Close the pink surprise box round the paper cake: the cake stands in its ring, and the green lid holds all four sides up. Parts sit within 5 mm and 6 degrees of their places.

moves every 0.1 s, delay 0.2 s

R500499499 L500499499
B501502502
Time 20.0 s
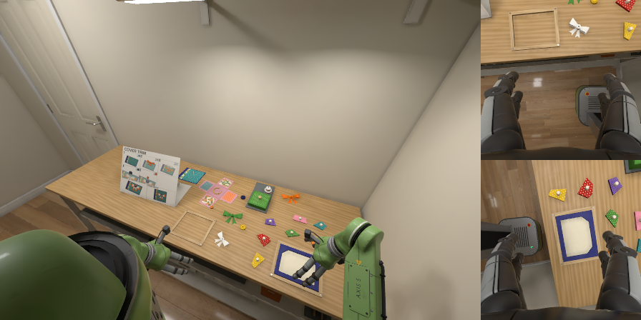C536 R559667326468593520550499586126t518426647i518574647m482574647r482426647e559640246 L437667329517590540589504454126t518574647i518426647m482426647r482574647e472636247 E526536

L500500499 B505508507
B510517515
B515526523
B520534530
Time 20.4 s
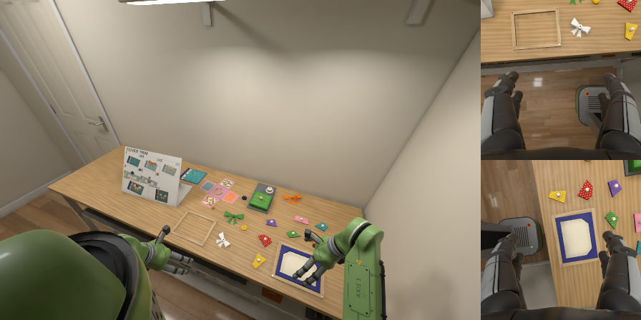C536 R558666327468593520550499586126t518426647i518574647m482574647r482426647e557640249 L437666330516590541589504455126t518574647i518426647m482426647r482574647e470636249 E526536

B524542536
B527548542
B530554547
B532558551
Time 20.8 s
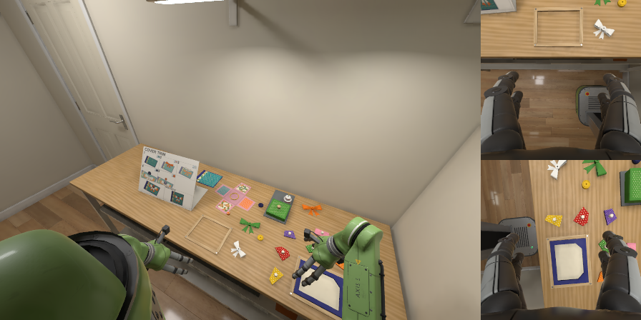C536 R558667327468593519550499587126t518426647i518574647m482574647r482426647e558640247 L436667329516590540589504455126t518574647i518426647m482426647r482574647e471636247 E526536

B533562554
B534564556
B535565556
B535564556
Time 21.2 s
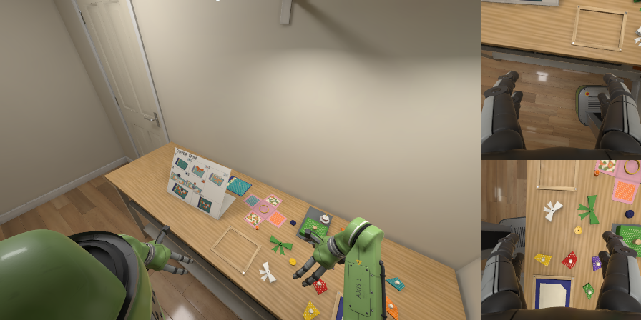C536 R558667326468593519550499586126t518426647i518574647m482574647r482426647e558640247 L437666329516590540589504455126t518574647i518426647m482426647r482574647e471636247 E526536

B534562554
B532559552
R500499497 B530554548
B527549543
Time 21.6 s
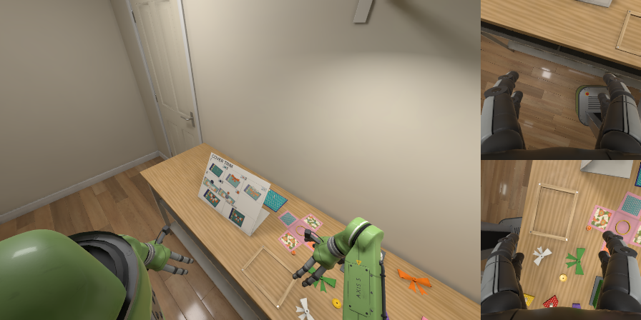C537 R559667326468593519550499586126t518426647i518574647m482574647r482426647e559639245 L437667328517590540589504454126t518574647i518426647m482426647r482574647e472635245 E526536

B524542537
B520535531
B516527524
B511519517
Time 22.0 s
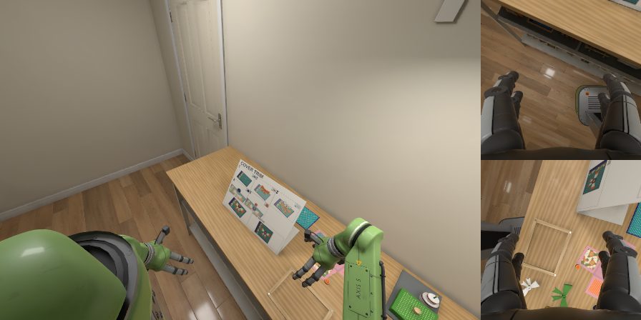C537 R559667325468593519550499586126t518426647i518574647m482574647r482426647e560640245 L438667328517590540589504454126t518574647i518426647m482426647r482574647e473635245 E526536

B506510509
hold
hold
hold
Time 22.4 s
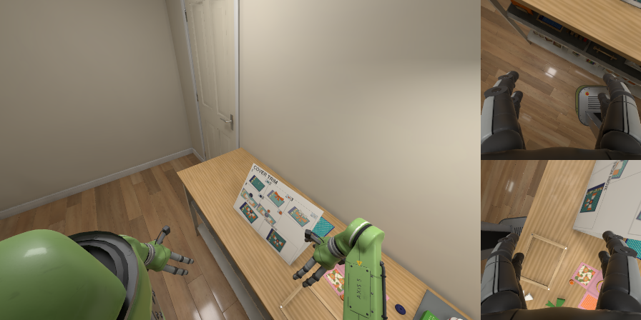C537 R559667325468593519550499586126t518426647i518574647m482574647r482426647e560639244 L438667328517590540589503454126t518574647i518426647m482426647r482574647e473635244 E526536

hold
hold
hold
E491504
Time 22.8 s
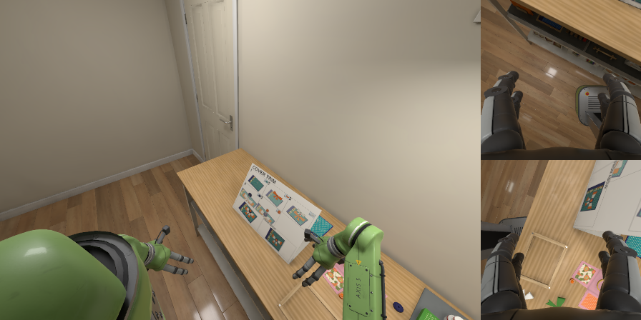C536 R558667327468593520550499587126t518426647i518574647m482574647r482426647e558640247 L437666329517590540589504454126t518574647i518426647m482426647r482574647e471636247 E526536

E467513
E432526
E398540
E374549
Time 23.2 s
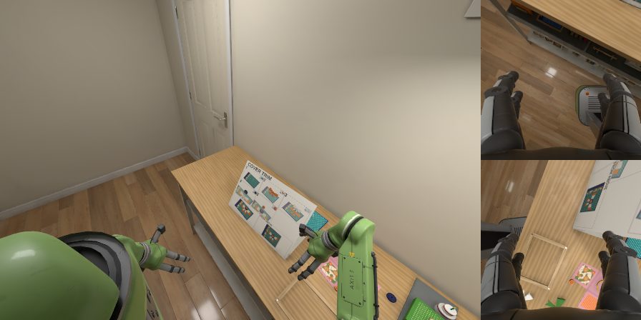C539 R548666332466593516541499591126t518426647i518574647m482574647r482426647e557639253 L427666322513590542593504464126t518574647i518426647m482426647r482574647e470635244 E520539

E366553
E374550
E399540
E435526
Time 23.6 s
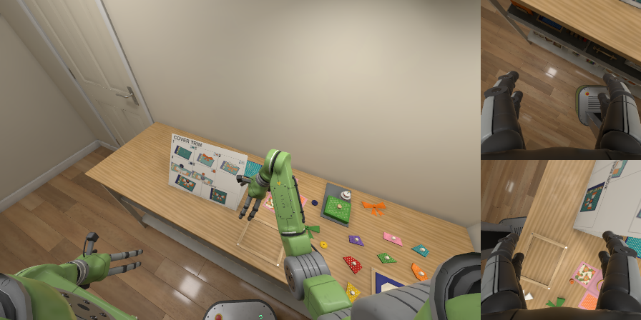C551 R490661345463593497490499599126t518426647i518574647m482574647r482426647e537634280 L390661275490590542599504515126t518574647i518426647m482426647r482574647e466631229 E490550

hold
hold
hold
hold
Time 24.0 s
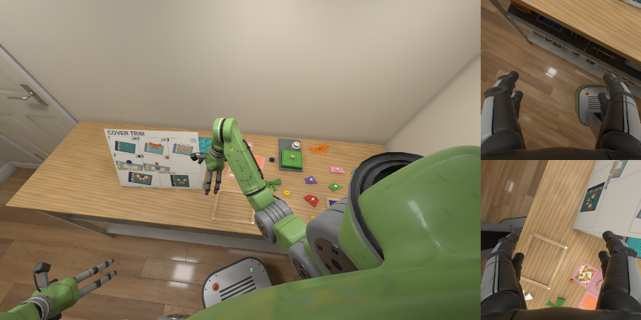C556 R465660341464593489468499595126t518426647i518574647m482574647r482426647e525633288 L383660251481590539593504537126t518574647i518426647m482426647r482574647e467629223 E477555

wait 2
R514510509509493492500t500502500i500498500m500498500r500502500 L493512516507508498500
R528520520519486484500t500508500i500492500m500492500r500508500 L485524533514515495500
R532524526523481480500t500512500i500488500m500488500r500512500 L484529544517519493500
R528520527522480478500t500511500i500489500m500489500r500511500 L488525547516520494500
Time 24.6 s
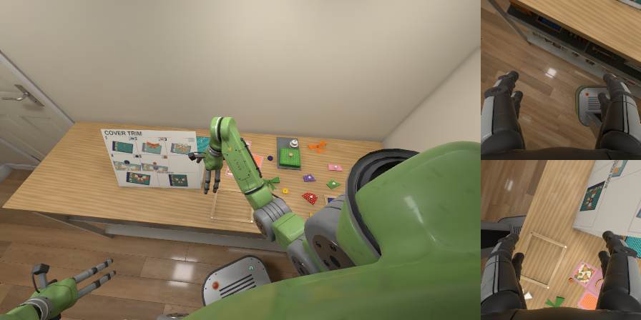C556 R468663343471596494462494592126t518427647i518572647m482572647r482428647e524633287 L381663255485588545595500531126t518574647i518426647m482426647r482574647e461631223 E477556

R527518527520480477500t500508499i500489499m500489499r500511499 L498521550515520494500
R528515527519480476500t500506500i500489500m500489500r500511500 L506516552514519494500
R530513526518479476500t500505500i500489500m500489500r500511500 L516511552512518494500
R530511526518479475500t500506500i500488500m500488500r500512500 L523507551511517495500
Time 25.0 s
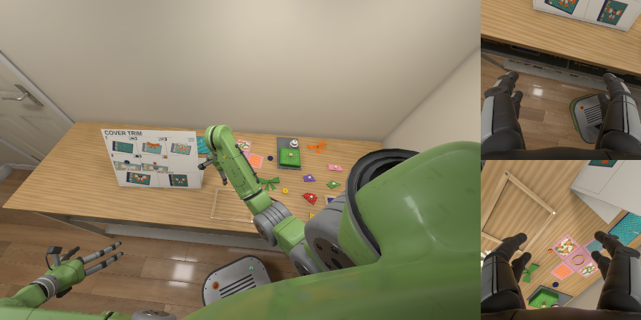C556 R481671355499598519435485574100t518441647i518557647m482557647r482443647e525634284 L379673276509576564599486502126t518574647i518426647m482426647r482574647e448634224 E477556

R530510526517479474500t500507500i500489500m500489500r500511500 L528505549511516496500
R529508526516479474500t500508500i500489500m500489500r500511500 L531503547511515496500
R529507525516479474500t500509500i500495500m500495500r500505500 L534502545511514495500
R528505525515479474500t500509500i500495500m500495500r500505500 L537500543511514495500
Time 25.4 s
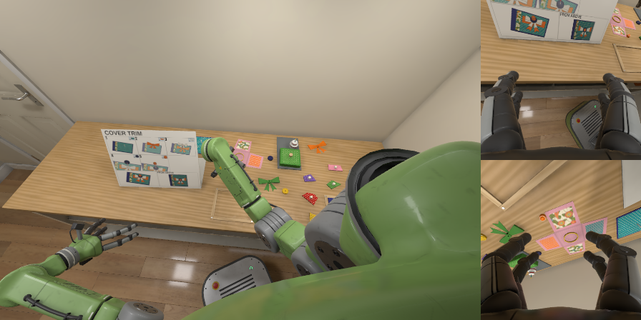C556 R492675367522587544413497549079t518449647i518544647m482544647r482456647e527637280 L387676296530565570595481477126t518574647i518426647m482426647r482574647e441635227 E477556

R528504524515479473500t500509500i500495500m500495500r500505500 L540498541511514496500
R528503524514480472500t500505500 L542497539510513496500
R529503523513479472500t500509499i500485498m500485498r500515498 L545496536510512496500
R529501523513479473500t500502500i500499500m500499500r500501500e509504490 L547494532510511496500e504507506
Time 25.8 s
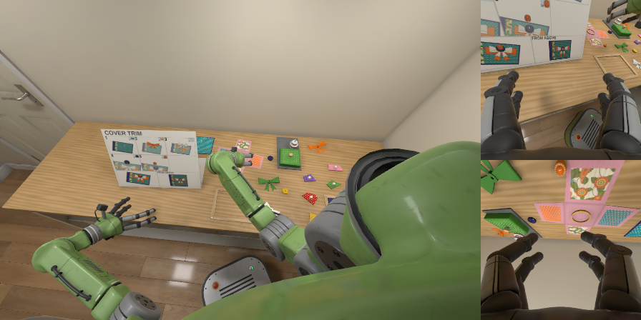C556 R504677378534565568406524524062t518460647i518537647m482537647r482463647e532640275 L403676314548552571587480456126t518574647i518426647m482426647r482574647e439636231 E477556

R528501522512479472500t500506499i500493499m500493499r500507499e515505485 L550492528511510497500
R527499521512479472500t500500501i500506501m500506501r500494501 L552491524511509497500
R527498520511478472500 L553490521510508497500
R526496520509478472500t500498500 L553488518510508497500
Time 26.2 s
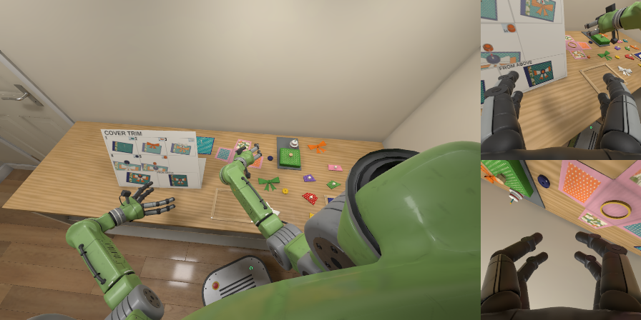C556 R515676389532540586417556505049t518466646i518530646m482530646r482470646e537642269 L422673327560540569579483441126t518574647i518426647m482426647r482574647e441638232 E477556

R526495519507479471500 L554488515510507497500
R526494519506479471500 L555487513510507497500
R525492519505478471500 L556486511510506497500
R525491519503478471500 L555487511510506497500
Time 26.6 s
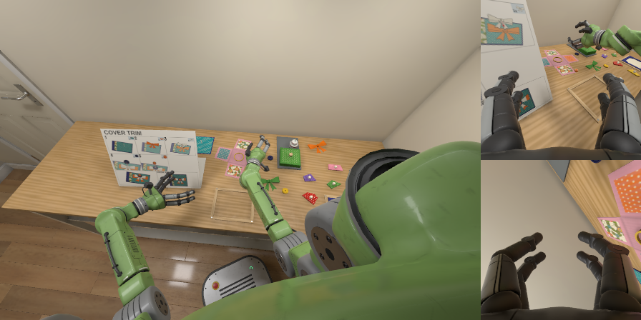C556 R524674398516519597446584492055t518464646i518535647m482535647r482465647e540643266 L443668335569529567572489431126t518574647i518426647m482426647r482574647e445639231 E477556

R527490518501478470500 L554489515509505498500
R527488518499479470500 L551491521508504498500
R527487517496479471500 L545494530507503499500
R527485516494480471500 L536497535506501499500
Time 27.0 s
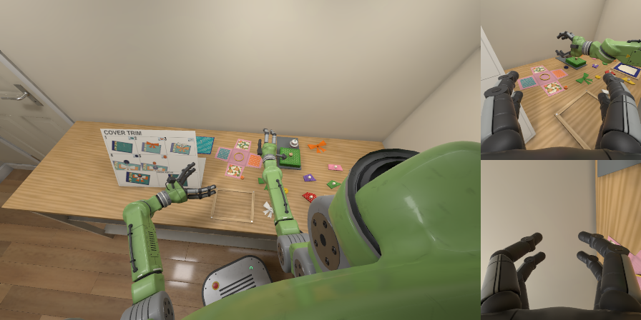C556 R534671406492514599489598485055t518464646i518535647m482535647r482465647e541642270 L465663341574519564566496425126t518574647i518426647m482426647r482574647e447640231 E477556

R527485515493481471500 L522499525
R527484514491482471500 L509500510
R528483512489482470500 L501499500
R528482509488483470500
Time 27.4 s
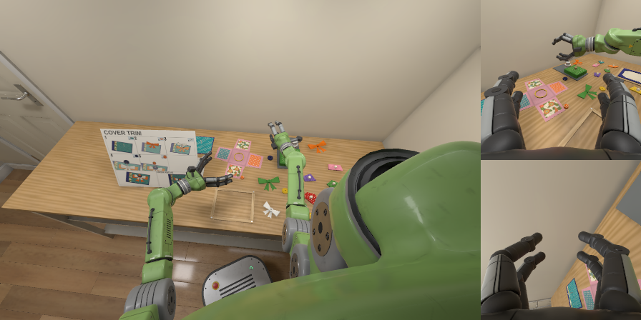C556 R544666412474529592534592481055t518464646i518535647m482535647r482465647e545635281 L477662352576514564565499424126t518574647i518426647m482426647r482574647e447639238 E477556

R528482507487484470500
R529482507486484471500e515479537 Le500499501
R529481506485485471500
R529481504485485471500
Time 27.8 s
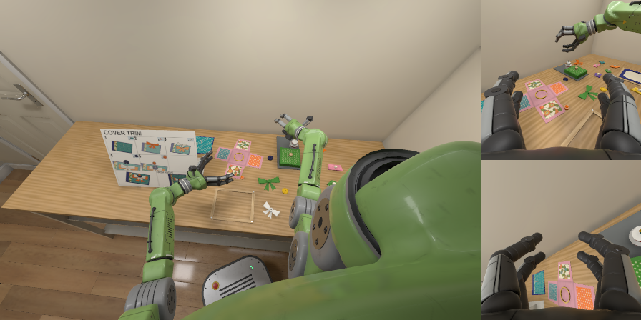C556 R556660417471554579573566481055t518464646i518535647m482535647r482465647e551627296 L477662352575514564565500424126t518574647i518426647m482426647r482574647e446639238 E477556

R527479502484485470500
R526477500484485471500
R524476498484487473500
R521478497486489477500
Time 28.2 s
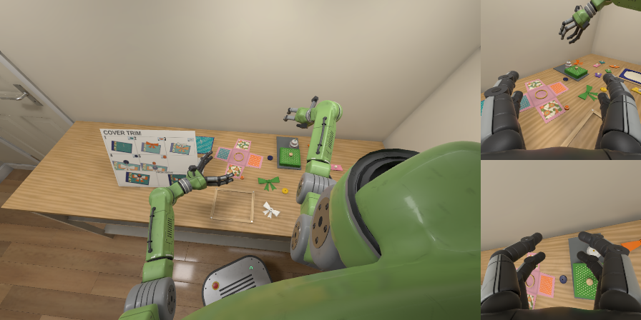C556 R567654418482576562594533488055t518464646i518535647m482535647r482465647e555619306 L477662352575514564565500424126t518574647i518426647m482426647r482574647e446639238 E477556

R512485497491493486500
hold
hold
hold
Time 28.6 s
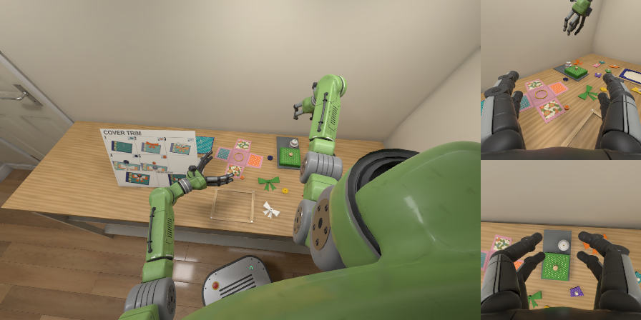C556 R576646417500589545600500500055t518464646i518535647m482535647r482465647e556608316 L477662352575514564565500424126t518574647i518426647m482426647r482574647e447639238 E477556

hold
hold
R498499498 L499499498
L499498497
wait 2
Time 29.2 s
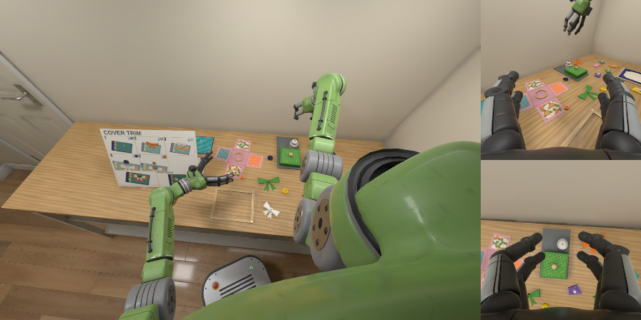C556 R576646417500589545600500500055t518464646i518535647m482535647r482465647e556608316 L477662352575514564565500424126t518574647i518426647m482426647r482574647e446639238 E477556

hold
R500500498 L500501499
R500505498e500507501 L499506499e499504503
R499512498e500515501 L499513499e499512502
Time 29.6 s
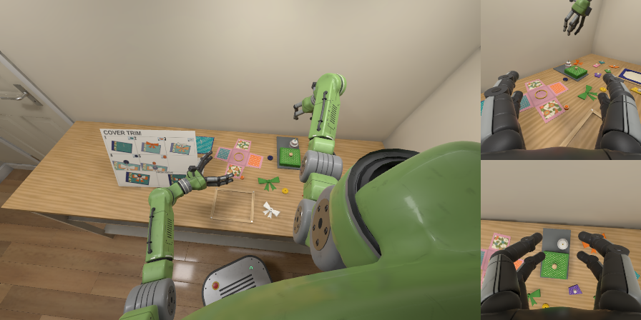C556 R576646417500589545600500500055t518464646i518535647m482535647r482465647e556608316 L477662352575514564565500424126t518574647i518426647m482426647r482574647e447639237 E477556

R499520499e500522501 L499520499e500521502
R499525499e500525501 L500526499e500526502
R499529499e500527500 L500530499e500526502
R500527498e500526500 L500528499e500525502
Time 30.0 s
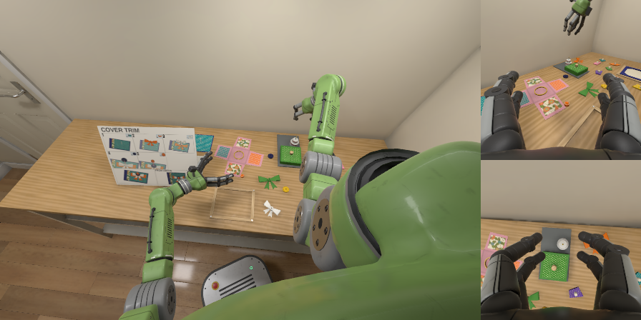C556 R576647417500589545600500500055t518464646i518535647m482535647r482465647e556609316 L477663352575514564565500424126t518574647i518426647m482426647r482574647e446639238 E477556

R500525498e500525500 L499525498e500524502
R500522498e500524501 L499523498e500524501
R499523499e500524501 L499523498e500524501
R499522499e500523501 L500522499e500524501
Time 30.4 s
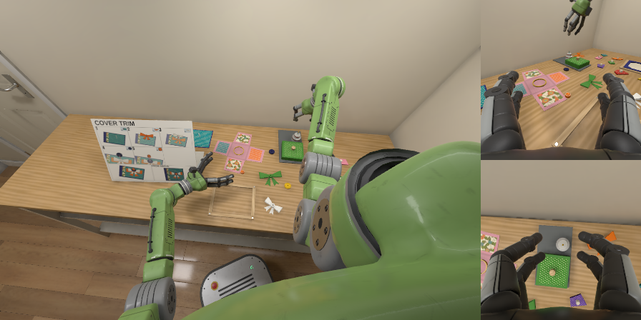C556 R576649417500589545600500500055t518464646i518535647m482535647r482465647e556609316 L477664352576514564565500424126t518574647i518426647m482426647r482574647e446638238 E477556

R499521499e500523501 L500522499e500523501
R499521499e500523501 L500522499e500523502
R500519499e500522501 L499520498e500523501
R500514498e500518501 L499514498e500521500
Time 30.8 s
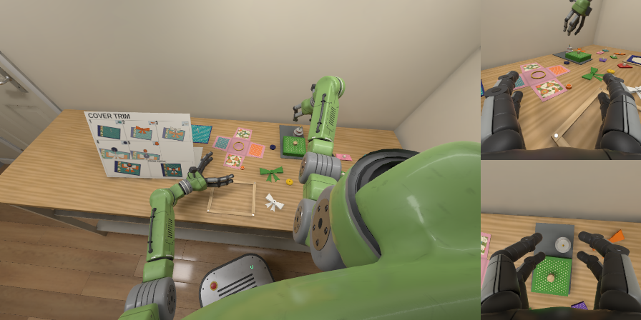C556 R576649417500589545600500500055t518464646i518535647m482535647r482465647e556610316 L477664352575514564565500424126t518574647i518426647m482426647r482574647e446639238 E477556

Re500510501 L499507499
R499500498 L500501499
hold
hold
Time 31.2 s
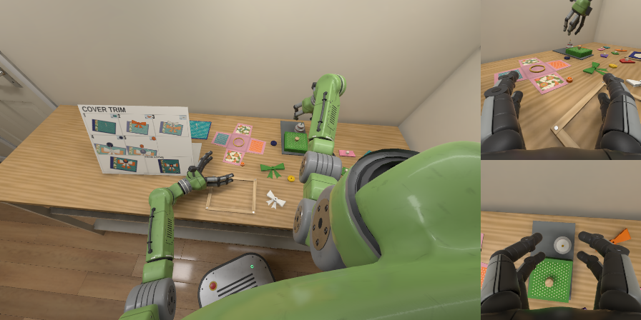C556 R576646417500589545600500500055t518464646i518535647m482535647r482465647e556609316 L477662352575514564565500424126t518574647i518426647m482426647r482574647e447639237 E477556

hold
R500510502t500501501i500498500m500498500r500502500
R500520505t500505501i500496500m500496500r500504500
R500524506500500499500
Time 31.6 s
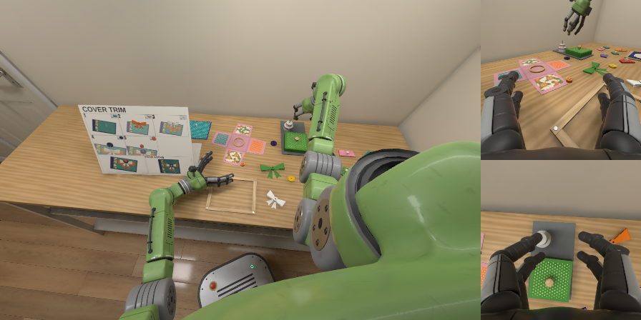C556 R576648417500589545600500500055t518464646i518535647m482535647r482465647e556610316 L477662352575514564565500424126t518574647i518426647m482426647r482574647e447639238 E477556

R500520506t500509498i500486497m500486497r500514497
R499518503t500501500i500498500m500498500r500502500
R499515501t500499500i500501500m500501500r500499500
R499514500
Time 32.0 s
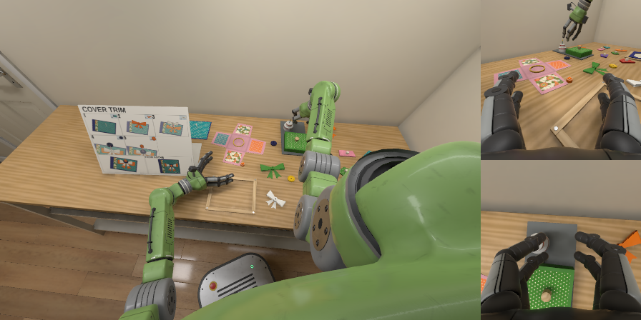C556 R576657420500589545600500500038t518472646i518526646m482526646r482474646e556611317 L477662352575514564565500424126t518574647i518426647m482426647r482574647e447639237 E477556

R500512500
R499508500
hold
hold
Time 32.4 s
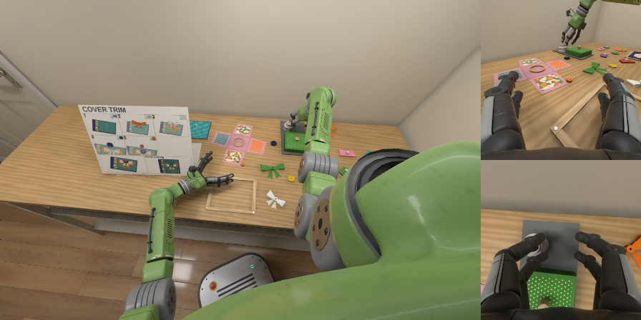C556 R576663421500589545600500500045t518469647i518530646m482531646r482469646e556613318 L477662352575514564565500424126t518574647i518426647m482426647r482574647e447639237 E477556

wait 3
R500498498
hold
hold
R500499499
hold
R500497499
R500486499
R500474499
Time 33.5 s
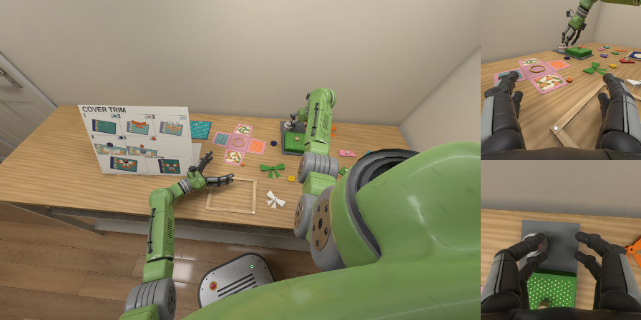C556 R576663421500589545600500500046t518469647i518531646m482531646r482469646e556613318 L477662352575514564565500424126t518574647i518426647m482426647r482574647e447639237 E477556

R498468499
R492471500
R480481503
R470494506
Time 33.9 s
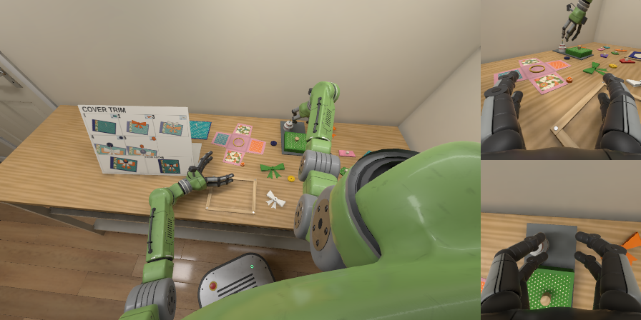C556 R576653421500589546600500500046t518469647i518531646m482531646r482469646e555609318 L477662352575514564565500424126t518574647i518426647m482426647r482574647e446639237 E477556

R470507507
R476515506
R487519503
R496520501
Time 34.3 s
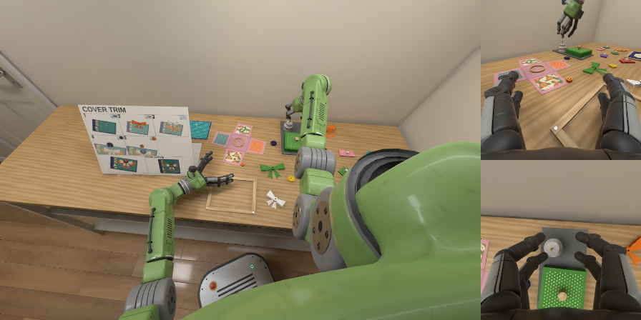C556 R566651423500589545600500500046t518469647i518531646m482531646r482469646e552608320 L477662352575514564565500424126t518574647i518426647m482426647r482574647e447639237 E477556

R499519501
R499517500
R499509500501500500500
hold
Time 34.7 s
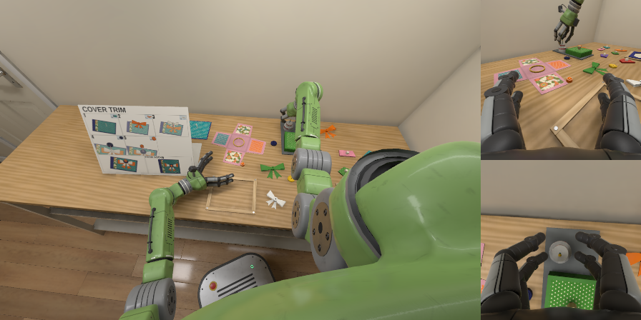C556 R563661425500589545600500500046t518469647i518531646m482531646r482469646e550611320 L477662352575514564565500424126t518574647i518426647m482426647r482574647e447639237 E477556

hold
hold
Rt500503500i500497500m500497500r500503500
Rt500505500i500495500m500495500r500505500
Rt500505500
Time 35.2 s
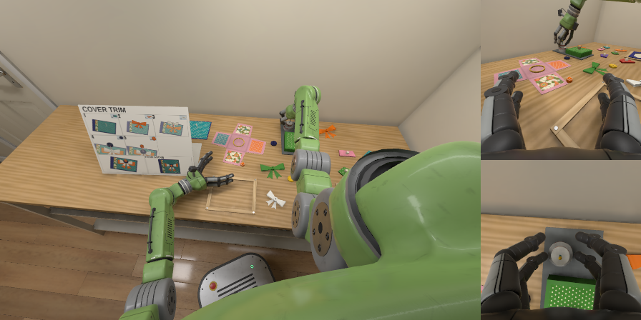C556 R563662425500589546600500500046t518469647i518531646m482531646r482469646e550611320 L477662352575514564565500424126t518574647i518426647m482426647r482574647e447639237 E477556

Rt500505500i500495500m500495500r500505500
Rt500505500i500495500m500495500r500505500
Rt500505500i500495500m500495500r500505500
Rt500505500i500495500m500495500r500505500
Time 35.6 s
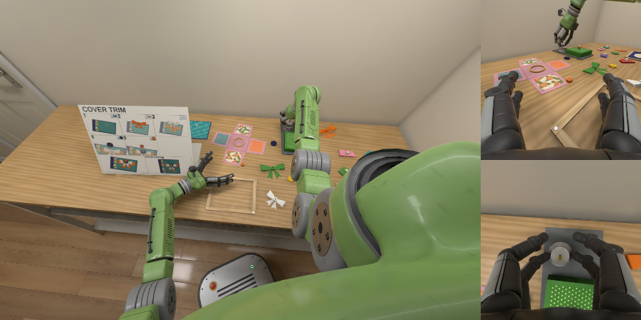C556 R563662425500589546600500500034t518475647i518525646m482525646r482475646e550611320 L477662352575514564565500424126t518574647i518426647m482426647r482574647e447639237 E477556

Rt500505500i500495500m500499500r500500501
Rt500505500i500495500m500501500r500499500
Rt500505500i500495500
Rt500505500i500495500r500500499
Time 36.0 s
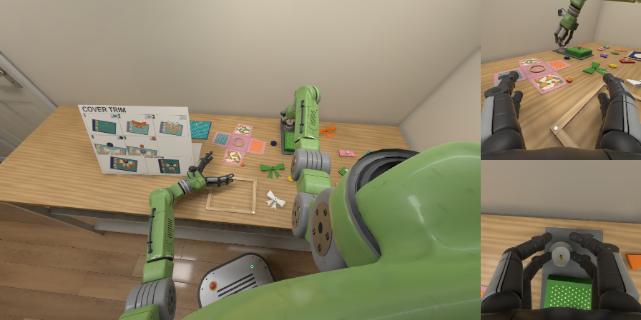C556 R563662425500589546600500500021t518482647i518519646m482523647r482477647e550611320 L477662352575514564565500424126t518574647i518426647m482426647r482574647e447639237 E477556

Rt500505500i500495500
Rt500505500i500495500
Rt500505500i500495500m500499500
Rt500505500i500495500
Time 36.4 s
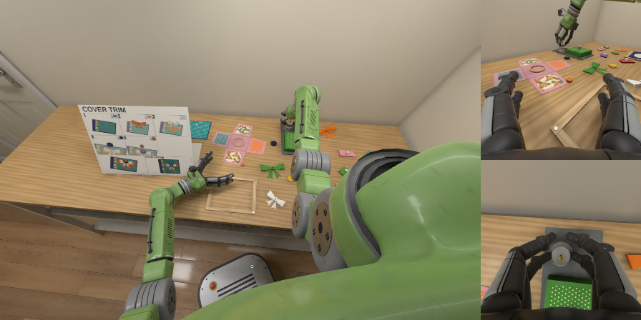C556 R563662425500589546600500500010t518488647i518514647m482523647r482476646e550611320 L477662352575514564565500424126t518574647i518426647m482426647r482574647e447639237 E477556

Rt500505500i500495500
Rt500504500i500495500
Rt500501500i500499500m500498500r500501500
Rt500504498i500494497m500492498r500507499
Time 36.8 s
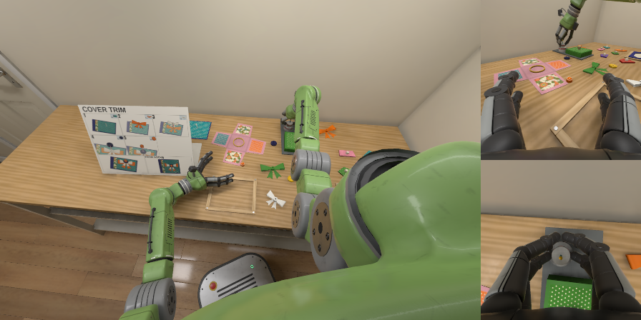C556 R563662425500589546600500500000t518494647i518508647m482523647r482476646e550611320 L477662352575514564565500424126t518574647i518426647m482426647r482574647e447639237 E477556

Rt500509495i500487493m500485495r500514496
Rt500513493i500481490m500480492r500520493
Rt500506497i500491496m500490497r500510497
Rt500501499i500498499m500497499r500504499
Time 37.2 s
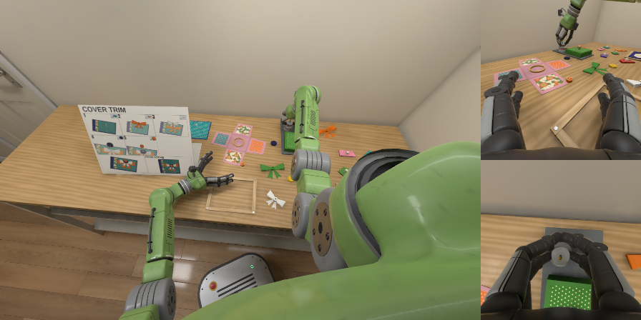C556 R563662425500589546600500500000t518496646i518507646m482520646r482478646e550611320 L477662352575514564565500424126t518574647i518426647m482426647r482574647e447639237 E477556

Rt500500499
Rm500496499r500504499
hold
hold
hold
hold
hold
hold
hold
hold
hold
hold
hold
Rt500503499
Ri500497499
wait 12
R500497499
R500487499 L501505497
R498476498 L502510495501501500500
R492472496 L501508495
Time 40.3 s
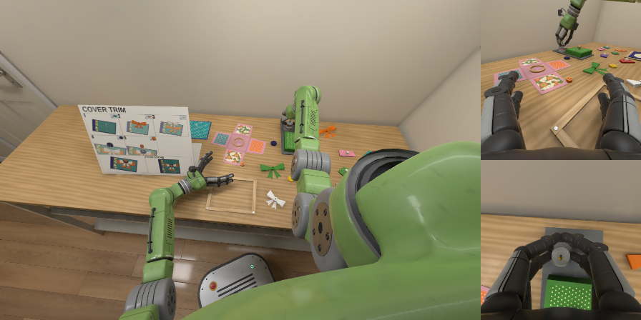C556 R563662425500589546600500500000t518494646i518507646m482522646r482478646e550611320 L477662352575514564565500424126t518574647i518426647m482426647r482574647e447639237 E477556

R483477492 L500502497
R469487487
R457495483
R450499481
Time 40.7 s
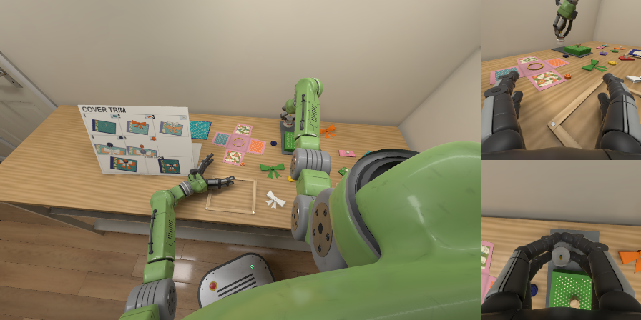C556 R559652423500589546600500500000t518494646i518507646m482522646r482478646e547610318 L478665351576514564564500423126t518574647i518426647m482426647r482574647e447640237 E477556

R449500480e479512485
R450500481e480510485
R450501481e481508486
R451499481e481504487
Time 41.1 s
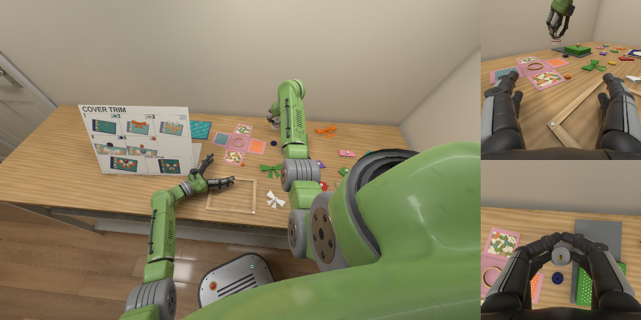C556 R539652416501589546600499500000t518494646i518507646m482522646r482478646e539614311 L478665351576514564564500423126t518574647i518426647m482426647r482574647e447640237 E477556

R450501480e482505488
R450499480e482503489
R451500481e482503491
R455501482
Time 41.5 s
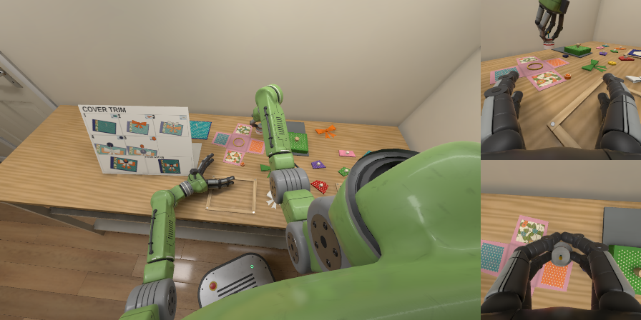C556 R519652408501589546600499500000t518494646i518507646m482522646r482478646e532617305 L478665351576514564564500423126t518574647i518426647m482426647r482574647e447640237 E477556

R460502484
R469505488
R479509492
R490515495
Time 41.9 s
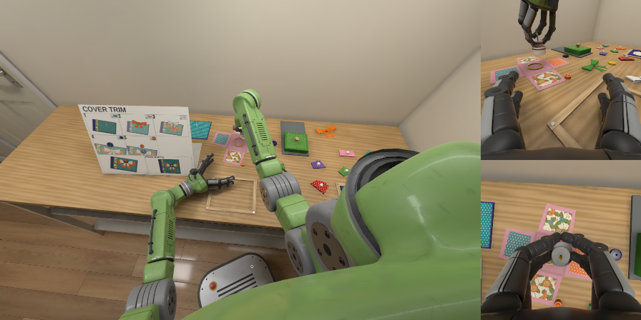C556 R501653401501589546600499500000t518494646i518507646m482522646r482478646e526618302 L478665351576514564564500423126t518574647i518426647m482426647r482574647e447640237 E477556

R497517497
R500513499
hold
hold
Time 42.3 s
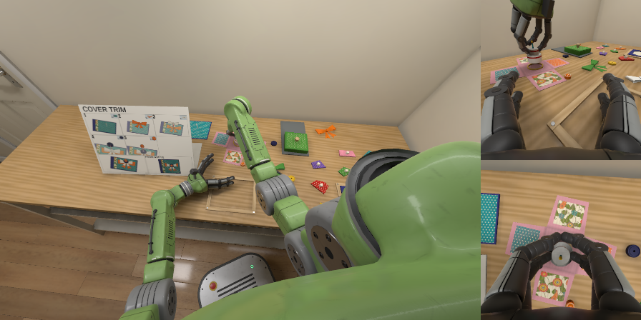C556 R497659400501589546600499500000t518494646i518507646m482522646r482478646e525619301 L478665351576514564564500423126t518574647i518426647m482426647r482574647e447640237 E477556

hold
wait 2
R501499499 L501500500
hold
hold
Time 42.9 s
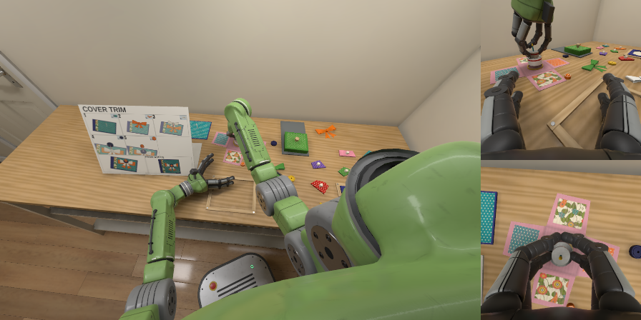C556 R497660400500589546600500500000t518494646i518507646m482522646r482478646e525620301 L478665351576514564564500423126t518574647i518426647m482426647r482574647e447640237 E477556

hold
hold
hold
hold
R500500499
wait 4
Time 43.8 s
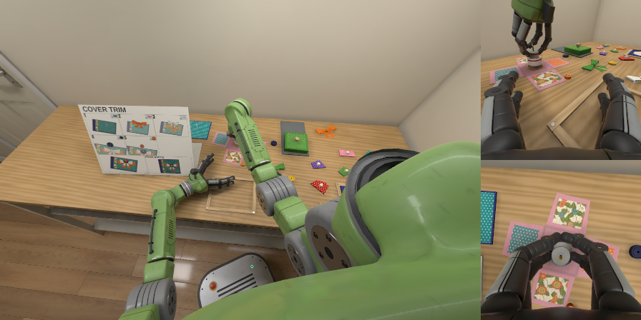C556 R497660400500589546600500500000t518494646i518507646m482522646r482478646e525620301 L478665351576514564564500423126t518574647i518426647m482426647r482574647e447640237 E477556

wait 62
R499500498507500500500
R498502497513500500500
R499504494515500500500
R500504492513500500500
R500503492
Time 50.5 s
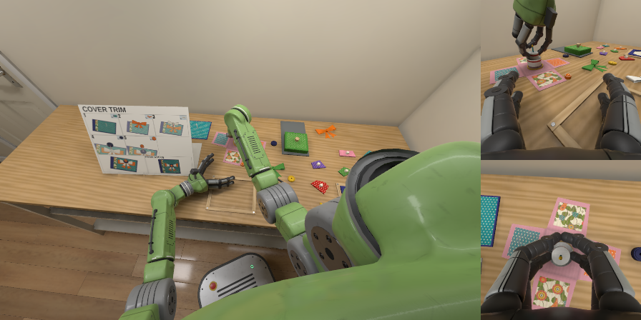C556 R497661399500582557600500500000t518494646i518507646m482522646r482478646e527625294 L478665351576514564564500423126t518574647i518426647m482426647r482574647e447640237 E477556

R500502494501500500500
R500502499494500500500
R500503504489500500500
R500503507487500500500
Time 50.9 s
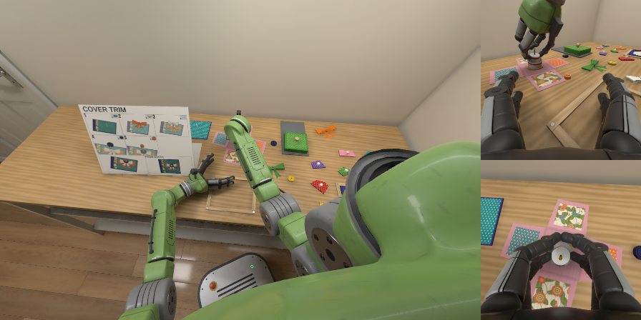C556 R497662398500579561600500500000t518494646i518507646m482522646r482478646e528627290 L478665351576514564564500423126t518574647i518426647m482426647r482574647e447640238 E477556

R500503507488500500500 L500499499
R500502503492500500500
hold
hold
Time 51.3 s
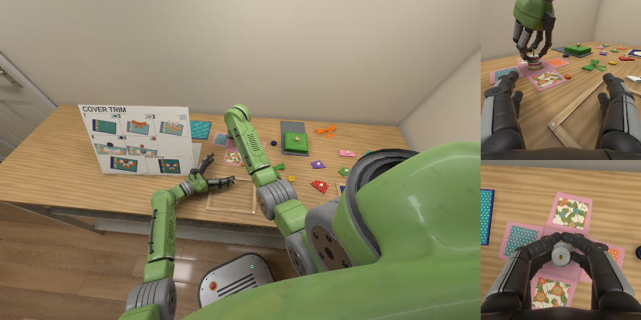C556 R497664400500589546600500500000t518494646i518507646m482522646r482478646e525621300 L478665351576514564564500423126t518574647i518426647m482426647r482574647e447640237 E477556

hold
hold
hold
hold
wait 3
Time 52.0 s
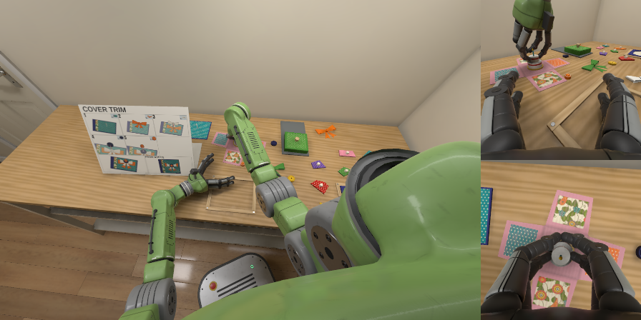C556 R497664400500589546600500500000t518494646i518507646m482522646r482478646e525621300 L478665351576514564564500423126t518574647i518426647m482426647r482574647e447640238 E477556

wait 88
Rm500496499
Rt500493501i500506500m500501500r500499500
Rt500479501i500520501m500509500r500491500
Rt500473501i500528501m500514500r500487500
Rt500477500i500524500m500513500r500488500
hold
hold
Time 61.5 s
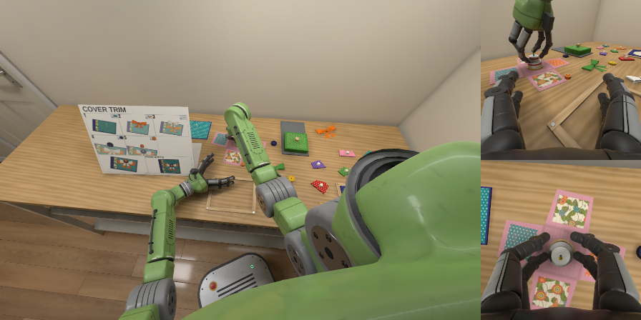C556 R497664400500589546600500500046t518469647i518531647m482533646r482467646e525621300 L478665351576514564564500423126t518574647i518426647m482426647r482574647e447640237 E477556

Ri500502500
R500499499498501500500
R500502499493504501500
R500505498487507502500
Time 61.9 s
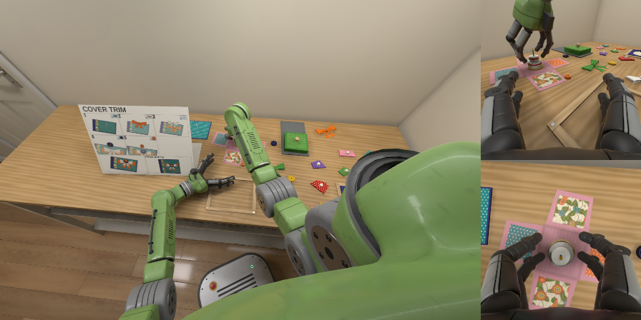C556 R497664400501589545600500500057t518464647i518536646m482536646r482464646e525620301 L478665351576514564564500423126t518574647i518426647m482426647r482574647e447640238 E477556

R501508497484509503500
R500507497483509503500
R500507497483509502500
R500506497484509502500
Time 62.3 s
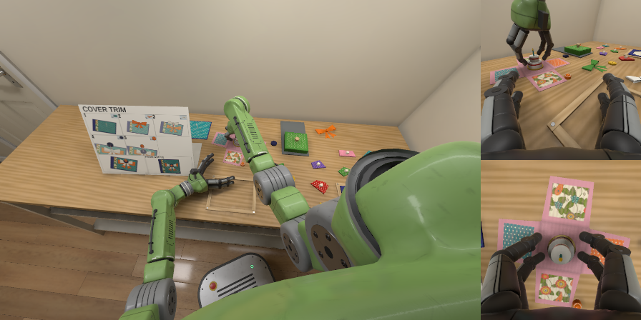C556 R497668398502597526599502488057t518464647i518537647m482536646r482464646e523613310 L478665351576514564564500423126t518574647i518426647m482426647r482574647e447640237 E477556

R501507497484509503500
R501507497485508503500
R501506497490505501500
R500506498
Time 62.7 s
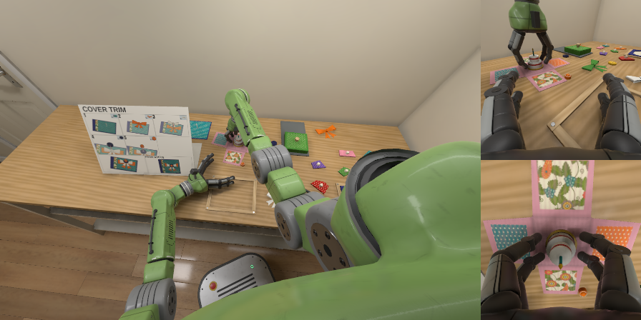C556 R497671397500600503597500476057t518464647i518537647m482536646r482464646e521604322 L478665351576514564564500423126t518574647i518426647m482426647r482574647e447640237 E477556

R500504498
hold
hold
hold
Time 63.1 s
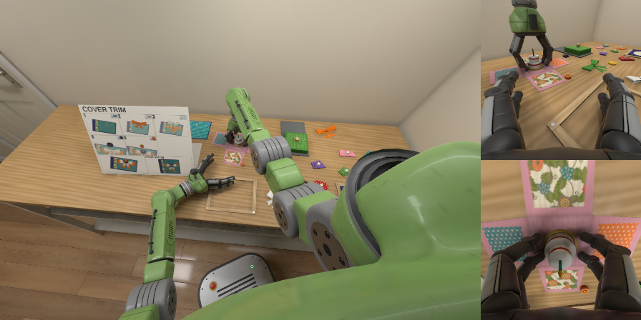C556 R497672397500600500597499474057t518464647i518536647m482536646r482464646e521602324 L478665351576514564564500423126t518574647i518426647m482426647r482574647e447640237 E477556

Rt500504500i500497500m500497500r500503500 Lt500497500i500503500m500503500r500497500
Rt500505500i500495500m500495500r500505500 Lt500491500i500509500m500509500r500491500
Rt500505500 Lt500488500i500512500m500512500r500488500
Rt500505500i500495500m500495500 Lt500490500i500511500m500511500r500489500
Rt500505500i500495500m500495500r500505500 Lt500493500i500504500m500504500r500496500
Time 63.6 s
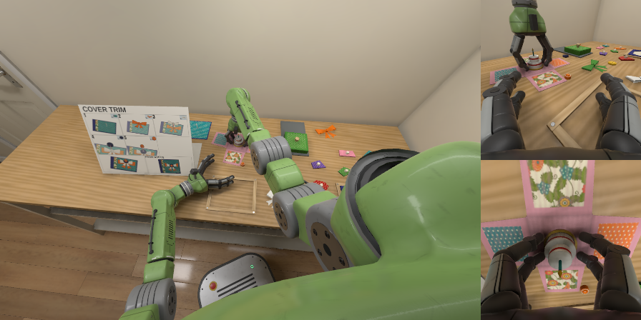C556 R497672397500600500597500474050t518468647i518534647m482533646r482466646e521602324 L478665351576514564564500423115t518565647i518435647m482435647r482565647e447640237 E477556

Rt500505500i500495500m500495500 Lt500496500i500504500m500504500r500496500
Rt500501500i500495500m500495500r500505500 Lt500503501i500505501m500505501r500495501
Ri500495500m500500501r500504500 Lt500497501i500516501m500516501r500484501
Ri500495500r500504500 Lt500499500i500501500m500501500r500499500
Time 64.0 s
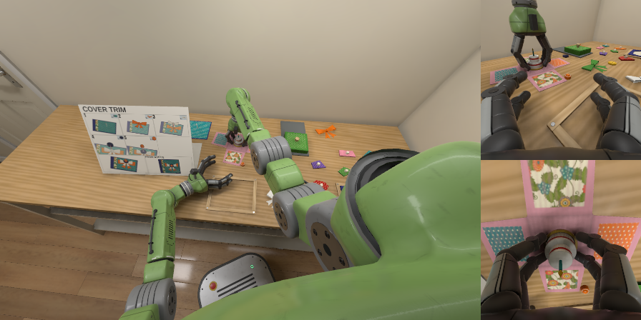C556 R497672397500600500597500474043t518471647i518530647m482529647r482471646e521602324 L478665351576514564564500423102t518559647i518441647m482441647r482559647e447640237 E477556

Ri500495500m500501500r500499500 Lt500495500i500504500m500504500r500496500
Rt500506499i500494499m500493499r500506499 Lt500500499i500493499m500493499r500507499
Rt500508498i500492498m500490498r500509498
R501500498501500502500r500510498
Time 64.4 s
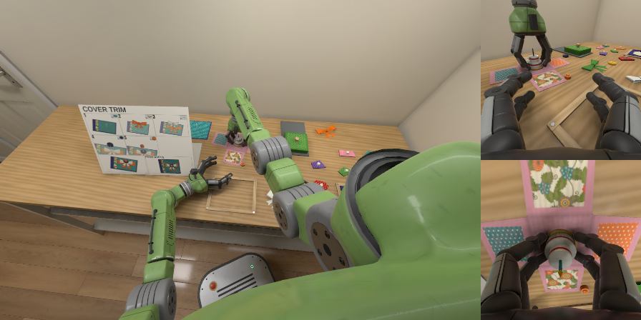C556 R497672397501600500597499474040t518471647i518527647m482528647r482471647e521602324 L478665351576514564564500423094t518557647i518447647m482447647r482553648e447640237 E477556

R502496498502500508500i500492498
R504492498504500515500t500505499i500492498m500491498r500509498
R505489498505500518500t500505499i500491498m500491498r500510498
R506488497506500519500t500506498i500490497m500489497r500512497
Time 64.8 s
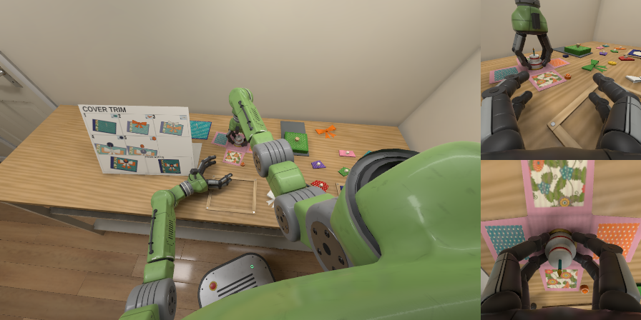C556 R497671397494600502596506474033t519476646i518525646m482525646r482473646e523604322 L478665351576514564564500423099t518558647i518443647m482443647r482557647e447640237 E477556

R506490497505500519500t500507498i500488497m500488497r500513497
R506492497505500519500t500508498i500487496m500487496r500515496e519516487 Le500499501
R506493498505500519500t500509497i500486495m500485495r500516495
R507495497505500519500t500510497i500485495m500484495r500518495
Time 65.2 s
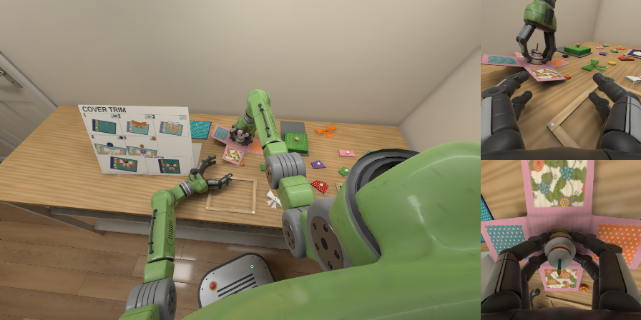C556 R499667396468594509591533475032t519476646i518524646m482524646r482473647e531609315 L478665351576514563564500423099t518558647i518443647m482443647r482557647e447640237 E477556

R507495497505500519500t499511496i500483494m500483494r500519494
R508496496505500518500t499512496i500482494m500482494r500521493
R508496497505500518500t499513496i500481494m500481494r500522493
R508497497505500519500t499514496i500479493m500479493r500523492
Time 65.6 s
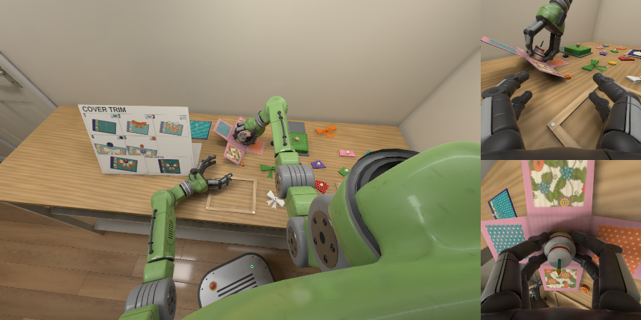C556 R501664396442580516577560479032t519476646i518524646m482524646r482473647e539616308 L478665351576514563564500423099t518558647i518443647m482443647r482557647e447640237 E477556

R508497497505500519500t499515495i500478492m500478492r500525491
R508498496505500519500t499516494i500477491m500477491r500526491
R508498496505500518500
R507497497505499516500
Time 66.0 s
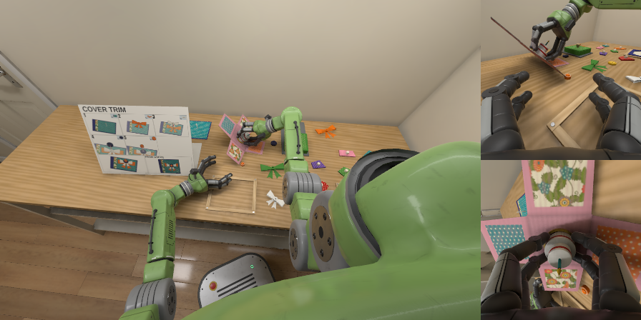C556 R504663395423561521559579484032t519476646i518524646m482524646r482473647e545620305 L478665351576514564564500423099t518558647i518443647m482443647r482557647e447640238 E477556

R503487499505495504500
R499477500504490492500
R496471500503488485500
R496473499503488484500
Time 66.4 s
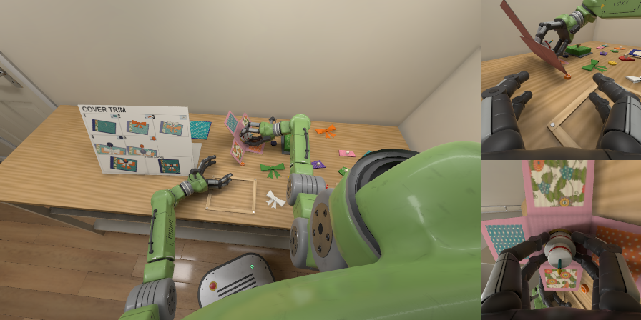C556 R505659395417552520551586492032t519476646i518524646m482524646r482473647e547621305 L478665351576514564564500423099t518558647i518443647m482443647r482557647e446640237 E477556

R498478497503488484500
R499482496503487485500
R500487495503487485500
R501490495503488484500
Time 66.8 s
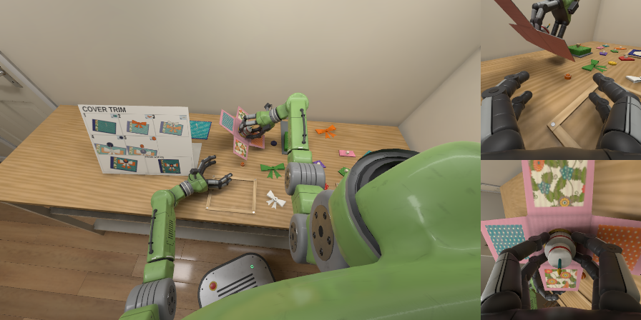C556 R505650394429570508571570508032t519476646i518524646m482524646r482473647e544612312 L478665351576514564564500423099t518558647i518443647m482443647r482557647e447640237 E477556

R502493493503488484500
R501494492503487484500 L502500500
R502497490503487485500 L510501507
R502498490503488485500 L518502514
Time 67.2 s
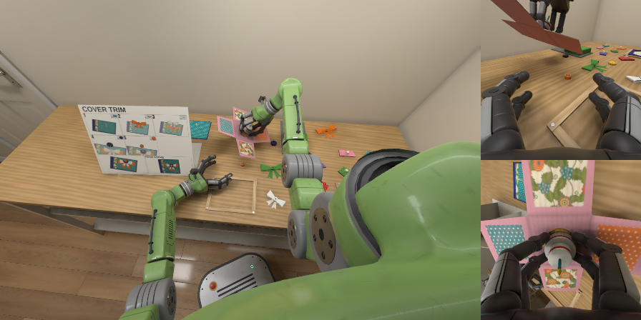C556 R506647392443582502581555522032t519476646i518524646m482524646r482473647e542608314 L478665351576514564564500423099t518558647i518443647m482443647r482557647e447640237 E477556

R503499489503488484500 L522502519
R504501488503488484500e489501498 L523502519e501497512
R504503487503487484500e489503497 L523502519e504495519
R504504487503487485500 L523502518
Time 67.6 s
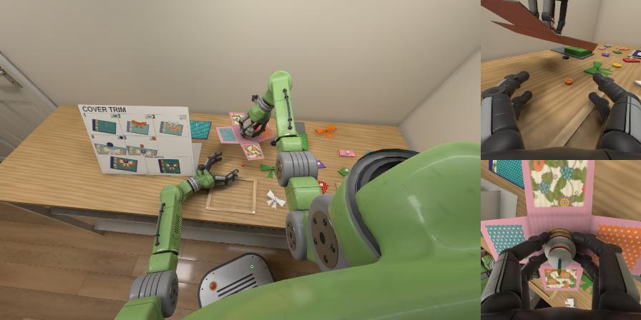C556 R508647387465594498585533540032t519476646i518524646m482524646r482473647e536605313 L487666358576513564564500423099t518558647i518443647m482443647r482558647e448639244 E477556

R504503487503488484500 L523501518
R504505485503488484500 L523503517
R504505485503488484500 L523502518
R504505486503489486500 L521502517
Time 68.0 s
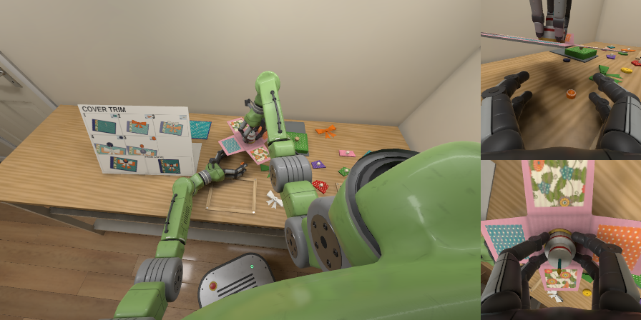C556 R511650382487599498582512556032t519476646i518524646m482524646r482473647e532607310 L497668366576513563564500423099t518558647i518443647m482443647r482558647e450637252 E477556

R502503492502493491500 L513500510
R501501496
hold
hold
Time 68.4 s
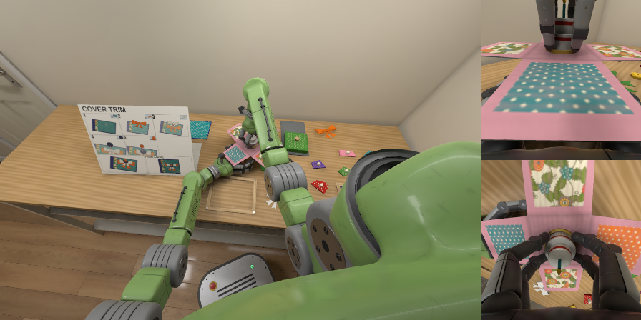C556 R512651379500600500576499565032t519476646i518524646m482524646r482473647e530610306 L502668371576514563564500423099t518558647i518443647m482443647r482558647e452635258 E477556

hold
hold
R499499499
L499499499
hold
R499499498
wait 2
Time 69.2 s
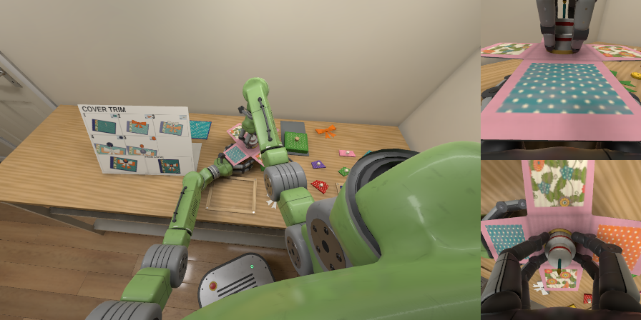C556 R512651379500600500576500565032t519476646i518524646m482524646r482473647e530610307 L502668371576514564564500423099t518558647i518443647m482443647r482558647e451635258 E477556

R500500499
R501507499500499500500 L501500500
R501514499 L503500502
R501518499500499500500 L504500502
R500519499 L504499502
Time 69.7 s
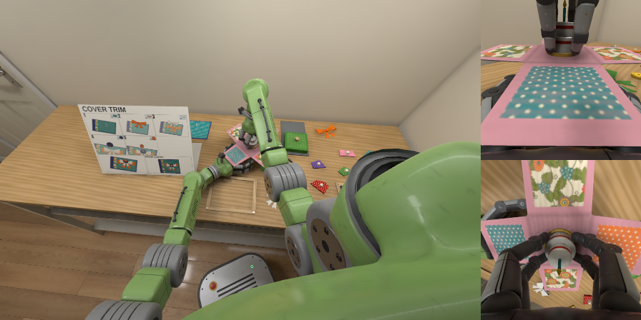C556 R512654379500600500576500565032t519476646i518524646m482524646r482473647e530611306 L503668372576514564564500423099t518558647i518443647m482443647r482558647e452635259 E477556

R500519499 L504500501
R500519498 L504497503
R499521497 L505494505
R499523497 L506493505i500502500
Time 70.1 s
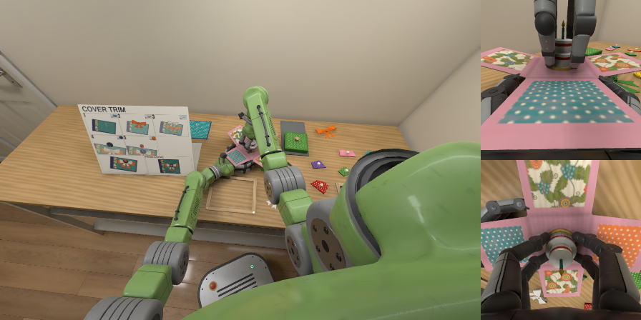C556 R512660380500600500575500566032t519478645i518525647m482525647r482474646e530614306 L504670372576514563564500423100t518557647i518441647m482442647r482558647e452635260 E477556

R500525497 L507493506t502501499i500503500
R500525497501500499500 L507493507
R500519498 L506496505i500506501
R500512498 L504499501
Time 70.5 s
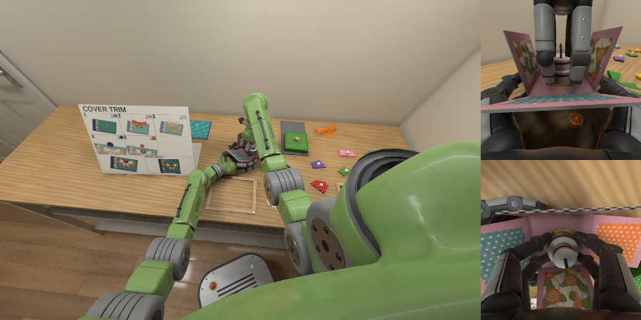C556 R512669379500600499575501566032t519479645i518527647m482527647r482476645e530618306 L506668375576513563564501423104t518560646i518440646m482442647r482558647e453633263 E477556

R500507497 L502498500t501498501i500504501r500498500
Lr500498500
R499505497 Lt500498501r500498500
Lr500498500
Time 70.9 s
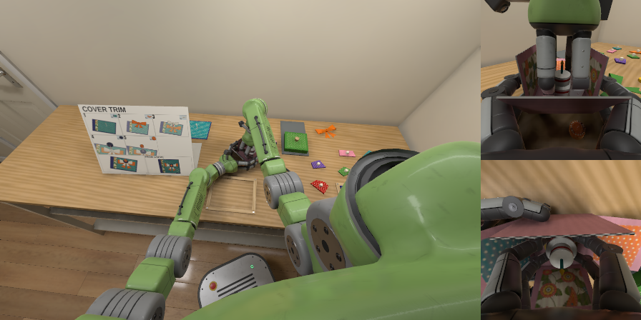C556 R513671380500600501575499566032t519478645i518526646m482525647r482474646e530620305 L508668376576513564564500423099t520558646i518443647m482442647r482559646e454633264 E477556

hold
Lr500498500
Rt499514495r500524491 Lt499498500
Rt499509497i500482494m500482494r500518494
Rt499500500i500494498m500494498r500506498
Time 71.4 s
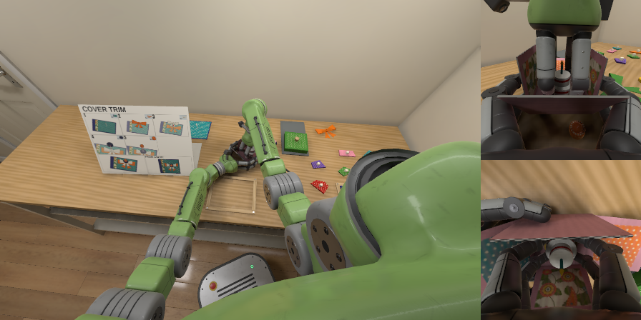C556 R512672380501600501575498566032t519478645i518525646m482525646r482474646e530620305 L507668376576514564564500423098t519557647i518443647m482442647r482558646e454633264 E477556

Rt499494501i500503500m500503500r500497500 Li500501500
Rt499493501i500505500m500505500r500496500 Lr500498501
Rt499492502i500505501m500505501 Lt500501500
Rt500494501m500505501r500496501
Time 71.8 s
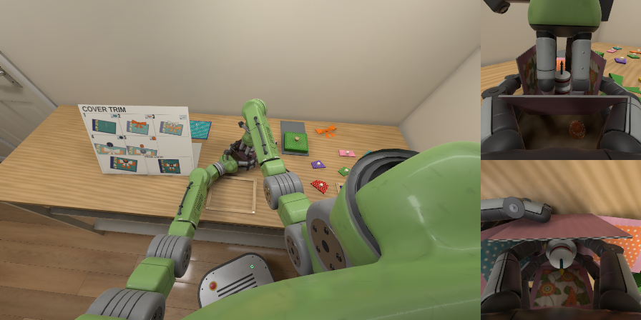C556 R512672380500600501575499566037t519474646i518527646m482527646r482473646e530620305 L507668376576514564564500423097t518556647i518443647m482442647r482558646e453633264 E477556

Rt500497500i500503501r500498500
R500499498t500499500i500502501
R500490498500501500500t500501500 Li500501500r500497500
R499479499t500502500 Li500500501
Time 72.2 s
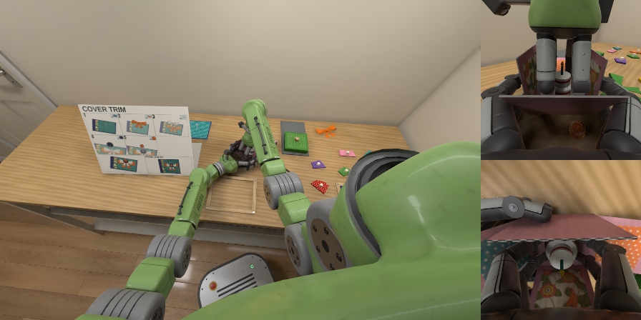C556 R512672380500600500575500566046t518469647i518530647m482530646r482471646e530620305 L508668376576514563564500423098t518558647i518443647m482442647r482558647e454633264 E477556

R500470500500501500500i500499500m500499500r500501500 Li500500501
R503468501 Li500501500
R511472508498501501500i500498499e503485514 Li500501500
R519480515497500503500m500499500 Lm500501500
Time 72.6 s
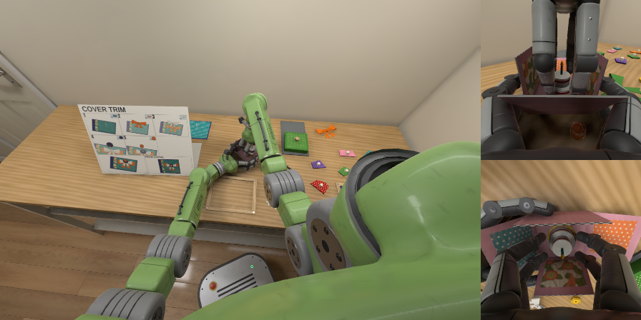C556 R513662380500600501576500565045t518470647i518531647m482531647r482470646e530615305 L508668376576514564564500423100t518558647i518442647m482442647r482557647e454633263 E477556

R529490524496500505500 Li500501500
R536498529495500506500
R539503531494500507500
R537505529494500508500
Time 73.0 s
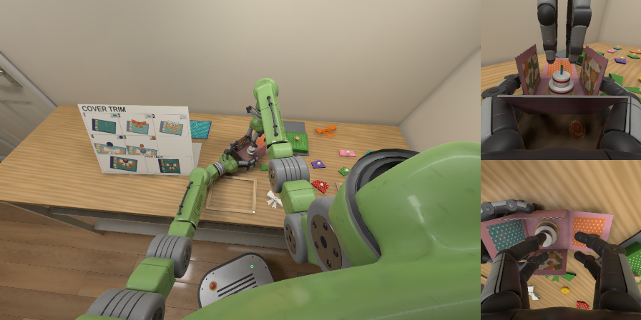C556 R521657387495600496576506565043t518470647i518529646m482530647r482471646e533610312 L508668376576514564564500423100t518558647i518442647m482442647r482557647e454633264 E477556

R527512522
R516519512
R504524501501500500500 Lm500502500
R496522495 Lr500499501
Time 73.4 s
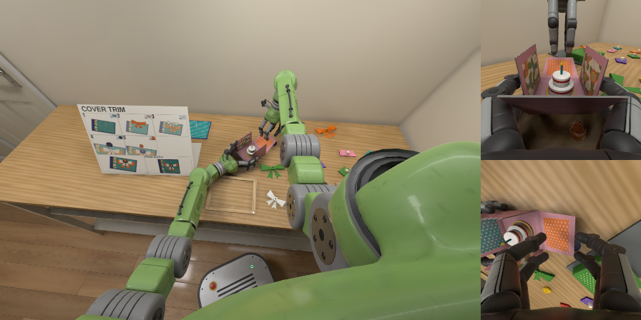C556 R534662398487598488575518564043t518470647i518529646m482530647r482471646e541602327 L507668375576514564564500423100t518558647i518442647m482442647r482557647e453633263 E477556

R489514490
R486503488e493513490 Le500498502
R486493488500500500500 Lr500498500
R489487489499500501500
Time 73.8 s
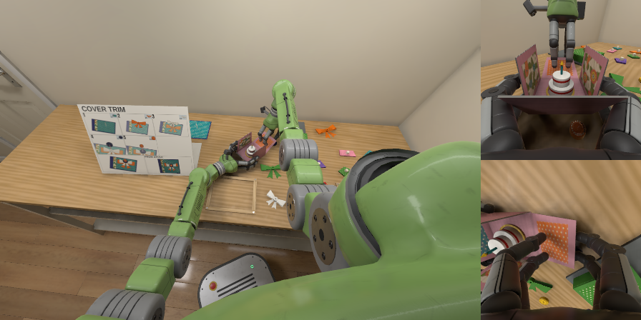C556 R531668395487598489575518564043t518470647i518529646m482530647r482471646e540607325 L507668375576514564564500423100t518558647i518442647m482442647r482558647e453633263 E477556

R490484490498500502500
R490483491498500503500
R489484490497500503500 Li500501499
R488485489497500503500 Lr500498500
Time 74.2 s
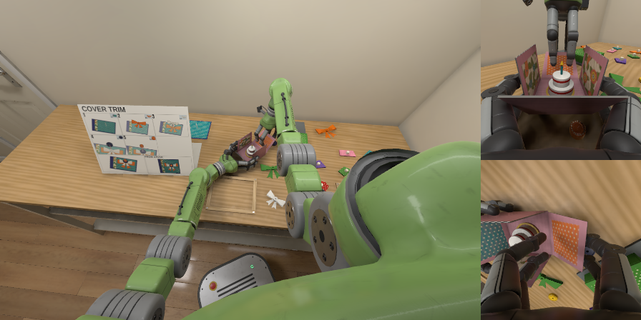C556 R528664392485598487575520563043t518470647i518530646m482530647r482471646e539607323 L507668376576514564564500423100t518558647i518442647m482442647r482558647e453633263 E477556

R487488488497500503500 L499499499
R486490487497500504500 Li500501500
R485492487496500504500
R485495486496500504500 Lr500498500
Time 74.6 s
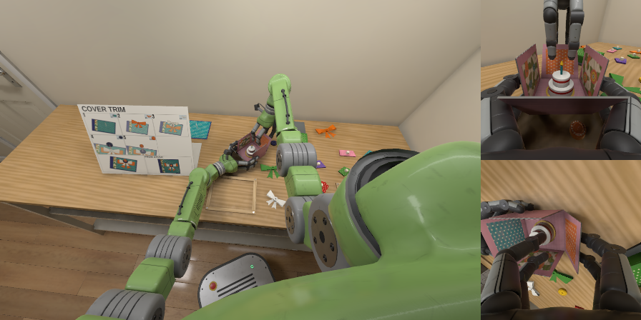C556 R522658387480597484574526563043t518470647i518530646m482530647r482471646e538604320 L507668376576514564564500423099t518558647i518443646m482442646r482558647e453633263 E477556

R485498486496500504500 Lt501499500i500501501
R485500486497500504500
R490500491
R496500496499500501500
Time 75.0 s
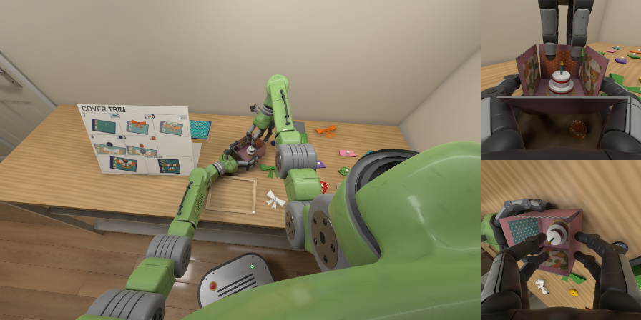C556 R516657382475594479572533561043t518470647i518530646m482530647r482471646e537603318 L507668376576514563564500423099t519557647i518442646m482442646r482557646e453633263 E477556

Rm500499499
R500499499 Lt499500500
Rm500499500e500504502 Lt499498501i500504501m500504501r500495501e500498502
Lt499492501i500512501m500512501r500488501
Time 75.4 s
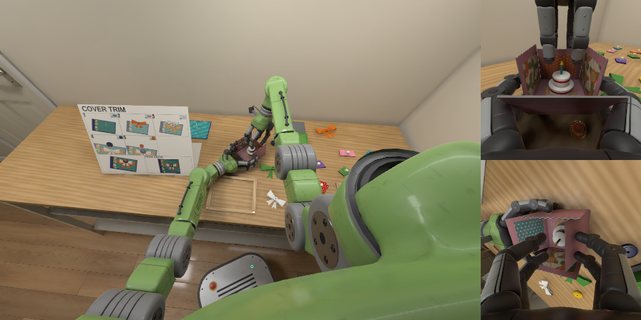C556 R515657382474594478572534561043t518470647i518530646m482530646r482471646e537603318 L507668376576514564564500423099t519557647i518443646m482442646r482557646e453633263 E477556

Lt500487501i500519501m500520501r500480501
Lt500487500i500519500m500522500r500478500
Lm500522500r500477500
hold
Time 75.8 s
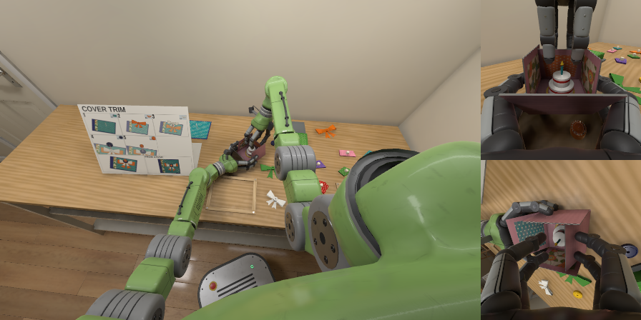C556 R515657382474594478572534561043t518470647i518530646m482530647r482471646e537604318 L507668376576514564564500423088t518552647i518448647m482445647r482555647e453632263 E477556

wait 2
R503487501i500499500
R506476504
R510471507502500498500e502477507
R511477508504500495500e500482505 Le500499501
R513483510508500491500e497490500
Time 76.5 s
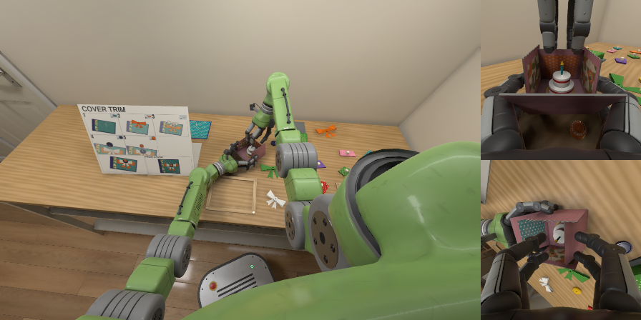C556 R517652383474594478572534561043t518470647i518529646m482529647r482471646e538598320 L507668376576514564564500423088t518552647i518448647m482445647r482555647e453632264 E477556

R514491510510500487500e495500495
R519494510512500485500e495509493 Le500499501
R525496510512501485500
R525498507511506490500
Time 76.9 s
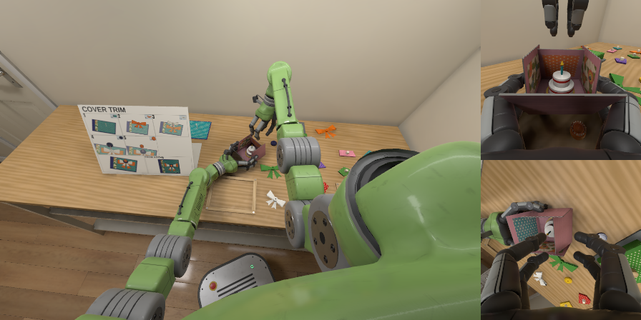C556 R522646387485598487575520563042t518470647i518529646m482529647r482471646e537596319 L507669376576514564564500423088t518552647i518448647m482445647r482555647e453633263 E477556

R521500504510511495500
R518501501509515499500
R517501500508517501500
R519501499508518501500
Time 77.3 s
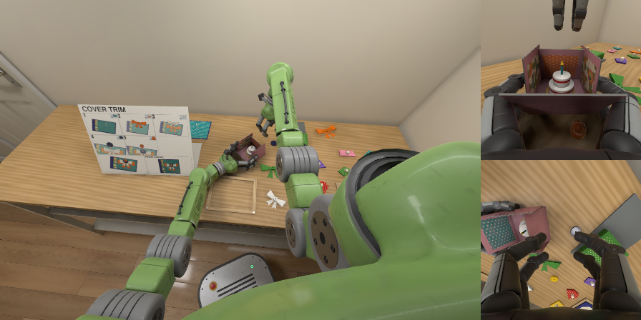C556 R533646392499600505583498556042t518470647i518529646m482529647r482471646e538603313 L507668376576514564564500423088t518552647i518448647m482445647r482555647e453632264 E477556

R523502499508518501500
R525502500508517501500
R526502500508517501500
R525502500508518501500
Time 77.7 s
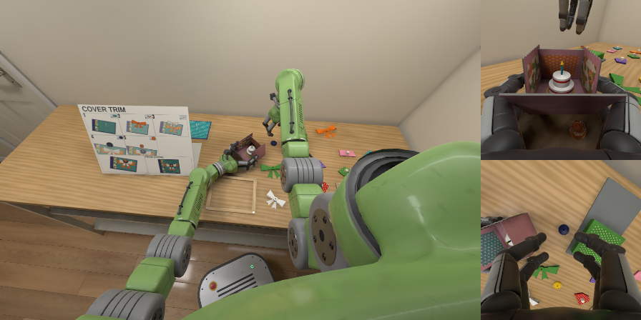C556 R542647393500599516594495533042t518470647i518529646m482529647r482471646e542608308 L507668376576514563564500423088t518552647i518448647m482445647r482555647e453632264 E477556

R525503500508518501500
R525503500508517501500e506514491 Lt501491500i499516500m499521500r499477500e500498501
R525502500508517501500 Li499516500m499521500r499477500
R525502500509518501500 Li499516500m499521500r499477500
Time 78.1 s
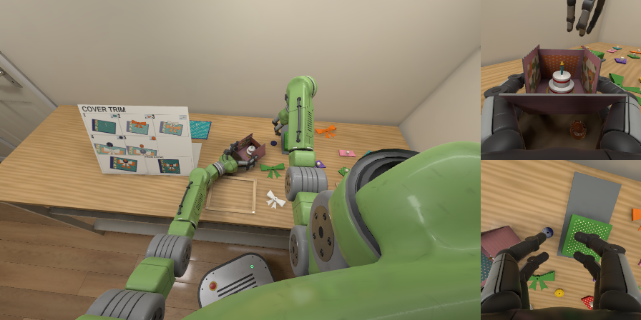C556 R551648394502597525599494512042t518470647i518529646m482529647r482471646e544611304 L507668376576514563564500423088t518552647i518448647m482445647r482555647e453632264 E477556

R525502500509518501500 Li499516500m499521500r499478500
R524503500508517501500 Li499516500m499521500r499478500
R523502500508516501500 Li499516500m499521500r499478500
R515501500505511501500 Li499516500m499521500r499477500
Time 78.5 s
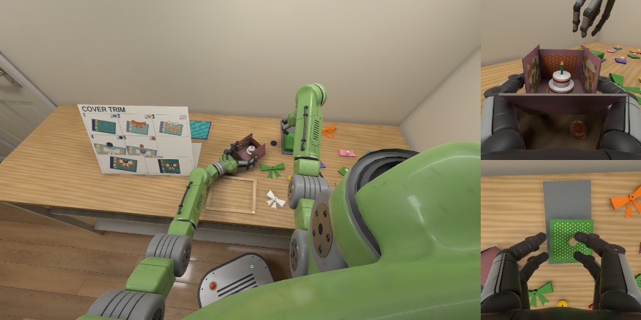C556 R563649395509593536598497483042t518470647i518529646m482529647r482471646e547616299 L507668376576514564564500423088t519552647i518448647m482445647r482555647e453632264 E477556

Li499516500m499521500r499477500
Li499516500m499521500r499478500
Li499516500m499521500r499478500
R500501499t500503500i500498500m500497500r500502500 Li499516500m499521500r499478500
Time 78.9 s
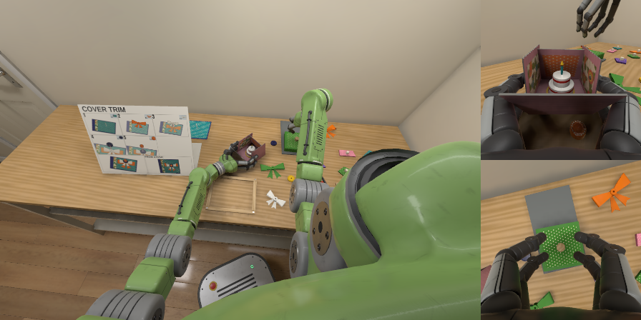C556 R568650395512591540596500470042t518470647i518529646m482529647r482471646e547617298 L507668376576514564564500423088t519552647i518448647m482445647r482555647e453632264 E477556

R502510502500501500500t500503499i500496499m500496499r500503499 Li499516500m499521500r499477500
R504519505t500509498i500488498m500488497r500512498 Li499516500m499521500r499477500
R504521505501501500500t500501500i500499500m500498500r500501500 Li499516500m499521500r499478500
R502518503t500507498i500492498m500491498r500508498 Li499516500m499521500r499478500
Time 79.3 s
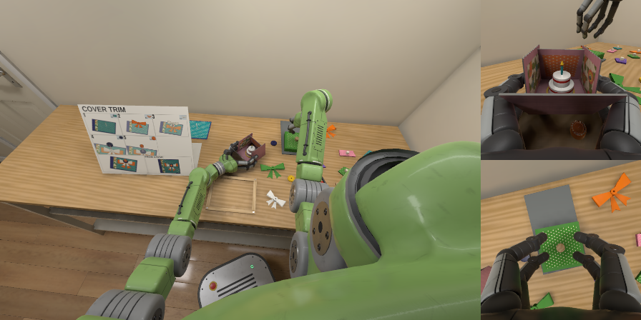C556 R569653396513591539595500470037t518473646i518526646m482526646r482473646e548618299 L507668376576514564564500423088t519552647i518448647m482445647r482555647e453632264 E477556

R500516501t500497501i500505501m500505501r500496501 Li498516500m499521500r499478500
R499514500i500504501m500504501 Li498516500m498521500r498477500
R499509499 Li498516500m498521500r498477500
Rr500498501 Li498516500m498521500r498478500
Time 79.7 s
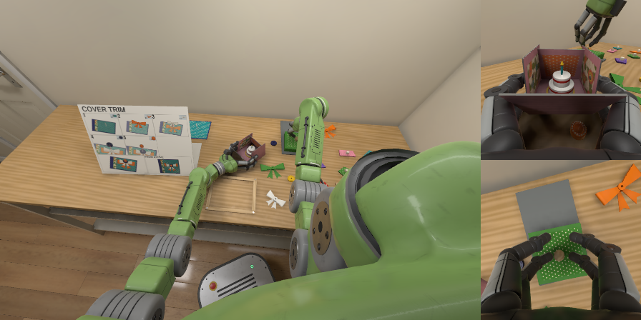C556 R570661398513591540595500469029t518477646i518522645m482522645r482477645e547621298 L507668376576514564564500423088t519552647i518448647m482445647r482555647e453632264 E477556

R500499499 Li498516500m498521500r498478500
Li498516500m498521500r498478500
Li498516500m498521500r498477500
Li498516500m498521500r498477500
Rt500505500i500496500m500495500r500505500 Li498516500m498521500r498478500
Li498516500m498521500r498478500
Rt500505500i500496500r500505500 Li498516500m498521500r498478500
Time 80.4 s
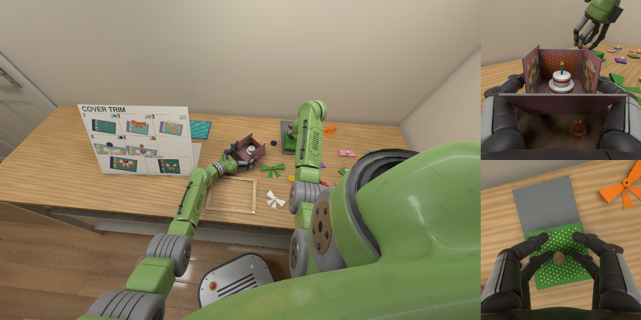C556 R570663398513591540595500469036t518474647i518526646m482525646r482474647e547621298 L507668376576514564564500423088t519552647i518448647m482445647r482555647e453632264 E477556

Rt500505500i500496500m500495500r500505500 Li498516500m498521500r498477500
Rt500505500i500496500m500495500r500505500 Li498516500m498521500r498477500
Rt500505500i500496500r500505500 Li498516500m498521500r498477500
Rt500505500i500496500m500495500r500505500 Li498516500m498521500r498478500
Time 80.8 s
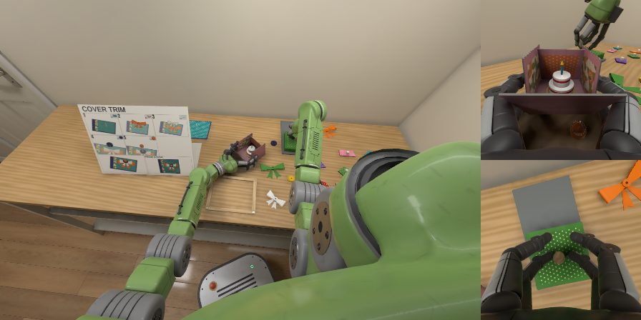C556 R570662398513591540595500469024t518481647i518521646m482519646r482480647e547621298 L507668376576514564564500423088t519552647i518448647m482445647r482555647e453632264 E477556

Rt500505500i500496500m500495500r500505500 Li498516500m498521500r498478500
Rt500505500i500496500m500499500r500500499 Li498516500m498521500r498477500
Rt500505500i500496500m500501499r500500499 Li498516500m498521500r498477500
Rt500505500i500496500m500501499 Li498516500m498521500r498477500
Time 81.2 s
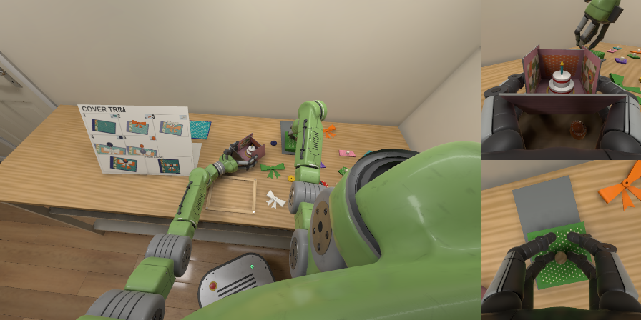C556 R570662398513591540595500469013t518487646i518516646m482516647r482483647e548621298 L507668376576514564564500423088t519552647i518448647m482445647r482555647e453632264 E477556

Rt500505500i500496500 Li498516500m498521500r498478500
Rt500505500i500496500 Li498516500m498521500r498478500
Ri500496500 Li498516500m498521500r498477500
Ri500495500 Li498516500m498521500r498477500
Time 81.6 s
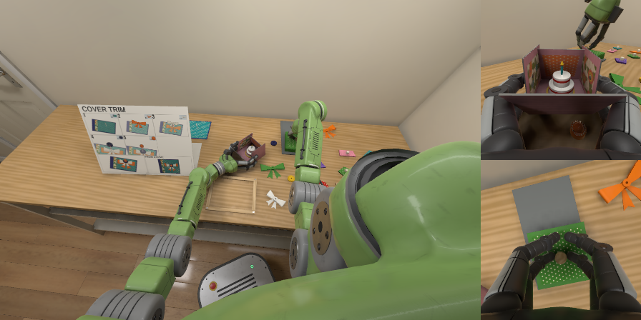C556 R570663398513591540595500469002t518494647i518512646m482517646r482482647e547621298 L507668376576514564564500423088t519552647i518448647m482445647r482555647e453632264 E477556

Ri500495500 Li498516500m498521500r498477500
Ri500495500 Li498516500m498521500r498478500
Rt500503499i500496498m500497499r500504499 Li498516500m498521500r498478500
R499492499t500505498i500495497m500495499r500505498 Li498516500m498521500r498477500
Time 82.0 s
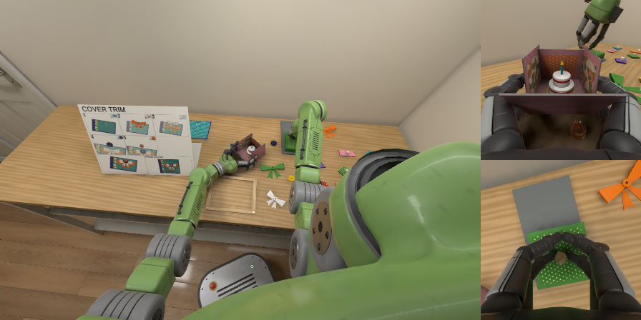C556 R570663398513591540595500469000t518495647i518508647m482517646r482482647e547621298 L507668376576514564564500423088t519552647i518448647m482445647r482555647e453632264 E477556

R498482498i500495497r500506499 Li498516500m498521500r498477500
R494474497500498499500r500505499 Li498516500m498521500r498477500
R488472496500493498500 Li498516500m498521500r498478500
R481470494500488497500 Li498516500m498521500r498478500
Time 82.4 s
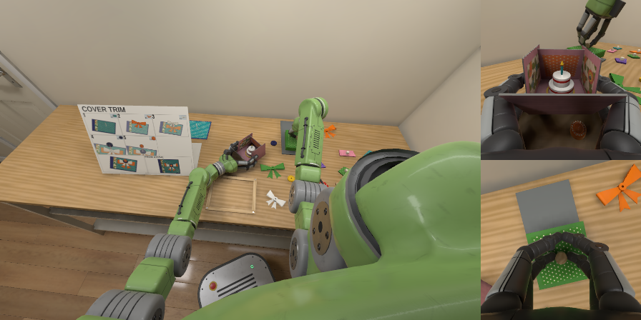C556 R569658398513591540595500469000t518496647i518508647m482516646r482484646e547620298 L507668376576514564564500423088t519552647i518448647m482445647r482555647e453632264 E477556

R474467492501483497500 Li498516500m498521500r498477500
R468465490501482497500t500503498i500495498 Li498516500m498521500r498477500
R462467488501482497500 Li498516500m498521500r498477500
R457475486500482497500e489499494 Li498516500m498521500r498477500e500498501
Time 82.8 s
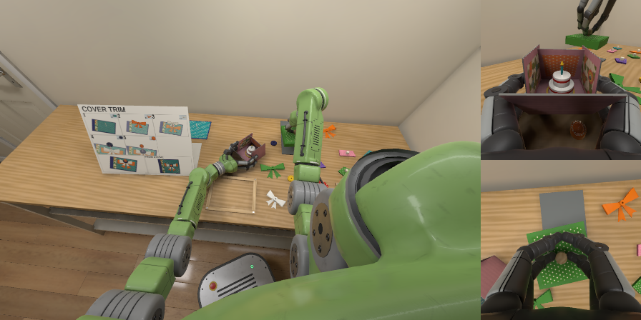C556 R561646396509590544599496487000t518496647i518508647m482517647r482484647e546617297 L507668376576514564564500423088t519552647i518448647m482445647r482555647e453632264 E477556

R455486485500482497500i500496498 Li498516500m498521500r498477500
R454495484500483497500 Li498516500m498521500r498477500
R452499483500485497500 Li498516500m498521500r498478500
R450500482500485497500 Li498516500m498521500r498477500
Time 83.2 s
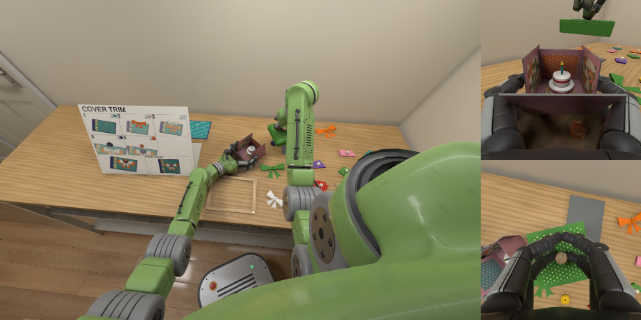C556 R542637390502589546598491515000t518496646i518508646m482517647r482484647e541617292 L507668376576514564564500423088t519552647i518448647m482445647r482555647e453632264 E477556

R450500482501486498500 Li498516500m498521500r498477500
R450500482501486498500 Li498516500m498521500r498477500
R451500482500486498500 Li498516500m498521500r498477500
R450499482500485498500 Li498516500m498521500r498477500
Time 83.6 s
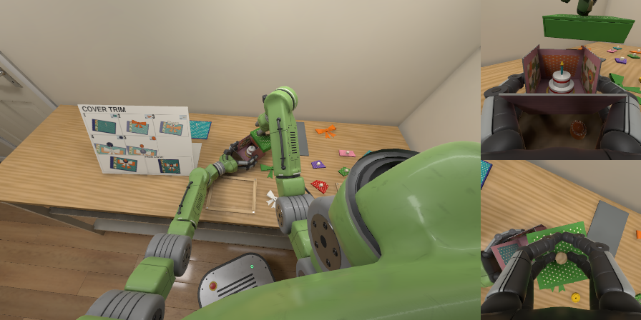C556 R521638383496588547593486534000t518496646i518509646m482517647r482484647e536619286 L507668376576514564564500423088t519552647i518448647m482445647r482555647e454632264 E477556

R450499482500486498500 Li498516500m498521500r498477500
R461500485500489498500t500502498e491504498 Li498515500m498521500r498477500e500499501
R480500492500494499500i500496498 Li498515500m498521500r498477500
Li498516500m498521500r498477500
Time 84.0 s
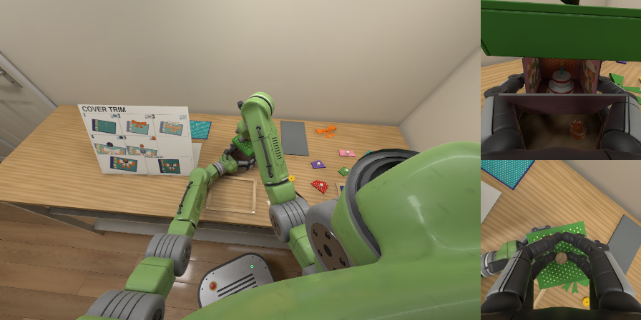C556 R504638377491588546586483549000t518496646i518509646m482517647r482484647e533619284 L507668376576514564564500423088t519552647i518448647m482445647r482555647e454632264 E477556

Rt500503499 Li498516500m498521500r498477500
R501499499 Li498516500m498521500r498477500
Ri500497499 Li498515500m498521500r498477500
Li498515500m498521500r498477500
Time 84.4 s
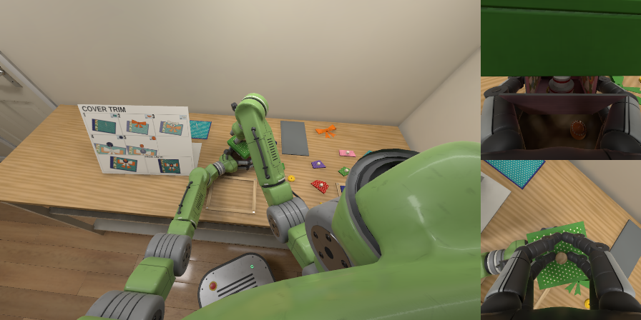C556 R501638376490588546584483552000t518495646i518508646m482517647r482484647e532620284 L507668376576514564564500423088t519552647i518448647m482445647r482555647e454631264 E477556

R500500499 Li498515500m498521500r498477500
R500507499501502500500 Li498516500m498521500r498477500
R500513500501503500500t500502499 Li498516500m498521500r498477500
R504513503500503501500 Li498515500m498521500r498477500
R509508507 Li498515500m498521500r498477500
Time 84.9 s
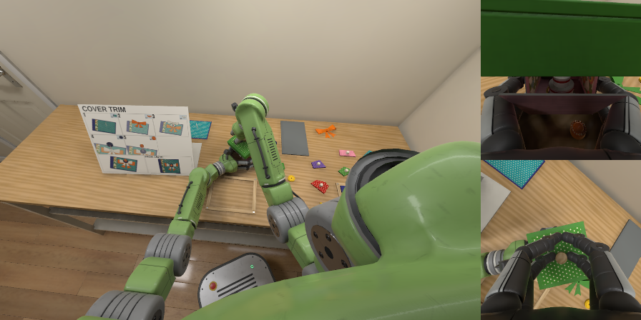C556 R501640376491588546585482550000t518496646i518508646m482517647r482484647e532621283 L507668376576514564564500423088t519552647i518448647m482445647r482555647e454631264 E477556

R513504509499501501500 Li498515500m498521500r498477500
R514501510499500502500 Li498515500m498521500r498477500
R514501510498500503500 Li498515500m498522500r498477500
R513503510497500505500 Li498515500m498522500r498477500
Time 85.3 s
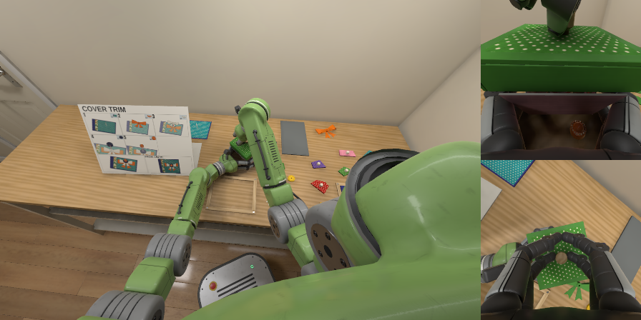C556 R504643379491588546586484549000t518495646i518508646m482517647r482484646e533621284 L507668376576514564564500423088t519552647i518448647m482445647r482555647e454631264 E477556

R510506508494500507500 Li498515500m498521500r498477500
R507508505493500509500 Li498515500m498521500r498477500
R504505502495500507500 Li498515500m498521500r498477500
R501502499 Li498515500m498522500r498477500
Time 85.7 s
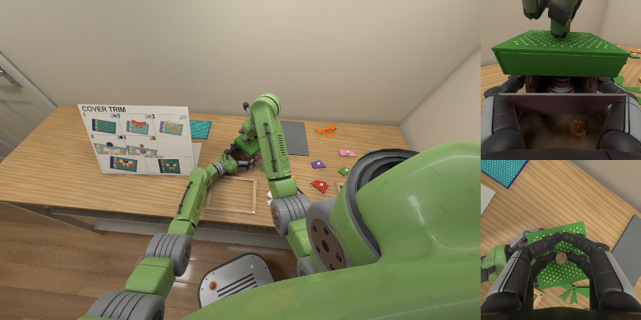C556 R510645383483590540587495549000t518495646i518508646m482517647r482484646e535619289 L507668376576514564564500423088t519552647i518448647m482445647r482555647e454631264 E477556

Li498515500m498522500r498477500
Li498515500m498522500r498477500
Li498515500m498521500r498477500
Li498515500m498521500r498477500
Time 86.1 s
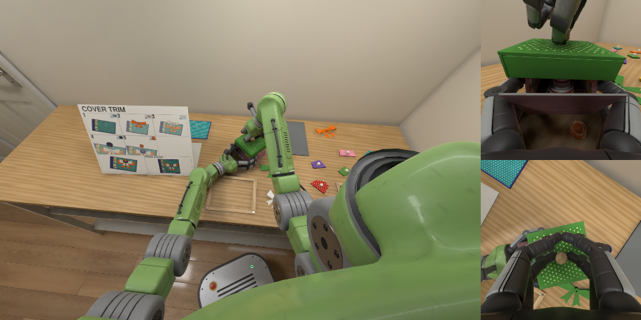C556 R510647383479591537587500550000t518495646i518508646m482517647r482484646e536619290 L507668376576514564564500423088t519552647i518448647m482445647r482555647e453631264 E477556

R499498499501501499500 Li498515500m498522500r498477500
R497491497504501495500 Li498515500m498522500r498477500
R493485494507500491500 Li498515500m498522500r498477500
R488483490508500490500 Li498515500m498521500r498477500
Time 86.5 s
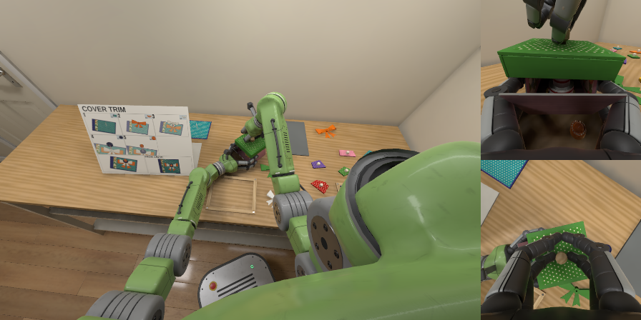C556 R510646383480590538587499549000t518495646i518508646m482517647r482484646e535619289 L507668376576514564564500423088t519552647i518448647m482445647r482555647e453631264 E477556

R484485487507500492500 Li498515500m498521500r498477500
R483491485 Li498515500m498522500r498477500
R484496485501500498500 Li498515500m498522500r498477500
R487501488 Li498515500m498522500r498477500
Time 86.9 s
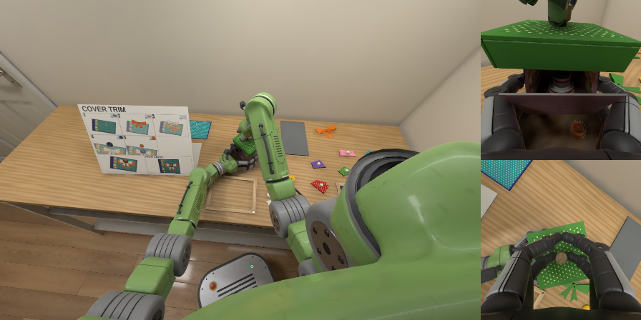C556 R505640380491588547586483548000t518495646i518508646m482517647r482484646e533620285 L507668376576514564564500423088t519552647i518448647m482445647r482555647e454631264 E477556

R490503491 Li498515500m498521500r498477500
R494507494 Li498515500m498522500r498477500
R498508497 Li498515500m498522500r498477500
R501506500 Li498515500m498522500r498477500
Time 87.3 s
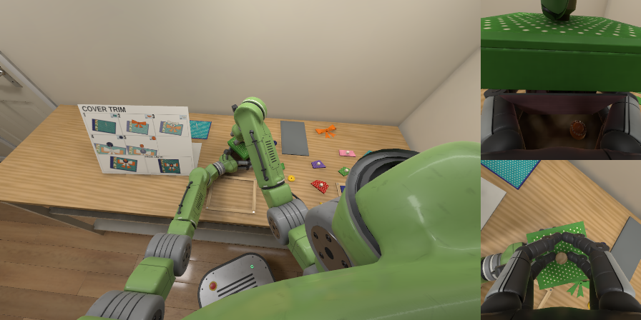C556 R500641376492588547586482548000t518495646i518508646m482517647r482484646e532621282 L507668376576514564564500423088t519552647i518448647m482445647r482555647e454631264 E477556

R502503501t500503499 Li498515500m498522500r498477500
Li498515500m498522500r498477500
R500500499 Li498515500m498522500r498477500
Li498515500m498522500r498477500
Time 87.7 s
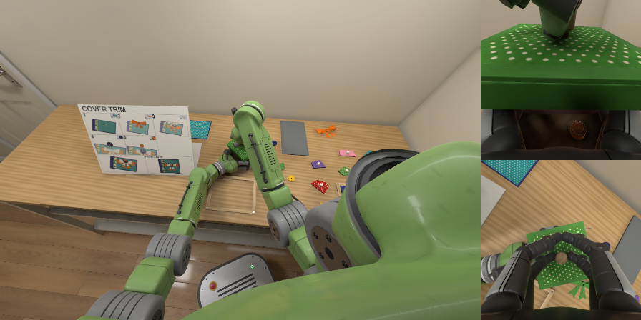C556 R501643376492588547586483548000t518495646i518508646m482517647r482484646e533621282 L507668376576514564564500423088t519552647i518448647m482445647r482555647e454631264 E477556

Li498515500m498522500r498477500
R501499499 Li498515500m498522500r498477500
R504500502 Li498515500m498522500r498477500
R507500505 Li498515500m498522500r498477500
R510499507t500502499 Li498515500m498522500r498477500
R511498508 Li498515500m498522500r498477500
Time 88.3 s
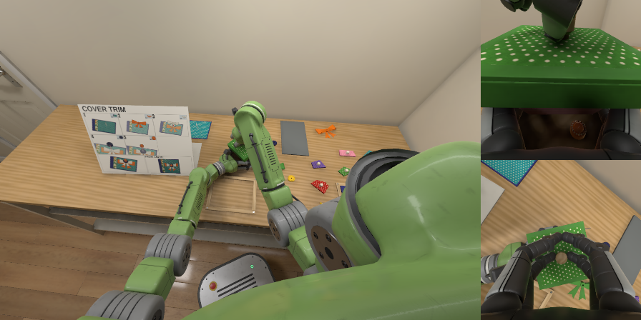C556 R502644377492588547586483548000t518496646i518508646m482517647r482484646e533621283 L507668376576514564564500423088t519552647i518448647m482445647r482555647e454631264 E477556

R513498509500500501500 Li498515500m498522500r498477500
R512498509499500502500 Li498515500m498522500r498477500
R510499507497500503500 Li498515500m498522500r498477500
R507501505496500505500 Li498515500m498522500r498477500
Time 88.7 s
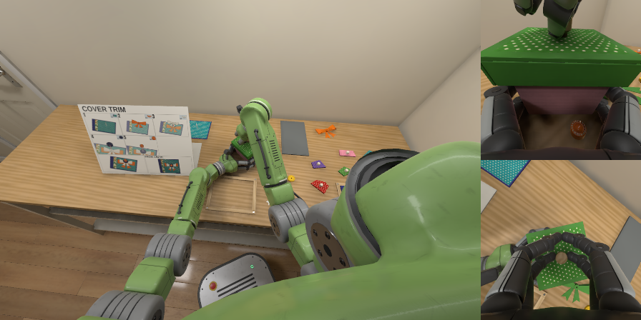C556 R506644380491588547586483548000t518495646i518508646m482517647r482484646e533621284 L507668376576514564564500423088t519552647i518448647m482445647r482555647e454631264 E477556

R506505504494500508500 Li498515500m498522500r498477500
R506508503493500509500 Li498515500m498522500r498477500
R504506501495500506500 Li498515500m498522500r498477500
R501502500 Li498515500m498522500r498477500
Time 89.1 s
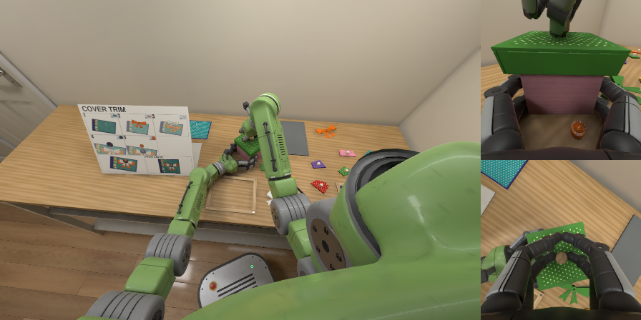C556 R510645383483590540587495549000t518495646i518508646m482517647r482484646e535619289 L507668376576514564564500423088t519552647i518448647m482445647r482555647e454631264 E477556

Li498515500m498522500r498477500
Li498515500m498522500r498477500
Lt500493500i498511500m498516501r498483501
Lt500498500i499504500m499505501r499494501
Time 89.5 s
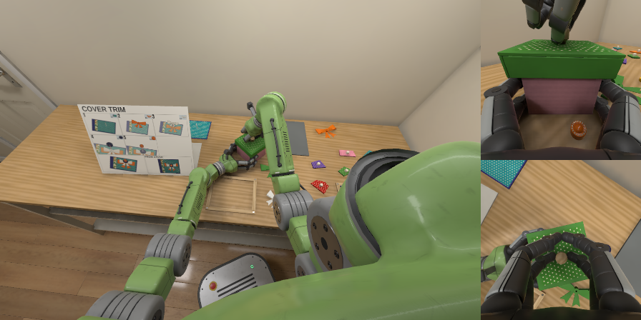C556 R510647384480591537587500549000t518495646i518508646m482517647r482484646e536619290 L507668376576514564564500423088t519552647i518448647m482445647r482555647e453631264 E477556

R500500498 Lt500501500i500499500m500499500r500501500
Lt500501500i500499500m500499500r500501500
Lt500502500i500498500m500498500r500502500
Lt500502500i500498500m500498500r500502500
Lt500507500i500493500m500495500r500506500
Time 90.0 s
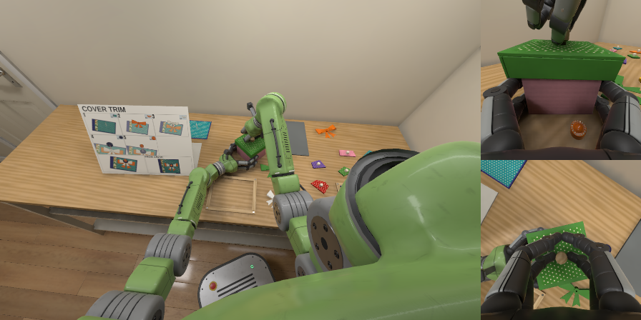C556 R510647383480591537587499549000t518495646i518508646m482517647r482484646e536619290 L507668376576514564564500423092t519554647i518446647m482443647r482557647e453631264 E477556

Lt500512500i500488500m500491500r500509500
Lt500513499i500487499m500493500r500507500
Lt499508499i500492499r500503500
Lt499500500i500499500
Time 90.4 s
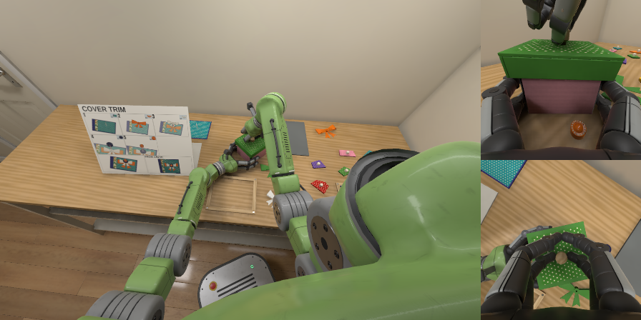C556 R510647383480591537587499549000t518495646i518508646m482517647r482484646e536619290 L507668376576514564564500423111t519564647i518437647m482436647r482565647e454631264 E477556

Li500502500
R499499499 Lt500497500
R499500499
R499502499
R500502499
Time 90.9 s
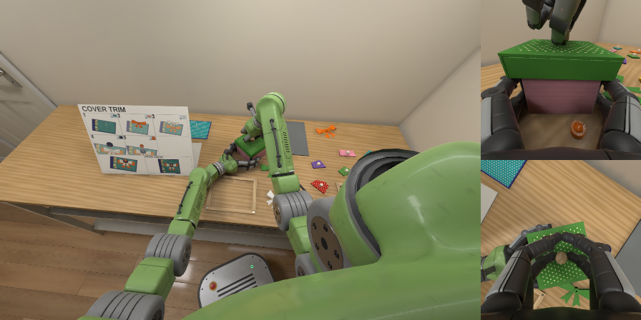C556 R510647384480591537587499549000t518495646i518508646m482517647r482484646e536619290 L507668376576514564564500423115t518565647i518434647m482434647r482566647e454631264 E477556

R500502499
hold
hold
hold
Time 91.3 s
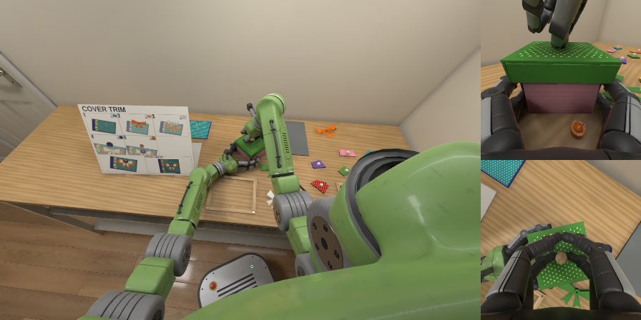C556 R510648384480591537587499549000t518495646i518508646m482516647r482484646e536619290 L507668376576514564564500423115t518565647i518434647m482434647r482566647e454631264 E477556

Rt500500499i500499499m500497499r500503499
Rt500490500i500507500m500502499r500497499
Rt500480501i500517501m500508500r500491500
Rt500478501i500519501m500510500r500489500
hold
Rt500494500r500493501
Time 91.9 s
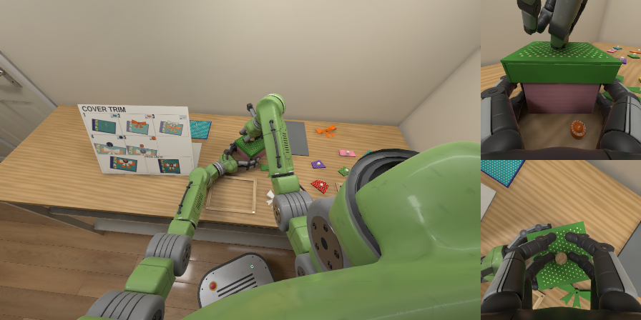C556 R510648384480591537587499549027t518478647i518521647m482522646r482478646e536619290 L507668376576514564564500423115t518565647i518434647m482434647r482566647e454631264 E477556

Rt500499500i500502500
hold
R499493498t500501500i500499500r500497500 L496499495
R499482498e499496506 L488498489
R500473498r500499500 L482497484
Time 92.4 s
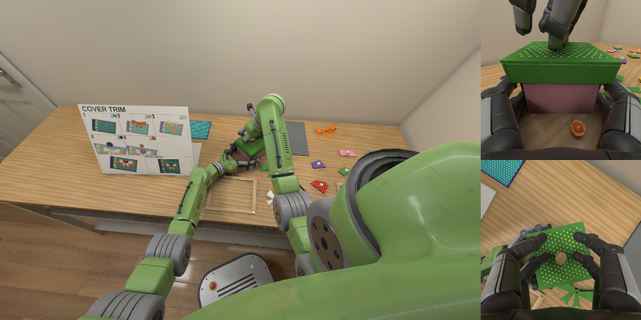C556 R510648384480591537587499549040t518472647i518528647m482527646r482473647e536619290 L507668376576514564564500423115t518565647i518434647m482434647r482566647e453631264 E477556

R502470498r500502500 L479496482
R508469496 L480496482
R517468493 L480496483
R525468491 L479496482
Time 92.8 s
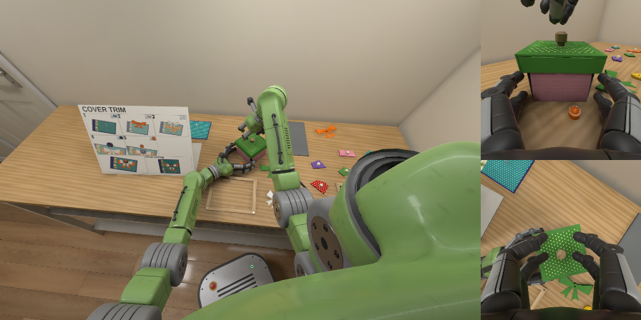C556 R511638383480591537587499549038t518473647i518527647m482527646r482472647e536615292 L500668370576514564564500423115t518565646i518434647m482434647r482566647e451634256 E477556

R529468490 L476494480
R524474491 L474492477
R513486494 L472490476
R503496498499500500500 L471490476
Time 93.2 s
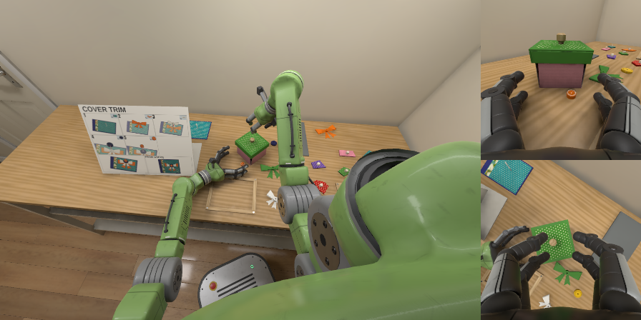C556 R521625380480590538587499549038t518473647i518527647m482527646r482473647e539609291 L491666362576514564564500423115t518565646i518434647m482434647r482566647e448636247 E477556

L471489477
L477491481
L488495490
Le500507497
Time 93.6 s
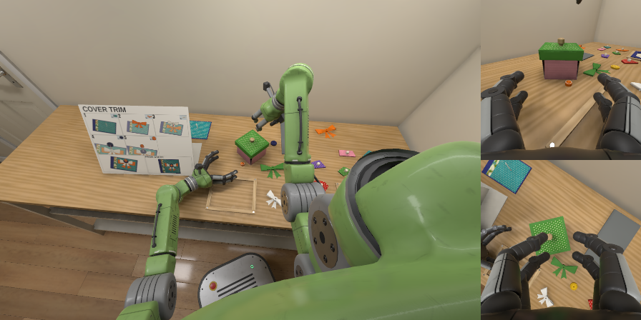C556 R523624380479591537587500549038t518473647i518527647m482527646r482473647e539608292 L480662353576514564564500424115t518565646i518434647m482434647r482566647e447637238 E477556

Le500507499
hold
hold
R500499498
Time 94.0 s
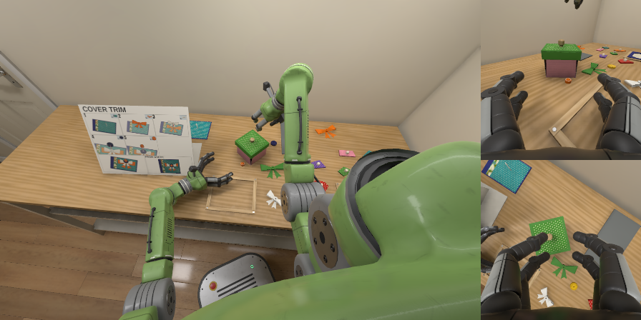C556 R523624380479591537587500549038t518473647i518527647m482527646r482473647e539608292 L478662352576514564564500423115t518565646i518434647m482434647r482566647e447638238 E477556

hold
hold
hold
hold
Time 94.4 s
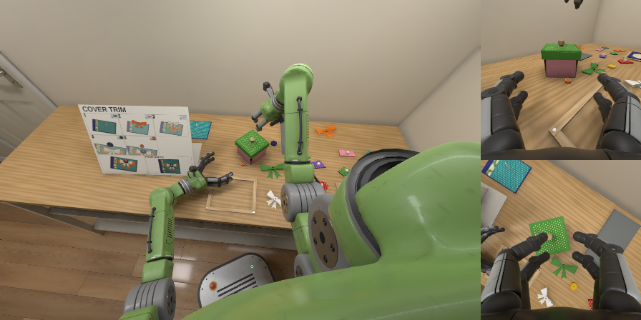C556 R523623380479591537587500549038t518473647i518527647m482527646r482473647e539608292 L478662352576514564564500423115t518565646i518434647m482434647r482566647e447638238 E477556

hold
hold
hold
hold
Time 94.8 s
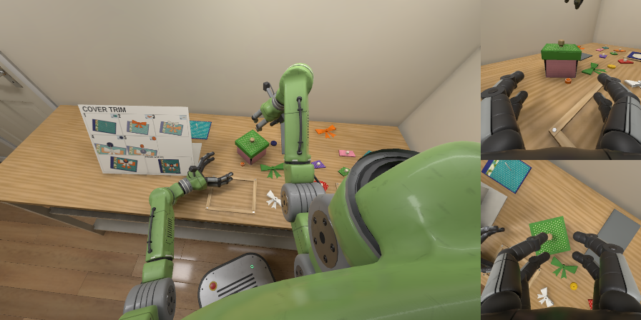C556 R523624380479591537587500549038t518473647i518527647m482527646r482473647e539608292 L478662352576514564564500423115t518565646i518434647m482434647r482566647e447638238 E477556

hold
hold
hold
hold
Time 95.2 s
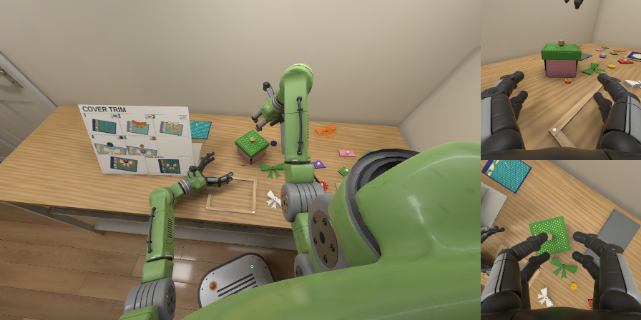C556 R523624380479591537587500549038t518473647i518527647m482527646r482473647e539608292 L478661352576514564564500423115t518565646i518434647m482434647r482566647e447638238 E477556

done
